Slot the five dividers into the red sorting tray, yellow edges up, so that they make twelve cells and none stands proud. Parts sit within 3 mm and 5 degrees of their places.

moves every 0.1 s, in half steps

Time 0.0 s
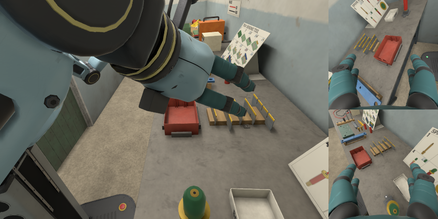C534 R509531310545562564581502441112t519434631i519566631m481566631r481434631e440539229 L472553443555558440416539461112t519566631i519434631m481434631r481566631e391574456

R497502500 L497502500
B500502498
B499507492
B498513484
B498520475
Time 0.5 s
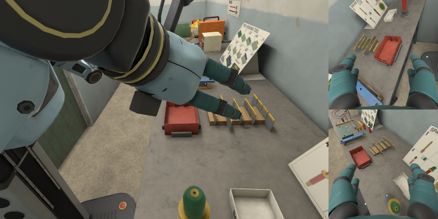C534 R508532309546562563579502439112t519434631i519566631m481566631r481434631e436539230 L474553443553558438415539463112t519566631i519434631m481434631r481566631e392574459

B497526467
L500502503 B497532460
B496538453
B496544446
B496549440
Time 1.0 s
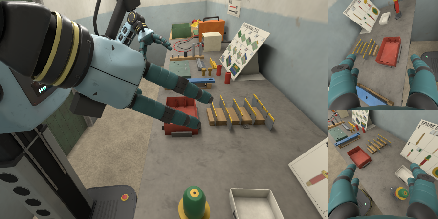C534 R493531307557562554567502426112t519434631i519566631m481566631r481434631e412539241 L484553445541558430410539479112t519566631i519434631m481434631r481566631e405574473

B496553435
B496557430
B496560425
B496563422
B496565420
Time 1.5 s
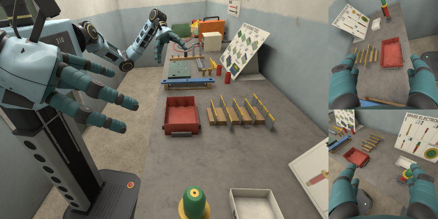C534 R471531310570562536544502410112t519434631i519566631m481566631r481434631e376539267 L501553445520558421408539505112t519566631i519434631m481434631r481566631e432574493

B495566419
B495567418
B496567417
B496566418
B496565420
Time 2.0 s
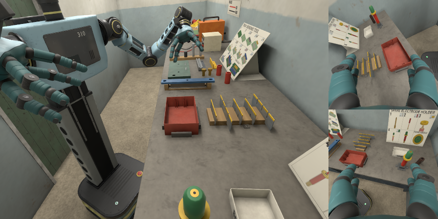C534 R449531320577562513514502401112t519434631i519566631m481566631r481434631e345539308 L518553439495558419414539533112t519566631i519434631m481434631r481566631e467574506

B496563423
B496560426
B496556430
R499502498 B496553435
B496548440
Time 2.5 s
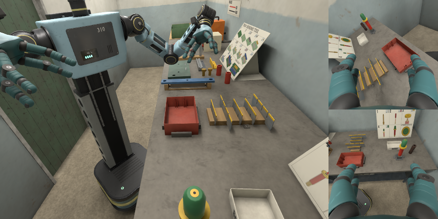C534 R434531332578562493490502401112t519434631i519566631m481566631r481434631e329539351 L530553431475558422424539553112t519566631i519434631m481434631r481566631e500574508

B496543446
B496538453
B497532461
B497526468
B498519476
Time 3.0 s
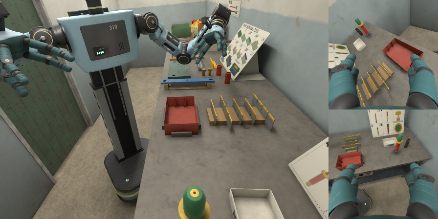C534 R425531343576562480472502404112t519434631i519566631m481566631r481434631e325539379 L538554423462558428435539565112t519566631i519434631m481434631r481566631e521574505

B498513484
B499506492
hold
hold
hold
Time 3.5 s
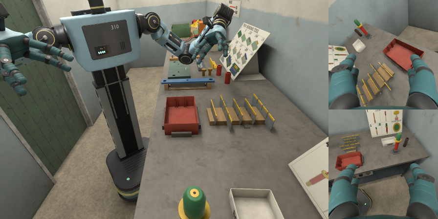C534 R424531344575562478470502404112t519434631i519566631m481566631r481434631e325539384 L538553422461558429436539567112t519566631i519434631m481434631r481566631e524574504

hold
hold
L500502500499500498500
L504504489498496494500
L513510473495492484500
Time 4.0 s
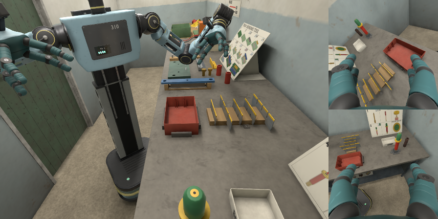C534 R424531344575562478471502404112t519434631i519566631m481566631r481434631e325539384 L538554421462558428436540566112t519566631i519434631m481434631r481566631e524574504

L524514455491488472500
L534516438487482455500e501498502
L543516421480480440500e504496505
L548508410476480421500e502496506
L547494403469484401500e502496503
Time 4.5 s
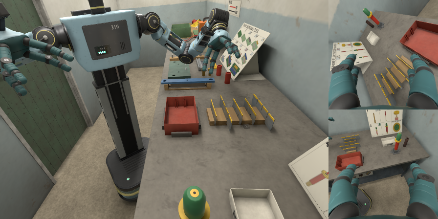C534 R424531344575562478470502404112t519434631i519566631m481566631r481434631e325539384 L547556406492558419449567554112t519566631i519434631m481434631r481566631e525574503

L538472400462490381500e501498504
L513446400455498362500e500498507
L485414409454510337500e507490512
L469384431468522299500e529456523
L461364457492528257500e553412541
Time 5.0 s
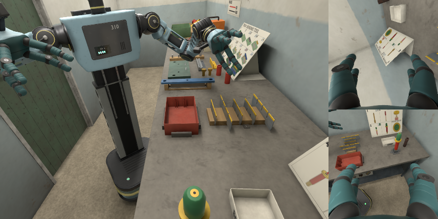C534 R424531344575562478470502404112t519434631i519566631m481566631r481434631e325539384 L550542388532519407541585532112t519566631i519434631m481434631r481566631e527571504

L447360479509528224500e564374552
L426374490516526209500e556362555
L402408498516528206500e541366552
L388460506518532212500
L393524517523536222500
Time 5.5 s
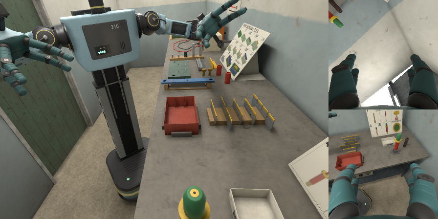C534 R424531344575562478470502404112t519434631i519566631m481566631r481434631e325539384 L536520386510480403577440520112t519566631i519434631m481434631r481566631e537546514

L419584532531540236500
L460630550539542254500
L506656568547542278500
L548662584553542303500e482422546
L579650596558540330500e479436543
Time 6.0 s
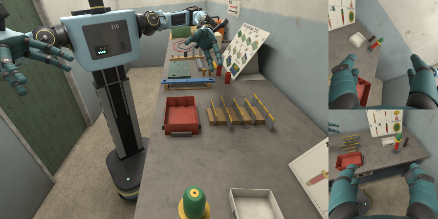C534 R424531344575562478471502404112t519434631i519566631m481566631r481434631e325539384 L529546396478529407426433496112t519566631i519434631m481434631r481566631e536528523

L593626602557534358500e476446538
L595598598553528386500e478460534
L584574587546520414500e482472526
L563548565536514441500
L541528542
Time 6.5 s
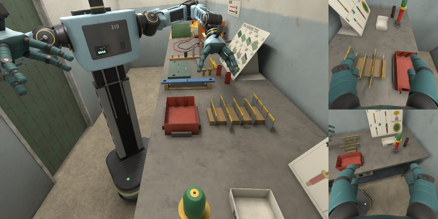C534 R424531344575562478471502404112t519434631i519566631m481566631r481434631e325539384 L545563413496565424400495501112t519566631i519434631m481434631r481566631e532520529

L521514522512504483500
hold
hold
hold
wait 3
L497502502
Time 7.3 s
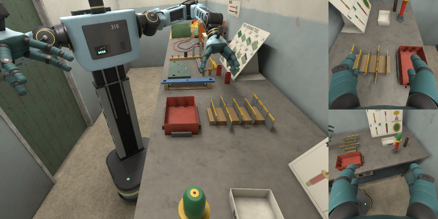C534 R424531344575562478471502404112t519434631i519566631m481566631r481434631e325539384 L547564415499568426400500502112t519566631i519434631m481434631r481566631e532519530

hold
hold
hold
L501504502t500499500i500501500m500501500r500499500
L505512496t500488500i500512500m500512500r500488500
L511522492
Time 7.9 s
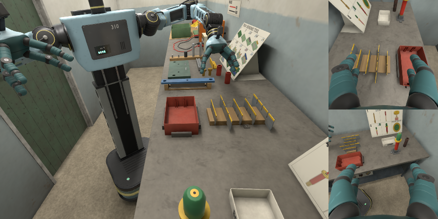C534 R424531344575562478471502404112t519434631i519566631m481566631r481434631e325539384 L547564415499568426400500502109t519563631i519437631m481437631r481563631e532519530

L518528487t500489500i500511500m500511500r500489500
L519532486t500489500i500511500m500510500r500489500
L521534485t500489500i500511500m500511500r500489500
L519534486t500489500i500511500m500511500r500489500
L519534486499498498500t500496500i500509500m500509500r500491500
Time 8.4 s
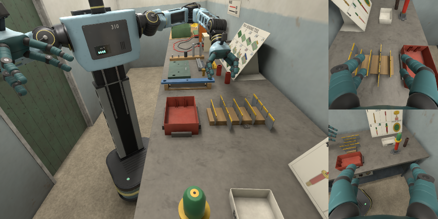C534 R424531344575562478470502404112t519434631i519566631m481566631r481434631e325539384 L550570412498568426400500502076t519545631i519453632m481453632r481547632e534524526

L520536487t500496500i500504500m500504500r500496500
L518536487t500500499i500500499m500500499r500500499
L519536488t500492499i500510499m500510499r500490499
L516538488t500499500i500502500m500502500r500498500
L516538488
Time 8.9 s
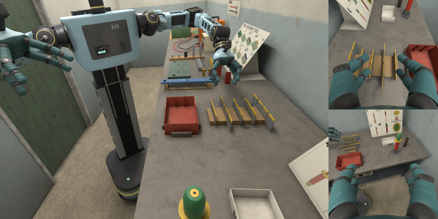C534 R424531344575562478470502404112t519434631i519566631m481566631r481434631e325539384 L554576409499567426400500501060t519538631i519462631m481462631r481538631e536529523

L514540489i500497500
L513540490
L512540493
L508538494
L504528499
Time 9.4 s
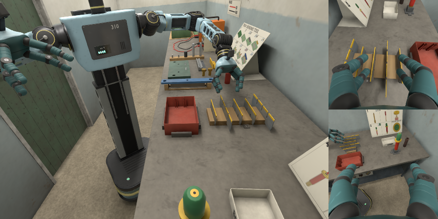C534 R424531344575562478470502404112t519434631i519566631m481566631r481434631e325539384 L557585407499567426400500501063t519540631i519460631m481461631r481539631e537534520

hold
hold
hold
L500502500
hold
hold
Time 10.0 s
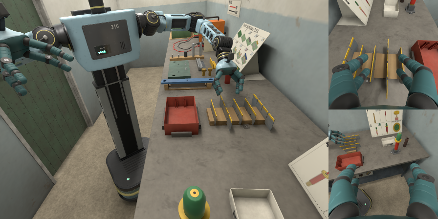C534 R424531344575562478471502404112t519434631i519566631m481566631r481434631e325539384 L557587406499567426400500501063t519540631i519460631m481461631r481539631e538535519

L492516489512502499500t500494500i500506500m500506500r500494500
L484530475523502501500t500488500i500512500m500512500r500488500
L480544463536504498500t500488500i500512500
L480552460543504498500t500488500i500512500m500512500r500488500
L485558469546504498500t500488500i500512500m500513500r500487500
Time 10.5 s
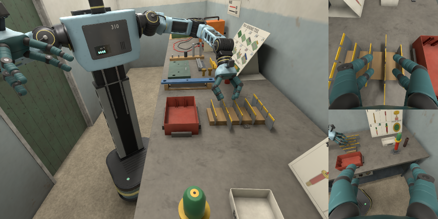C534 R424531344575562478470502404112t519434631i519566631m481566631r481434631e325539384 L555592403498576435400500503042t519528631i519470631m481471632r481529631e539543510

L488560481545504497500t500494500i500505500m500506500r500494500
L493556490538504497500t500494500i500505500m500506500r500494500
L496548495528502497500t500494500i500505500m500506500r500494500
L497532500519500498500i500505500m500506500
L498518501509500498500t500494500i500505500m500506500r500494500
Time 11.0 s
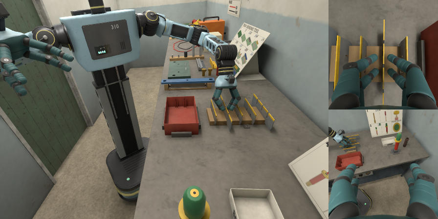C534 R424531344575562478470502404112t519434631i519566631m481566631r481434631e325539384 L554603399498591458400500506018t519515631i519481631m481483632r481517632e540550498

Lt500494500i500505500m500506500r500494500
Lt500494500i500505500m500506500r500494500
Lt500494500i500505500m500506500r500494500
Lt500494500i500505500m500506500r500494500
Li500505500m500506500r500494500
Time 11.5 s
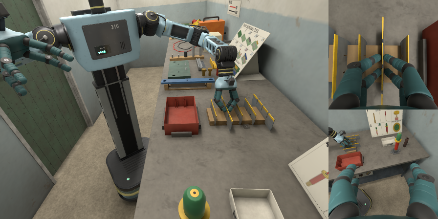C534 R424531344575562478470502404112t519434631i519566631m481566631r481434631e325539384 L554604399498591459400500506002t519507632i519488631m481491632r481509632e540550497

Lt500499499i500505500m500502499
Lt500498499i500501500m500503499r500498499
Lt500488494i500515492m500518490r500483491
Lt500478487i500529481m500532479r500470479
Lt500473481i500537471m500540468r500462469
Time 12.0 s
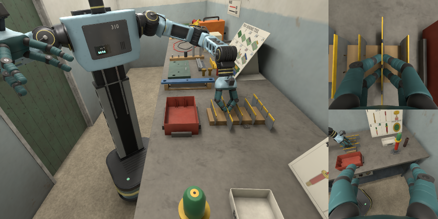C534 R424531344575562478471502404112t519434631i519566631m481566631r481434631e325539384 L554604399498591459400500506000t519504631i519492631m481493631r481505631e540550497

Lt500474482m500539469r500463470
Lt500475483i500536472
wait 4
L500498503
hold
hold
L500476503
L500452503
L498418501
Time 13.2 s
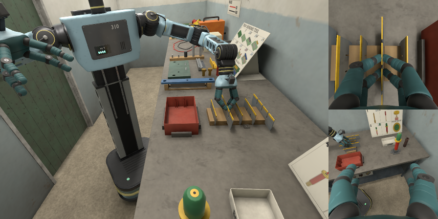C534 R424531344575562478471502404112t519434631i519566631m481566631r481434631e325539384 L554603400498591459400500506000t519503630i519492630m481493631r481505631e540549497

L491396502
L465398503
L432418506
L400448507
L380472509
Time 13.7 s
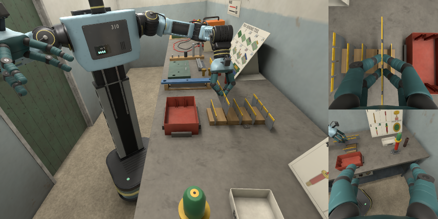C534 R424531344575562478471502404112t519434631i519566631m481566631r481434631e325539384 L548585400498591459400501506000t519503630i519492630m481493631r481505631e541544498

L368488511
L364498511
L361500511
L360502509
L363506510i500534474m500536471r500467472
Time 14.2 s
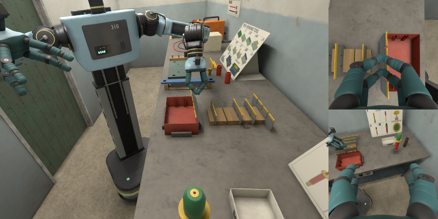C534 R424531344575562478471502404112t519434631i519566631m481566631r481434631e325539384 L520583401499591459400501505000t519500629i519494630m481495631r481502629e541546496

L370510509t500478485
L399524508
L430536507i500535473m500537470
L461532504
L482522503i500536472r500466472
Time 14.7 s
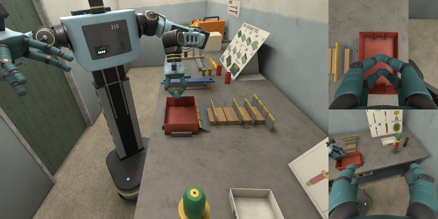C534 R424531344575562478470502404112t519434631i519566631m481566631r481434631e325539384 L501587402498591459400501505000t519500629i519492631m481494631r481503630e539551490

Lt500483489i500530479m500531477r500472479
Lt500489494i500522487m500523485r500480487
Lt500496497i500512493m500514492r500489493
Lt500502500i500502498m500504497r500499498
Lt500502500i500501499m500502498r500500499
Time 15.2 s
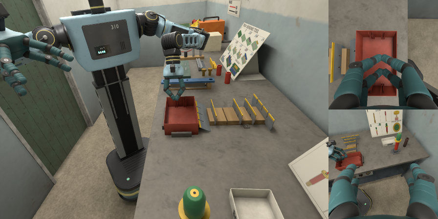C534 R424531344575562478471502404112t519434631i519566631m481566631r481434631e325539384 L500588403498591459400500506000t519502629i519491631m481494631r481504630e539552490

Lt500502500i500501499
hold
L501502502
Lt500490495i500516492m500517490r500485491
Lt500481488i500529480m500530478r500472479
Lt500503502i500499502m500499501r500503502
Lt500505503i500497502m500497502r500505502
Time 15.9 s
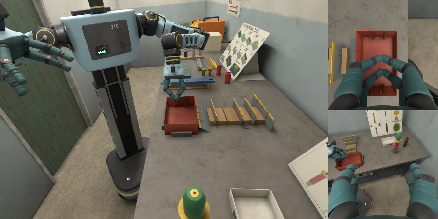C534 R424531344575562478471502404112t519434631i519566631m481566631r481434631e325539384 L501588402498591459400500506000t519503628i519492629m481494630r481505629e539552490

Lr500505502
Li500500501r500502501
L506492505t500517500i500486500m500484500r500516500
L520476513498502497500t500528500i500475500m500473500r500527500
L546468528495504494500t500534500i500466500m500464500r500535500
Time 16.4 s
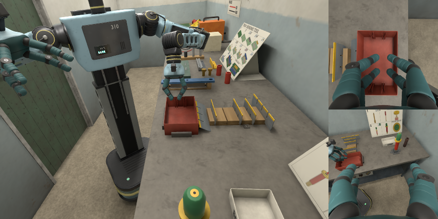C534 R424531344575562478471502404112t519434631i519566631m481566631r481434631e325539384 L502587403498591459400501506026t519522631i519480632m481480632r481520631e539551491

L580476548492508489500t500533500i500466500m500465500r500534500
L608488562489510486500m500476499
L622496571488512481500t500511499i500487499
L628500575488514481500t500503499m500496499
L630500575487514480500
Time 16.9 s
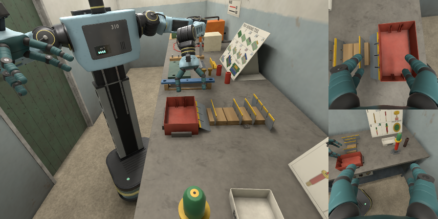C534 R424531344575562478471502404112t519434631i519566631m481566631r481434631e325539384 L521584414503588453401510512091t519554631i519447632m481446631r481554631e539537513

L625512571488512481500r500500499
L613534565490510483500t500499500i500501500m500501500r500499500
L588554552490508487500
L555570534
L528564517
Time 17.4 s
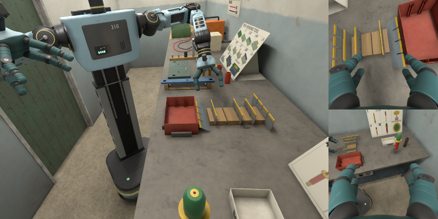C534 R424531344575562478471502404112t519434631i519566631m481566631r481434631e325539384 L542590425508584446404521518090t519553631i519447631m481447631r481553631e533523528

L509544508
hold
hold
hold
hold
hold
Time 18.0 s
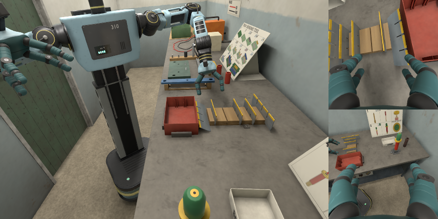C534 R424531344575562478471502404112t519434631i519566631m481566631r481434631e325539384 L543596426509584446404522518090t519553631i519447631m481447631r481553631e534524527

hold
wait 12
L500520500
L500538500
L500552500
L499556498
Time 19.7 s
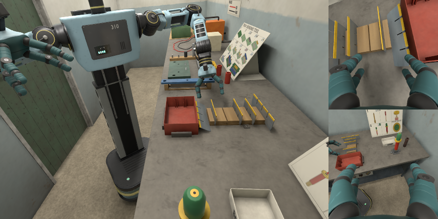C534 R424531344575562478470502404112t519434631i519566631m481566631r481434631e325539384 L543600425509584446404522518090t519553631i519447631m481447631r481553631e534526526

L498550494
L496538485
L498524477
L496512468
L497506462
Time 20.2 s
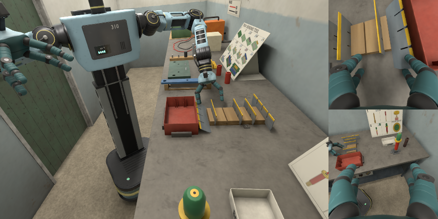C534 R424531344575562478470502404112t519434631i519566631m481566631r481434631e325539384 L543607422509584446404522518090t519553631i519447631m481447631r481553631e536532523

L496502461
L497502460
L496500461
L497500460
L497500460
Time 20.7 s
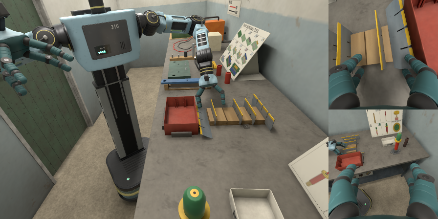C534 R424531344575562478470502404112t519434631i519566631m481566631r481434631e325539384 L542607414509584446404522519090t519553631i519447631m481447631r481553631e538539517

L496502461
L496502461
L496500461
L499500461
L497500462e504522465
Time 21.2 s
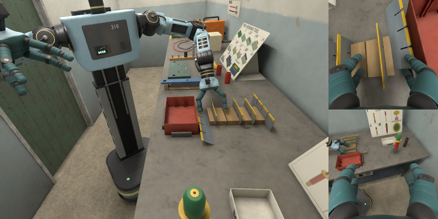C534 R424531344575562478470502404112t519434631i519566631m481566631r481434631e325539384 L542607405509584446404522519090t519553631i519447631m481447631r481553631e539545511

L497498465e505514466
L497478480
L498454494
L500416503
L499390506
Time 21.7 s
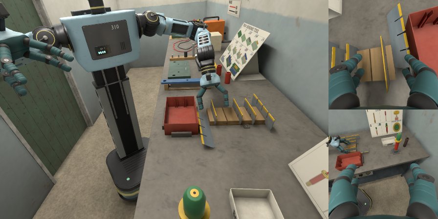C534 R424531344575562478470502404112t519434631i519566631m481566631r481434631e325539384 L542601402509584446404522518090t519553631i519447631m481447631r481553631e540544508

L500388503
L498404501
L498436501
hold
hold
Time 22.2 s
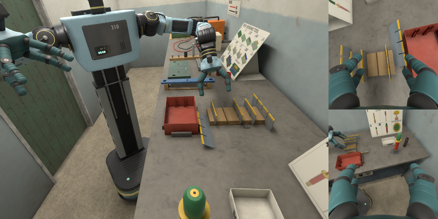C534 R424531344575562478471502404112t519434631i519566631m481566631r481434631e325539384 L542584402509584446404522518090t519553631i519447631m481447631r481553631e540540509

hold
hold
hold
L487502480506496495500t500493500i500505500m500505500r500494500
L475502456511492492500t500487500i500511500m500511500r500488500
L462502431520486483500t500487500i500511500m500511500r500488500
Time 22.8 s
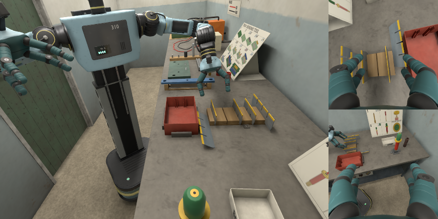C534 R424531345575562478470502404112t519434631i519566631m481566631r481434631e325539384 L540583400511585448404523517079t519547631i519451631m481451631r481548631e541542504

L454502417526480478500t500488500i500511500m500511500r500488500
L448500409531478475500t500488500i500511500m500511500r500488500
L444498405534476472500t500488500i500511500m500511500r500488500
L443498403535476469500t500488500i500512500m500512500r500488500
L443500403535474469500t500488500i500512500m500512500r500488500
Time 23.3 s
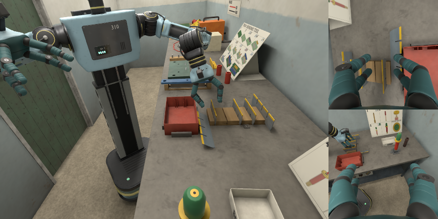C534 R424531344575562478470502405112t519434631i519566631m481566631r481434631e325539384 L532584383530590470407534510044t519528631i519467632m481467632r481531631e537548472

L442504406535474469500t500489500i500513500m500513500r500488500
L444512412533476471500t500495500i500512500m500512500r500489500e399460341
L455544429527482475500t500496500i500506500m500506500r500494500
L469574451518488481500t500499500i500503499m500503499r500498499
L484590475509492488500t500493498i500508497m500508497r500492497
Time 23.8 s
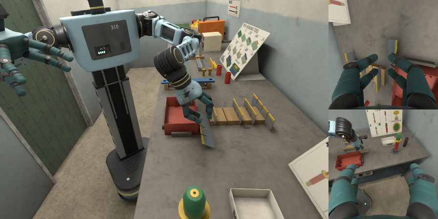C534 R424531344575562478470502405112t519434631i519566631m481566631r481434631e325539384 L523589367548588495413548506020t519517631i519481631m481481631r481518631e519544443

L493586490t500499500i500503500m500502500r500499500
L499562498
Lr500502501
Li500499500
Lt500501500
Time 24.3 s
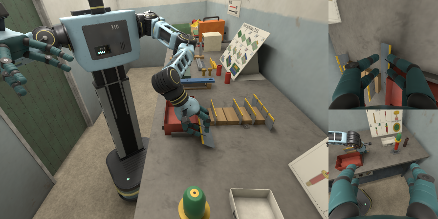C534 R424531344575562478470502404112t519434631i519566631m481566631r481434631e325539384 L522600365550586497414551505016t519516631i519484631m481483631r481516631e515548440

hold
hold
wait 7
L500514503
L500528503
L501540502
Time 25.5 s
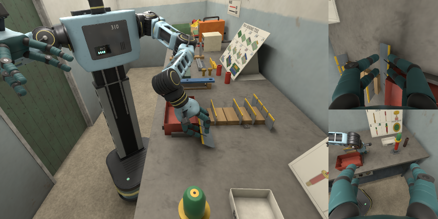C534 R424531344575562478471502404112t519434631i519566631m481566631r481434631e325539384 L522602365550586497414550505017t519517631i519484631m481483631r481516631e515549441

L504544502
L511540502
L517532502
L521524502
L523518501
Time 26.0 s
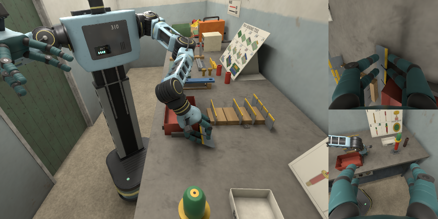C534 R424531344575562478470502404112t519434631i519566631m481566631r481434631e325539384 L524609365550586497414550505017t519517631i519484631m481483631r481516631e514551441

hold
hold
L506496501
L508486501
L511480502
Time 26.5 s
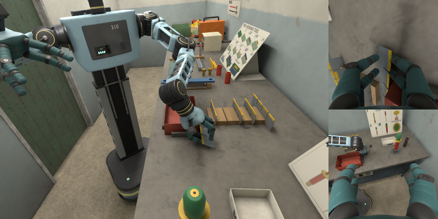C534 R424531344575562478471502404112t519434631i519566631m481566631r481434631e325539384 L526610365550586497414550505017t519517631i519484631m481483631r481517631e514551441

L511478502
L508482501
L504488502
hold
L500498503
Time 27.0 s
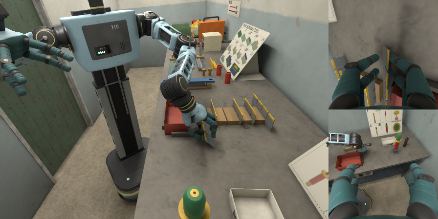C534 R424531344575562478471502404112t519434631i519566631m481566631r481434631e325539384 L528607365550586497414550505017t519517631i519484631m481483631r481517631e515549441

Lr500499500
Lt500495500i500505500m500506500r500495500
hold
Lt500495500m500506500r500495500
Lt500495500i500505500m500506500r500495500
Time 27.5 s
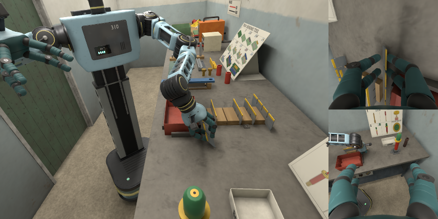C534 R424531344575562478471502404112t519434631i519566631m481566631r481434631e325539384 L528607365550586497414550505010t519513631i519487631m481487631r481514631e515549441

Lt500495500i500505500m500506500r500495500
Lt500495500i500505500m500506500r500494500
Lt500495500i500505500r500494500
Lt500495498i500506498m500508497r500493497
Lt500486492i500521488m500523486r500478487
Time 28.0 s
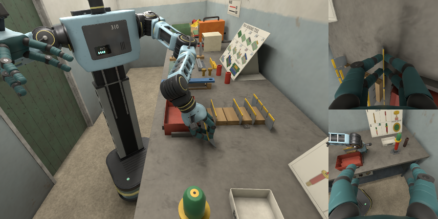C534 R424531344575562478471502404112t519434631i519566631m481566631r481434631e325539384 L528607365550586497414550505000t519508632i519492632m481493632r481508632e515549441

Lt500477485i500533476m500535474r500466475
Lt500475483i500536471m500537469r500464471
Lt500476484i500535472
Lr500465472
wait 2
L500488503
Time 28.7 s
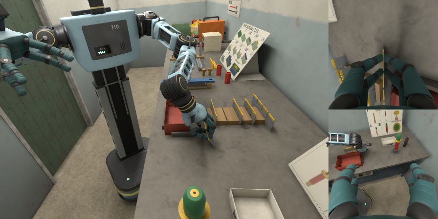C534 R424531344575562478471502404112t519434631i519566631m481566631r481434631e325539384 L528607365550586497414550505000t519505630i519494630m481495631r481506631e515549441

L498472501
L498446501
L500424503
L495396506501500504500
L485382514502500509500
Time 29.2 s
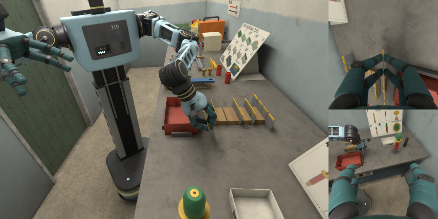C534 R424531344575562478471502404112t519434631i519566631m481566631r481434631e325539384 L527593365549587496413550505000t519505630i519494630m481495631r481506631e518545442

L462400533501500522500e528474517
L437432552503500535500e533486528
L418464568503500545500e541488539
L409482575505500551500e545478544
L404494581507500552500e545480547
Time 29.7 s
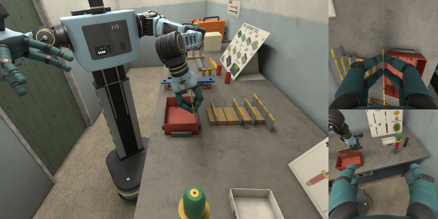C534 R424531344575562478471502404112t519434631i519566631m481566631r481434631e325539384 L514582375527596496404527506000t519505630i519494630m481495631r481506631e525540447

L405504580508500554500
L418520568507500547500t500478485
L441534551506500535500
L464532532505498524500
hold
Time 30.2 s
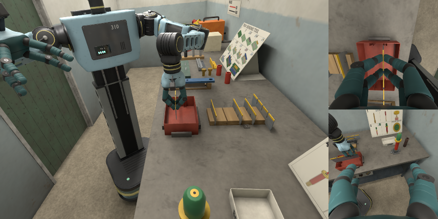C534 R424531344575562478471502404112t519434631i519566631m481566631r481434631e325539384 L501586386503600499400503506000t519506629i519494630m481495631r481506631e531542455

hold
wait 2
L500502503
hold
hold
L501516504503502500500
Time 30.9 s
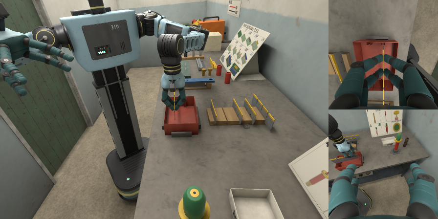C534 R424531344575562478471502404112t519434631i519566631m481566631r481434631e325539384 L500587387500600500400500506000t519506629i519494630m481495631r481506631e531543456

L504532505504504499500
L502546503
L502552503
L500554503
L500554503
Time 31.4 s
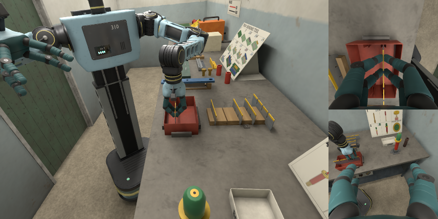C534 R424531344575562478470502404112t519434631i519566631m481566631r481434631e325539384 L500596387500600502400500507000t519506629i519494630m481495631r481506631e530546456

L500550503
L500544503t500478486
L500536503500502500500
L500528503
L500518503
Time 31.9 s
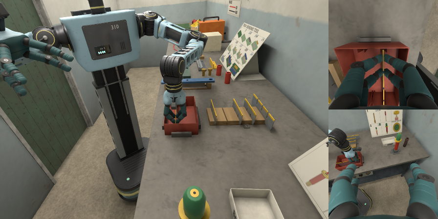C534 R424531344575562478470502404112t519434631i519566631m481566631r481434631e325539384 L500604387500600502400500508000t519506629i519495630m481495631r481506631e529549457

hold
L500508503
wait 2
Lt500488494i500520488m500521487r500480488
L500506503t500500501i500499500m500500501r500500501
Lt500502500i500498500m500498500r500502500
L500500503t500504500i500496500m500496500r500504500
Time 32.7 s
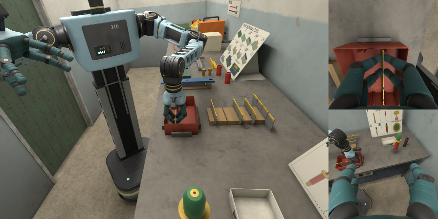C534 R424531344575562478471502404112t519434631i519566631m481566631r481434631e325539384 L500604387500600501400500508000t519507630i519492630m481493632r481508631e529549457

L500478503t500507500i500494500m500492499r500506499
L502448503t500508500i500493500m500491499r500507499
L519420506493500500500t500504501i500495501m500494500r500504500
L543408508486500501500
L581426515477498502500
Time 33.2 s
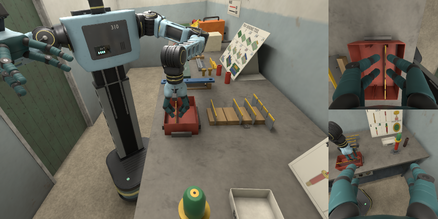C534 R424531344575562478471502404112t519434631i519566631m481566631r481434631e325539384 L501596387500600500400500508013t519515631i519486631m481485631r481515631e532546458

L612456519468498504500
L634482523462498503500
L645494524457500502500
L648498525456500501500
L648502525456500501500
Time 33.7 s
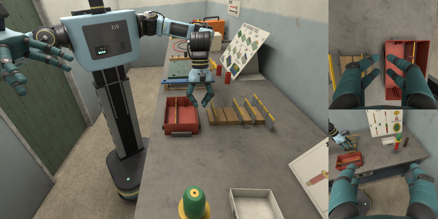C534 R424531344575562478471502404112t519434631i519566631m481566631r481434631e325539384 L527589390498596474400499508014t519515631i519485631m481485631r481515631e540543480

L646502526456498501500
L648502525454498502500
L649502526454498502500
L649502526454498502500
L648502525454498502500
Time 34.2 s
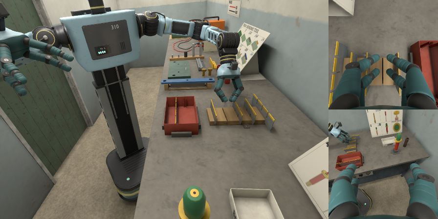C534 R424531344575562478471502404112t519434631i519566631m481566631r481434631e325539384 L556589394496584446400499507014t519515631i519485631m481485631r481515631e542542498

L649504524454498502500
L649504524454498502500
L645506524458496501500
L623514521467496499500
L592522514477498499500
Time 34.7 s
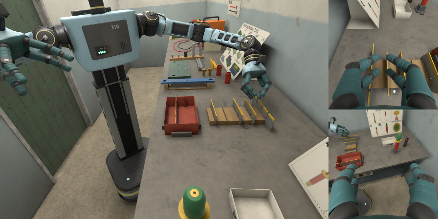C534 R424531344575562478471502404112t519434631i519566631m481566631r481434631e325539384 L585589398495566425400500507014t519515631i519485631m481485631r481515631e541546499

L555520507
hold
hold
L500504503
hold
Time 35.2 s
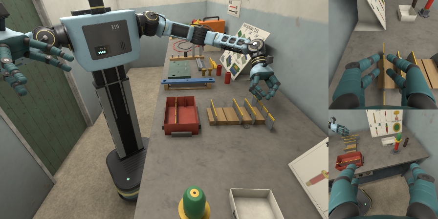C534 R424531344575562478471502404112t519434631i519566631m481566631r481434631e325539384 L592591398495562421400500506014t519515631i519485631m481485631r481515631e540549495

hold
L498502501
hold
L497508500507500500500
L498518497517500500500
L496530495529500499500
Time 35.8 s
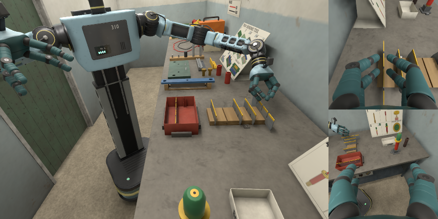C534 R424531344575562478470502404112t519434631i519566631m481566631r481434631e325539384 L592593398495565425400500506014t519515631i519485631m481485631r481515631e540548494

L496536495538500497500
L496538495543500498500
L498538494546498495500
L498536494545498497500t500495500i500505500m500505500r500496500
L498536494542498496500
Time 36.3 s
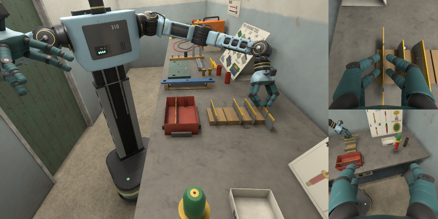C534 R424531344575562478470502404112t519434631i519566631m481566631r481434631e325539384 L591600397496583444400500506012t519514631i519486631m481485631r481514631e540546483

L498530497535500497500t500495500i500505500m500505500r500496500
Lt500495500i500505500m500505500r500496500
L498510501t500495500i500505500m500505500r500496500
Lt500495500i500505500m500505500r500496500
Lt499500500i500501500m500501500r500496500
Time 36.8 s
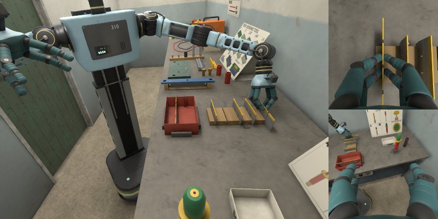C534 R424531344575562478470502404112t519434631i519566631m481566631r481434631e325539384 L591604397497590457400500506000t519507632i519492632m481492632r481508631e539545475

Lt500495498i500508497m500507497r500494498
Lt500485491i500524486m500523487r500480488
Lt500476484i500535474m500535475r500468476
Lt500474482i500538470m500537471r500465472
Lr500466473
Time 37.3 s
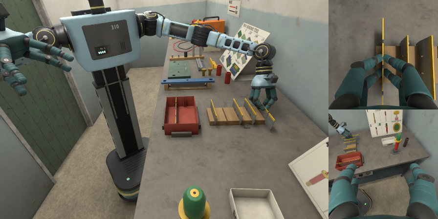C534 R424531344575562478470502404112t519434631i519566631m481566631r481434631e325539384 L591604397497590457400500506000t519505630i519494631m481494631r481505630e539545475

hold
hold
L498476501
L498450501
L498412501
L490390503
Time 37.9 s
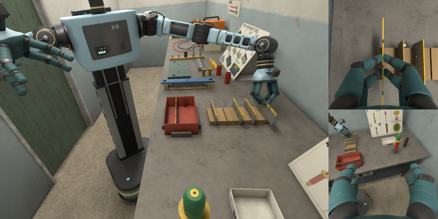C534 R424531344575562478471502404112t519434631i519566631m481566631r481434631e325539384 L591598397497590457400500506000t519505630i519494631m481494631r481506630e540543476

L459398505
L422420506
L389452508
L368476511
L360492512
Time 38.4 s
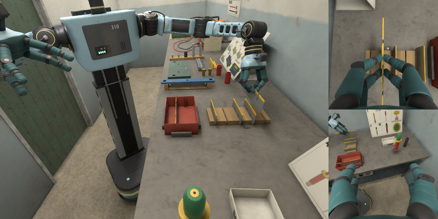C534 R424531344575562478471502404112t519434631i519566631m481566631r481434631e325539384 L574583398499590457400501506000t519505630i519494631m481494631r481506630e543538489

L355500513
L354500511
L352502512t500476484
L353502510
L353502510
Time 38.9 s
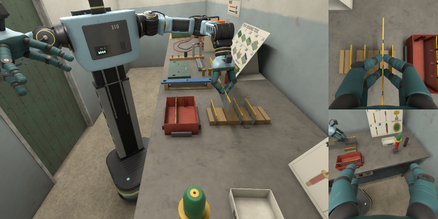C534 R424531344575562478471502404112t519434631i519566631m481566631r481434631e325539384 L546583400499590457400501506000t519505630i519494631m481494631r481506630e542538499

L354502511e500496503
L354500511
L354502511
L361508511
L390522509
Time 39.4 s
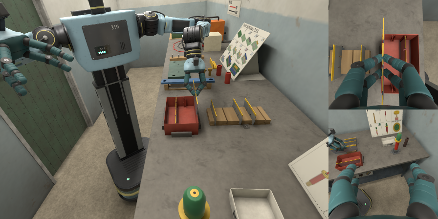C534 R424531344575562478471502404112t519434631i519566631m481566631r481434631e325539384 L521583401498590457400501506000t519505630i519494631m481494631r481506630e542538499

L423536507
L456532505
hold
hold
L497504502
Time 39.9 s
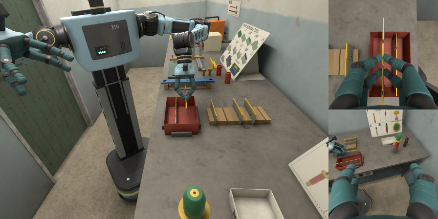C534 R424531344575562478471502404112t519434631i519566631m481566631r481434631e325539384 L512588402497590457400500506000t519505630i519494631m481494631r481506630e542541496

hold
hold
L498516501500500497500
L498532501500498493500
L497544500500498493500t500476485i500538469m500536471
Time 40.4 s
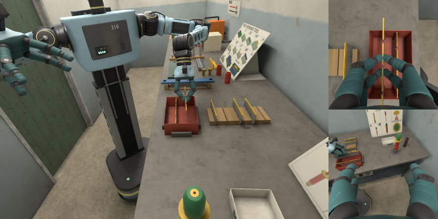C534 R424531344575562478471502404112t519434631i519566631m481566631r481434631e325539384 L511591402499590457400502506000t519505630i519494631m481494631r481506630e542542496

L497550502
L497554502
L498554504500500497500
L500550503
L500544503
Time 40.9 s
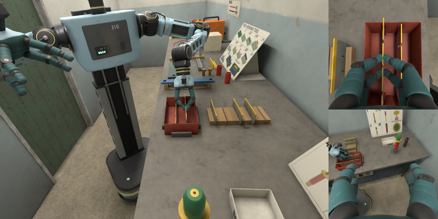C534 R424531344575562478470502404112t519434631i519566631m481566631r481434631e325539384 L511600402501590457400504505000t519505630i519494631m481494631r481506630e541545495

L500536503
L500528503
L500518503
hold
hold
hold
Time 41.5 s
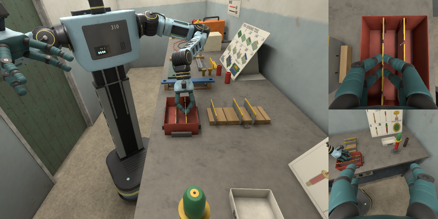C534 R424531344575562478471502404112t519434631i519566631m481566631r481434631e325539384 L511605402501590457400504505000t519505630i519494631m481494631r481505630e541547495

Lt500482490i500531479m500529480r500473482
Lt500494497i500512494m500511494r500490495
L498502501t500501500i500499500m500499500r500501500
L498498501t500503500i500497500m500497500r500503500
L498478501t500504500i500495500m500495500r500505500
L503452500498500501500t500508500i500493499m500493499r500508500
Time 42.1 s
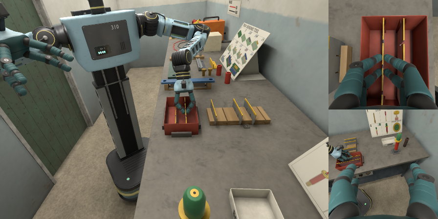C534 R424531344575562478471502404112t519434631i519566631m481566631r481434631e325539384 L511605402501590457400504505002t519508630i519490631m481491631r481509630e541547495

L515422504491500502500i500494500m500494500r500506501
L534408509482500503500
L568424514472502506500i500499500
L600452521465502506500
L622478524460502507500
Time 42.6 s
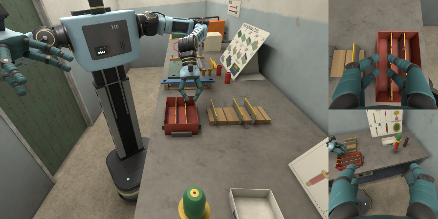C534 R424531344575562478471502404112t519434631i519566631m481566631r481434631e325539384 L520590403499584446400502506014t519515630i519485631m481485631r481515631e541539506

L629492526458500507500
L614504523464500505500
L590512518471498501500t500500501
L556514511
hold
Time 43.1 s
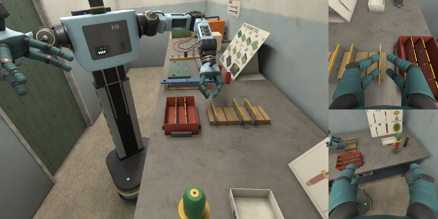C534 R424531344575562478471502404112t519434631i519566631m481566631r481434631e325539384 L540590406496570429400500506014t519515631i519485631m481485631r481515631e538533519

L511506504
hold
hold
hold
L500514500510500500500
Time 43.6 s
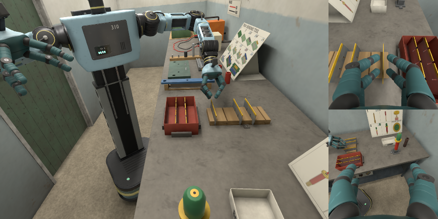C534 R424531344575562478471502404112t519434631i519566631m481566631r481434631e325539384 L541591406496570428400500505014t519515631i519485631m481485631r481515631e538533520

L499524498519500498500
L499534496529500499500
L498538494536500498500
L500540493540500497500
L498540494540500497500t500494500i500505500m500504500r500495500e514526435
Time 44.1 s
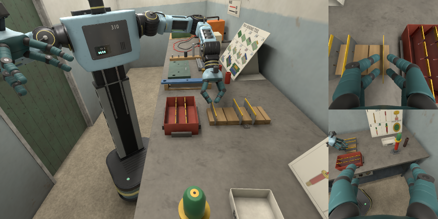C534 R424531344575562478470502404112t519434631i519566631m481566631r481434631e325539384 L541598406497583445400500506014t519515631i519485631m481485631r481515631e540537513

L500540493538500497500e512520436
L499538496533500498500t500494500m500504500r500495500
L500528497523500498500t500494499i500505500m500504500r500495500
Lt500494499i500505500m500504500r500495500
L498506501t500496500i500505500m500504500r500495500
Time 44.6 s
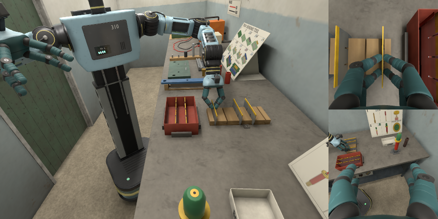C534 R424531344575562478470502404112t519434631i519566631m481566631r481434631e325539384 L542603405497592460400500506000t519506631i519491632m481491631r481507631e541541503

Lt500501500i500500499m500505500
Lt500495497i500509496m500507497r500492496
Lt500484491i500524486m500522487r500477486
Lt500476484i500535475m500533475r500466474
Lt500474483i500537471m500536472r500464471
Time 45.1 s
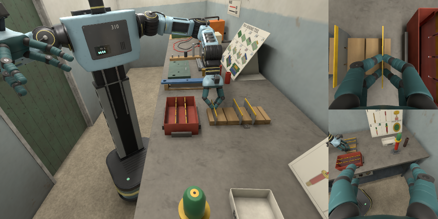C534 R424531344575562478471502404112t519434631i519566631m481566631r481434631e325539384 L541604405498592461400500506000t519505630i519493631m481493630r481505631e541541502

Lt500475484
Lt500476484
L498496501
L498476501
L498448501
L498416501500498500500
L494394499500490500500
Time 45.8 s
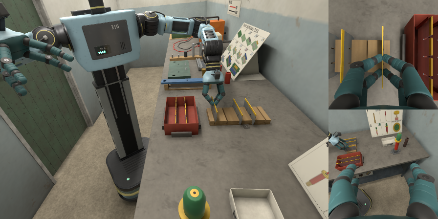C534 R424531344575562478471502404112t519434631i519566631m481566631r481434631e325539384 L541597405498592461400500505000t519504630i519493630m481493630r481505630e542539503

L478400494500472500500
L460424487500452500500
L441454481500436500500
L432478476500428500500
L428490474497426500500
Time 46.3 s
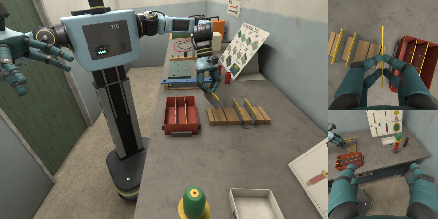C534 R424531344575562478470502404112t519434631i519566631m481566631r481434631e325539384 L536583403508592462402500480000t519504630i519493630m481493630r481505630e543537498

L425496473497426500500
L424498474497424500500
L423500473500424500500
L424500472500424500500e477518385
L424500472500424500500e469512381
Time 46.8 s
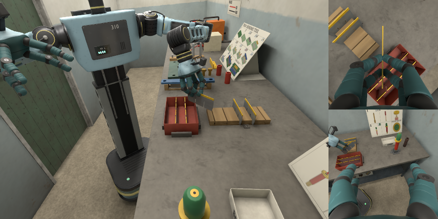C534 R424531344575562478470502404112t519434631i519566631m481566631r481434631e325539384 L520583397527592472428500430000t519504630i519493630m481493630r481505630e541542479

L425500473499424498500e461506384
L425500473499424498500e455494386
L425502473499426498500e451480390
L427508475499428498500e451468400
L440522480500438500500e455470419
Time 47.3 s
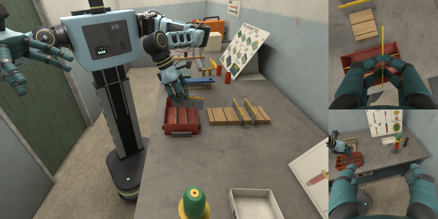C534 R424531344575562478470502404112t519434631i519566631m481566631r481434631e325539384 L506583391538592489472500404000t519504630i519493630m481493630r481505630e532540457

L456536485500450500500e462482441
L474532492500468500500e478488467
Le488496484
hold
hold
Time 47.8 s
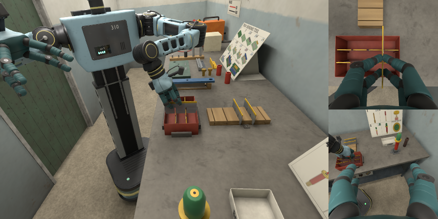C534 R424531344575562478470502404112t519434631i519566631m481566631r481434631e325539384 L500588389540592498494500400000t519504630i519493630m481493630r481505630e527538449

L500502503
hold
L500504503
L500516503500502500500e500496500
L500530500500504500500e503488500
L500542500e499496498
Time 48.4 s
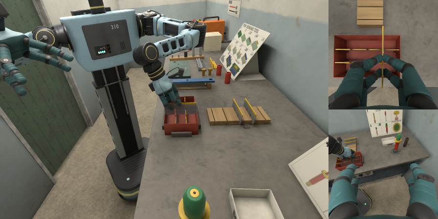C534 R424531344575562478471502404112t519434631i519566631m481566631r481434631e325539384 L500590389539592498493500400000t519504630i519493630m481493630r481505630e527537449

L500550500e500504500
L500552503t500477485i500537472m500535472e498514501
L500552503
L500546503
L500542503
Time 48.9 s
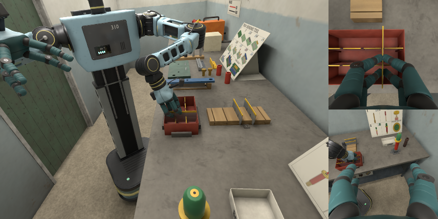C534 R424531344575562478470502404112t519434631i519566631m481566631r481434631e325539384 L500600389539592498492501400000t519504630i519493630m481493630r481505630e527539449

L500534503
L500528503
hold
L500510503
hold
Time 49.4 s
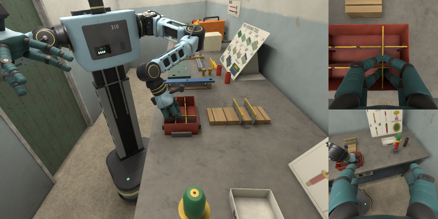C534 R424531344575562478471502404112t519434631i519566631m481566631r481434631e325539384 L500605389539592497492501400000t519504630i519493630m481493630r481505630e526542449

hold
Lt500488494i500521489m500520488r500480488
L500500503t499500500i500501500m500499500r500499500
Lt500502500i500498500m500498500r500502500
L500496503t500504500i500496500m500496500r500504500
L500476503t500507500i500494500m500494500r500508500
L502450503499504498500t500508500i500493499m500493500r500509499
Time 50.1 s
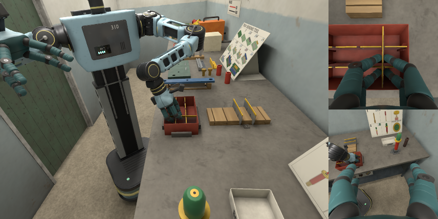C534 R424531344575562478471502404112t519434631i519566631m481566631r481434631e325539384 L500604389539592497492500400004t519509630i519489631m481489631r481509631e526541449

L514422505496514498500t500506501i500496500m500496500r500506500
L530410510494526495500
L558426517488542491500
L581454525486556488500
L596480529485564486500
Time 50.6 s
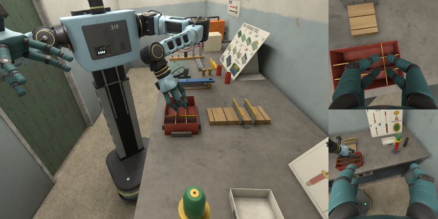C534 R424531344575562478471502404112t519434631i519566631m481566631r481434631e325539384 L507589391541590484472496404015t519515631i519485631m481485631r481515631e534534458

L603494531484568485500
L604498533482570483500
L604500533482570483500
L604502533482570483500
L604502533484570485500
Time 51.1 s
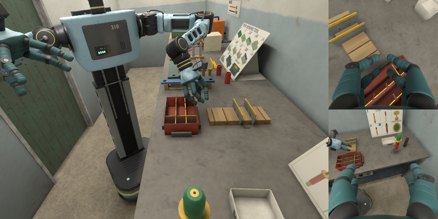C534 R424531344575562478471502404112t519434631i519566631m481566631r481434631e325539384 L528588395535582456431491428014t519515631i519485631m481485631r481515631e543532487

L605502531481570484500
L605502531481572484500
L608502532481572484500
L608502532481572484500
L610500531479568485500
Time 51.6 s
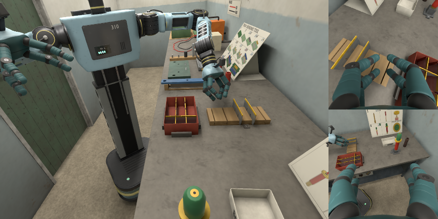C534 R424531344575562478471502404112t519434631i519566631m481566631r481434631e325539384 L546589400518575436406493466014t519515631i519485631m481485631r481515631e541531511

L612498527479564485500
L601504522480552487500
L585510517484538489500
L554510509
hold
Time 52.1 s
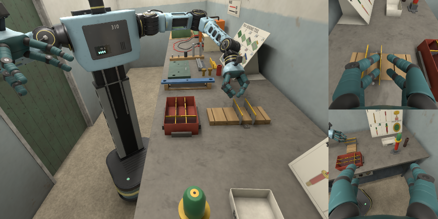C534 R424531344575562478471502404112t519434631i519566631m481566631r481434631e325539384 L565590405496566425400499504014t519515631i519485631m481485631r481515631e540532514

L510504503
L501502502499502498500
hold
hold
hold
L497514500510500500500
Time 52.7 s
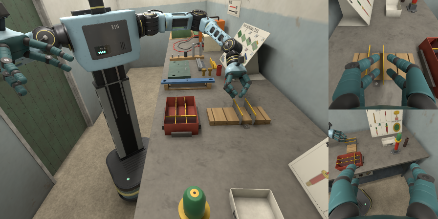C534 R424531344575562478471502404112t519434631i519566631m481566631r481434631e325539384 L567591405495566425400500506014t519515631i519485631m481485631r481515631e540532513

L498526497522500499500
L498536494532500499500
L498538494538500497500e515492446
L499540496542500496500
L499538496544500495500t500495500i500505500m500504500r500496500
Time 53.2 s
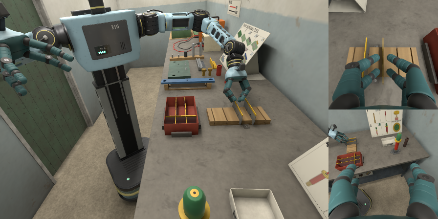C534 R424531344575562478470502404112t519434631i519566631m481566631r481434631e325539384 L566597404495579439400499507014t519515631i519485631m481485631r481515631e542531506

L499538496542498496500
L499536496536498495500t500495500i500505500r500496500
L499526496525498497500t500495500i500505500m500504500r500496500
L499516498t500495500i500505500m500504500r500496500
Lt500495500i500505500m500504500r500496500
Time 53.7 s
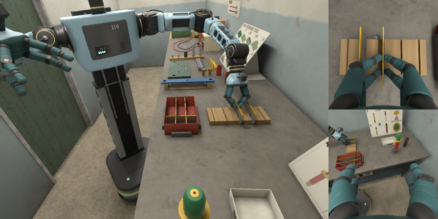C534 R424531344575562478470502404112t519434631i519566631m481566631r481434631e325539384 L567603403498590457400500506000t519508631i519491631m481490631r481510631e543531496

Lt500499500i500501500m500504500r500496500
Li500500499m500504500r500496500
Lt500489494i500516492m500514493r500487493
Lt500479488i500530481m500527483r500473483
Lt500473482i500539470m500536471r500464471
Lr500465473
Li500537471m500534473r500466473
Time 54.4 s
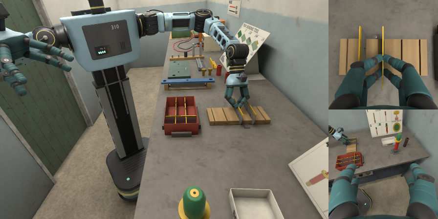C534 R424531344575562478471502404112t519434631i519566631m481566631r481434631e325539384 L566604403498591458400500506000t519505630i519494631m481494630r481505630e543531495

L500496503
L500476503
L498446501
L496410501500498500500
L487388502501492502500
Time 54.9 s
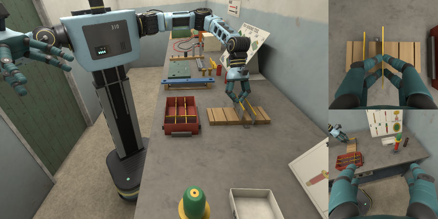C534 R424531344575562478471502404112t519434631i519566631m481566631r481434631e325539384 L566595404498591458400500505000t519505630i519494631m481494630r481505630e543529497

L460398500501472502500
L428426501500452500500
L404458499500436500500
L392480498499428498500
L386492497500426500500e501482482
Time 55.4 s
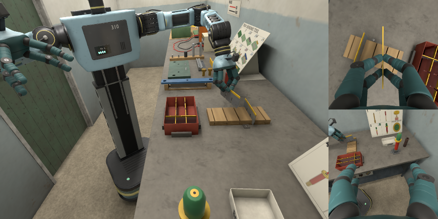C534 R424531344575562478471502404112t519434631i519566631m481566631r481434631e325539384 L552583403513591461405501470000t519505630i519494631m481494630r481505630e543525501

L384498499498424501500
L384498499498424501500
L384500499498422501500
L384500499499422498500
L385500496499422498500t500475484
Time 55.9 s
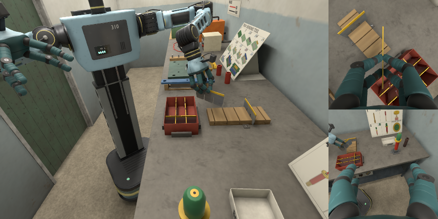C534 R424531344575562478470502404112t519434631i519566631m481566631r481434631e325539384 L532583403529591471428500430000t519505630i519494631m481494630r481505630e543522490

L385500496499424498500e479480378
L386502497500424500500
L384502499500424500500
L389506498500426500500
L407522499500438500500
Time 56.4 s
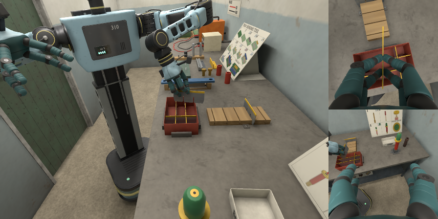C534 R424531344575562478470502405112t519434631i519566631m481566631r481434631e325539384 L508583402541591491477500403000t519505630i519494631m481494630r481505630e537519465

L431536501500456500500
L460534503
L480522503498488501500
hold
Lm500535472
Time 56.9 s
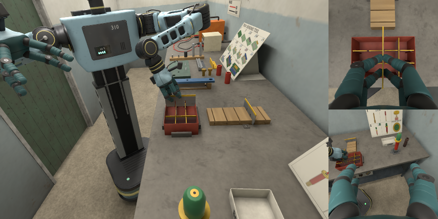C534 R424531344575562478470502404112t519434631i519566631m481566631r481434631e325539384 L501588402542591497492500400000t519505630i519494631m481494630r481505630e532522455

hold
hold
L501516502503502500500
L500532500506502501500
L500544500
L498550501504500499500
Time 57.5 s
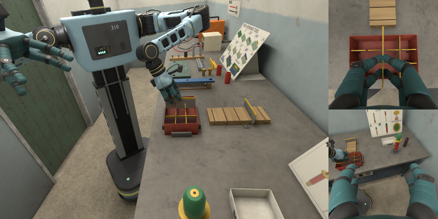C534 R424531344575562478470502404112t519434631i519566631m481566631r481434631e325539384 L501591402541591498491502400000t519505630i519494631m481494630r481505630e532524454

L500552503
L500552503
L500550503
L500544503
L500536503
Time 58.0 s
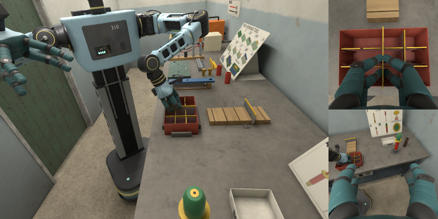C534 R424531344575562478470502404112t519434631i519566631m481566631r481434631e325539384 L501601402542591500492504400000t519505630i519494631m481494630r481505630e531529452

L500528503
L500518503
hold
Lt500476485
hold
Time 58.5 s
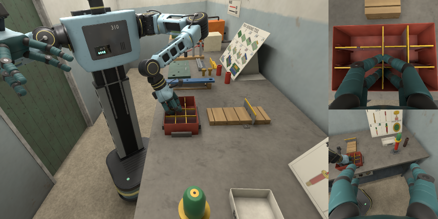C534 R424531344575562478471502404112t519434631i519566631m481566631r481434631e325539384 L501605402542591499491503400000t519505630i519493631m481494630r481506630e530530452

hold
Lt500487493i500521488m500520488r500481488
Lt500499500i500499500m500499500r500499500
L500500503t500502500i500498500m500498500r500502500
L500496503t500504500i500496500m500496500r500504500
L500474503t500508500i500494500m500494500r500507500
L504448502499502498500t500508500i500494500m500493500r500508500
L517420502496512498500i500496500m500496500r500505500
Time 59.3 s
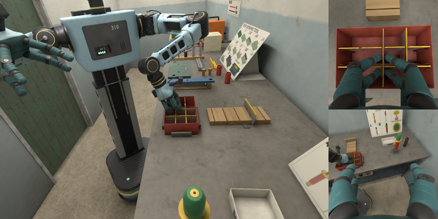C534 R424531344575562478471502404112t519434631i519566631m481566631r481434631e325539384 L501601402542591499491503400010t519513631i519487631m481487631r481513631e531529453

L538408504494524495500t500502500
L569428506490542493500e542450581
L596456509486556488500r500500501
L613482511483566488500m500499501
L620494511482570486500
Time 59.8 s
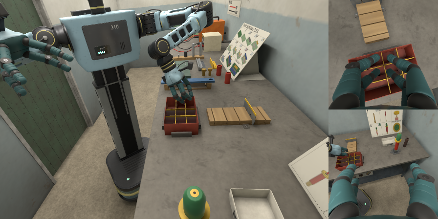C534 R424531344575562478471502404112t519434631i519566631m481566631r481434631e325539384 L515589402544588480464497407014t519515631i519485631m481485631r481515631e539521469

L620500511481570484500
L622500509481572484500
L623502511479572485500
L626502511479572485500
L626502511479572485500
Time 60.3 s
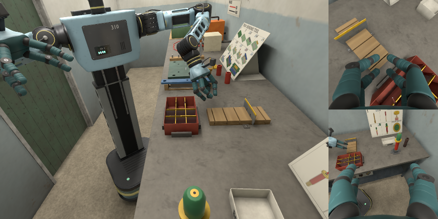C534 R424531344575562478471502404112t519434631i519566631m481566631r481434631e325539384 L538589403534580451424492436014t519515631i519485631m481485631r481515631e543525500

L626502511479572485500
L622502509479570485500
L620500508478566487500
L619498506478562487500
L621498505479558485500
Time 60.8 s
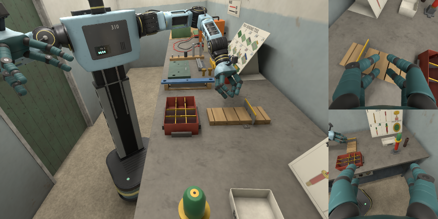C534 R424531344575562478471502404112t519434631i519566631m481566631r481434631e325539384 L561590404510572431402493479014t519515631i519485631m481485631r481515631e540528514

L614498503479552485500
L596506501482540489500
L570510500486528491500
L543510501
hold
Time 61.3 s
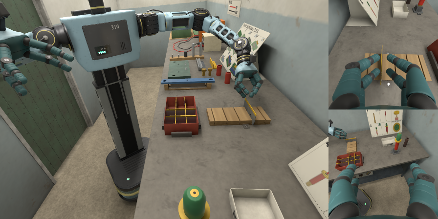C534 R424531344575562478470502404112t519434631i519566631m481566631r481434631e325539384 L579591404495564424400499506014t519515631i519485631m481485631r481515631e542530507

hold
hold
L498502501
hold
L497506500503500500500
L496518498513500500500
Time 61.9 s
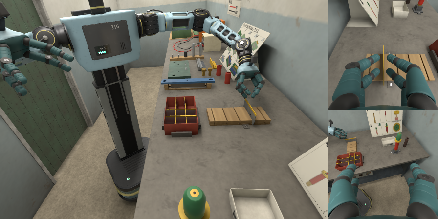C534 R424531344575562478470502404112t519434631i519566631m481566631r481434631e325539384 L579591404495564424400500506014t519515631i519485631m481485631r481515631e542531506

L498528497524500499500
L496536495536500498500
L498538494542500496500
L498538494545498497500
L499538496545498497500t500496501i500505500m500506500r500494500
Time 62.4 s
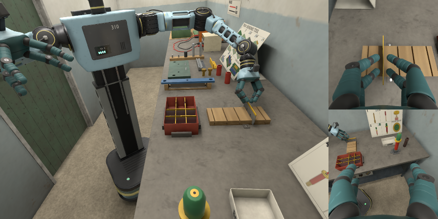C534 R424531344575562478470502404112t519434631i519566631m481566631r481434631e325539384 L579599403495581441400499507014t519515631i519485631m481485631r481515631e543529498

L498538494542498496500
L499534496535500497500t500496500i500505500m500506499r500494499
Lt500494500i500505500m500506500r500494500
Lt500494500i500505500m500506500r500494500
L498504501506500498500t500495500i500505500
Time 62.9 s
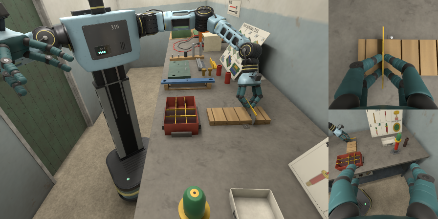C534 R424531344575562478470502404112t519434631i519566631m481566631r481434631e325539384 L579604403497590457400499506000t519508632i519491631m481492632r481508632e543528488

Lt500497498i500505498m500506497r500494497
L498504501t500487492i500521488m500521487r500479487
Lt500478486i500533476m500534475r500466475
Lt500475483i500536471m500537470r500463470
Lt500476484
Li500535472
Lt500477485m500536471
L498492501
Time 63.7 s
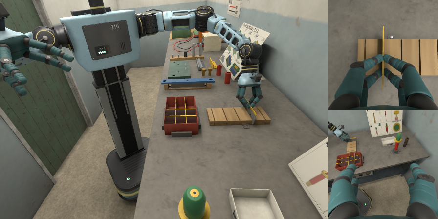C534 R424531344575562478470502404112t519434631i519566631m481566631r481434631e325539384 L579604403497591458400500506000t519505630i519494630m481494631r481505631e543527487

L498468501
L498434501498498501500
L494398502498496501500
L476386505500486500500
L441406511500468500500
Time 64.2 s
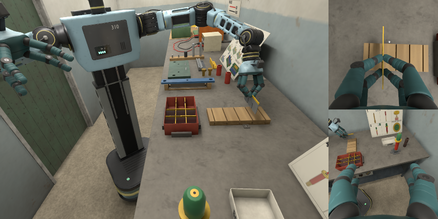C534 R424531344575562478471502404112t519434631i519566631m481566631r481434631e325539384 L577589403499591458400500502000t519505630i519494630m481494631r481505631e543523491

L406438518500448500500
L380468519500434500500
L367486522498426501500e494498549
L363494520498424501500
L363496520498422501500
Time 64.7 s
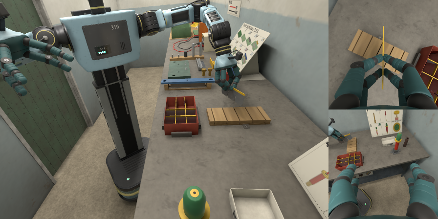C534 R424531344575562478471502404112t519434631i519566631m481566631r481434631e325539384 L555583407518591462409500458000t519505630i519494630m481494631r481505631e542520503

L363498520498422501500
L363500520498422501500
L363500520500422500500
L363500520500422500500
L364500521500422500500
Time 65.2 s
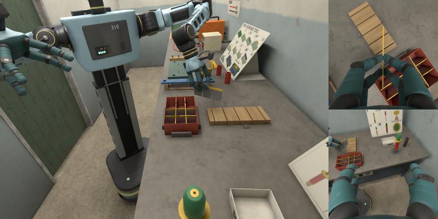C534 R424531344575562478470502404112t519434631i519566631m481566631r481434631e325539384 L528583411534591476443500418000t519505630i519494630m481494631r481505631e542516493

L364502521500422500500e478466369
L364504521500422500500e466470361
L373510520500430500500
L399528518500446500500
L431538514500466500500
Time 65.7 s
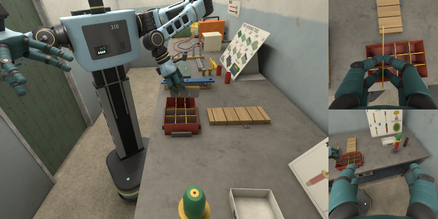C534 R424531344575562478470502404112t519434631i519566631m481566631r481434631e325539384 L505585414542591493486499401000t519505630i519494630m481494631r481505631e537511468

L462532509501482502500
L482518506
hold
hold
hold
hold
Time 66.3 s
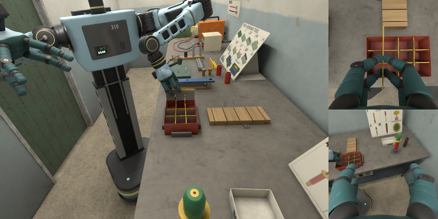C534 R424531344575562478470502404112t519434631i519566631m481566631r481434631e325539384 L502588415541591496491500400000t519505630i519494630m481494631r481505631e535513463

L498516501502498499500
L498532501502496499500t500478486m500536470
L498546501
L500552503
L500554503
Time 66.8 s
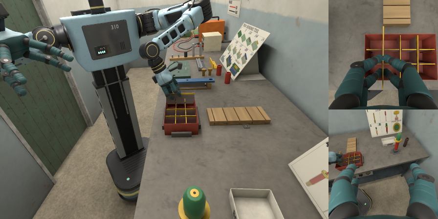C534 R424531344575562478470502404112t519434631i519566631m481566631r481434631e325539384 L502594415542591498493501400000t519505630i519494630m481494631r481505631e534516460

L500554503500500500500
L500550503
L500544503
L500536503
L500528503
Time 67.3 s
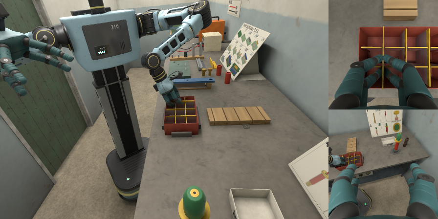C534 R424531344575562478470502404112t519434631i519566631m481566631r481434631e325539384 L502603415542591498493501400000t519505630i519494630m481494631r481505631e534521458

L500518503
hold
hold
hold
Lt500484491i500527482m500528481r500472481
L498502501t500495498i500509496m500509496r500491496
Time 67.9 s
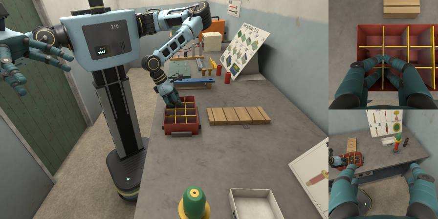C534 R424531344575562478471502404112t519434631i519566631m481566631r481434631e325539384 L502605415542591498493501400000t519506630i519494630m481494631r481506631e534522457

L498500501t500501500i500499500m500499500r500501500
L500496500t500503500i500497500m500497500r500503500
L501478502t500505500i500495500m500495500r500506500e502482506
L501454502t500508500i500493500m500493500r500508500e500470510
L501430502498506497500
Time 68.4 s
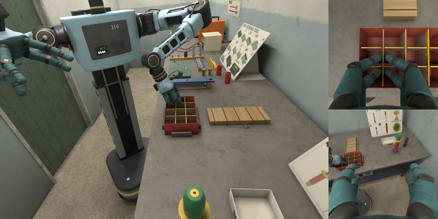C534 R424531344575562478471502404112t519434631i519566631m481566631r481434631e325539384 L502601415542591498493501400010t519513630i519487631m481487631r481513631e534520458

L506416498497514492500t500506501i500494500m500494500r500506500
L516416491495524486500t500514501i500486500m500486500r500514500
L525426484492534483500m500487500
L537444475493538480500
L548456467491540482500
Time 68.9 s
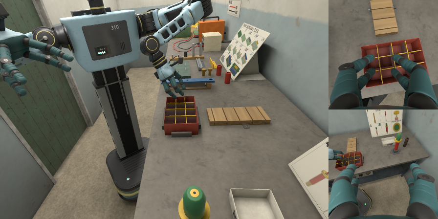C534 R424531344575562478471502404112t519434631i519566631m481566631r481434631e325539384 L506586411548586485474498403038t519528631i519473631m481473631r481527631e535511464

L553468461492540479500i500498500
L558476457490542480500
L558480457489542478500e511488539
L561482458490542480500
L561482458489542478500
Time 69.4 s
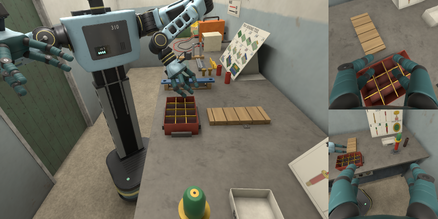C534 R424531344575562478471502404112t519434631i519566631m481566631r481434631e325539384 L516581403552579468450498413040t519528631i519472631m481472631r481528631e537509471

L561482458490540480500
L557484460491534482500
L551486465492526486500
L535490477496518491500
hold
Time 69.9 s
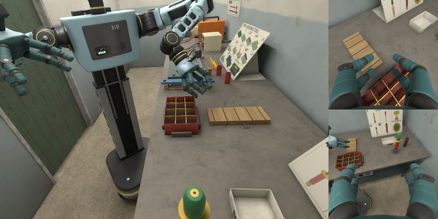C534 R424531344575562478471502404112t519434631i519566631m481566631r481434631e325539384 L528577395552571452432500427040t519528631i519472631m481472631r481528631e539509479

L506498495
L502500499
hold
hold
hold
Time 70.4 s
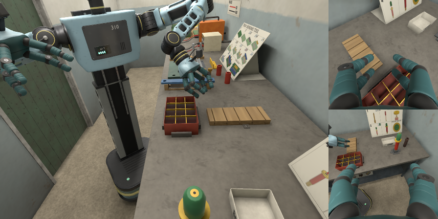C534 R424531344575562478471502404112t519434631i519566631m481566631r481434631e325539384 L528577394551571451431500428040t519528631i519472631m481472631r481528631e539509479

hold
hold
hold
hold
hold
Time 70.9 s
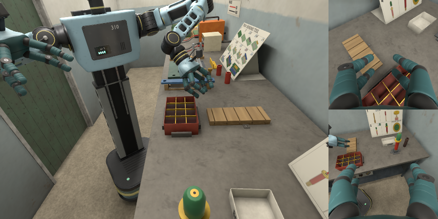C534 R424531344575562478471502404112t519434631i519566631m481566631r481434631e325539384 L528577394551571451431500428040t519528631i519472631m481472631r481528631e539509479

done
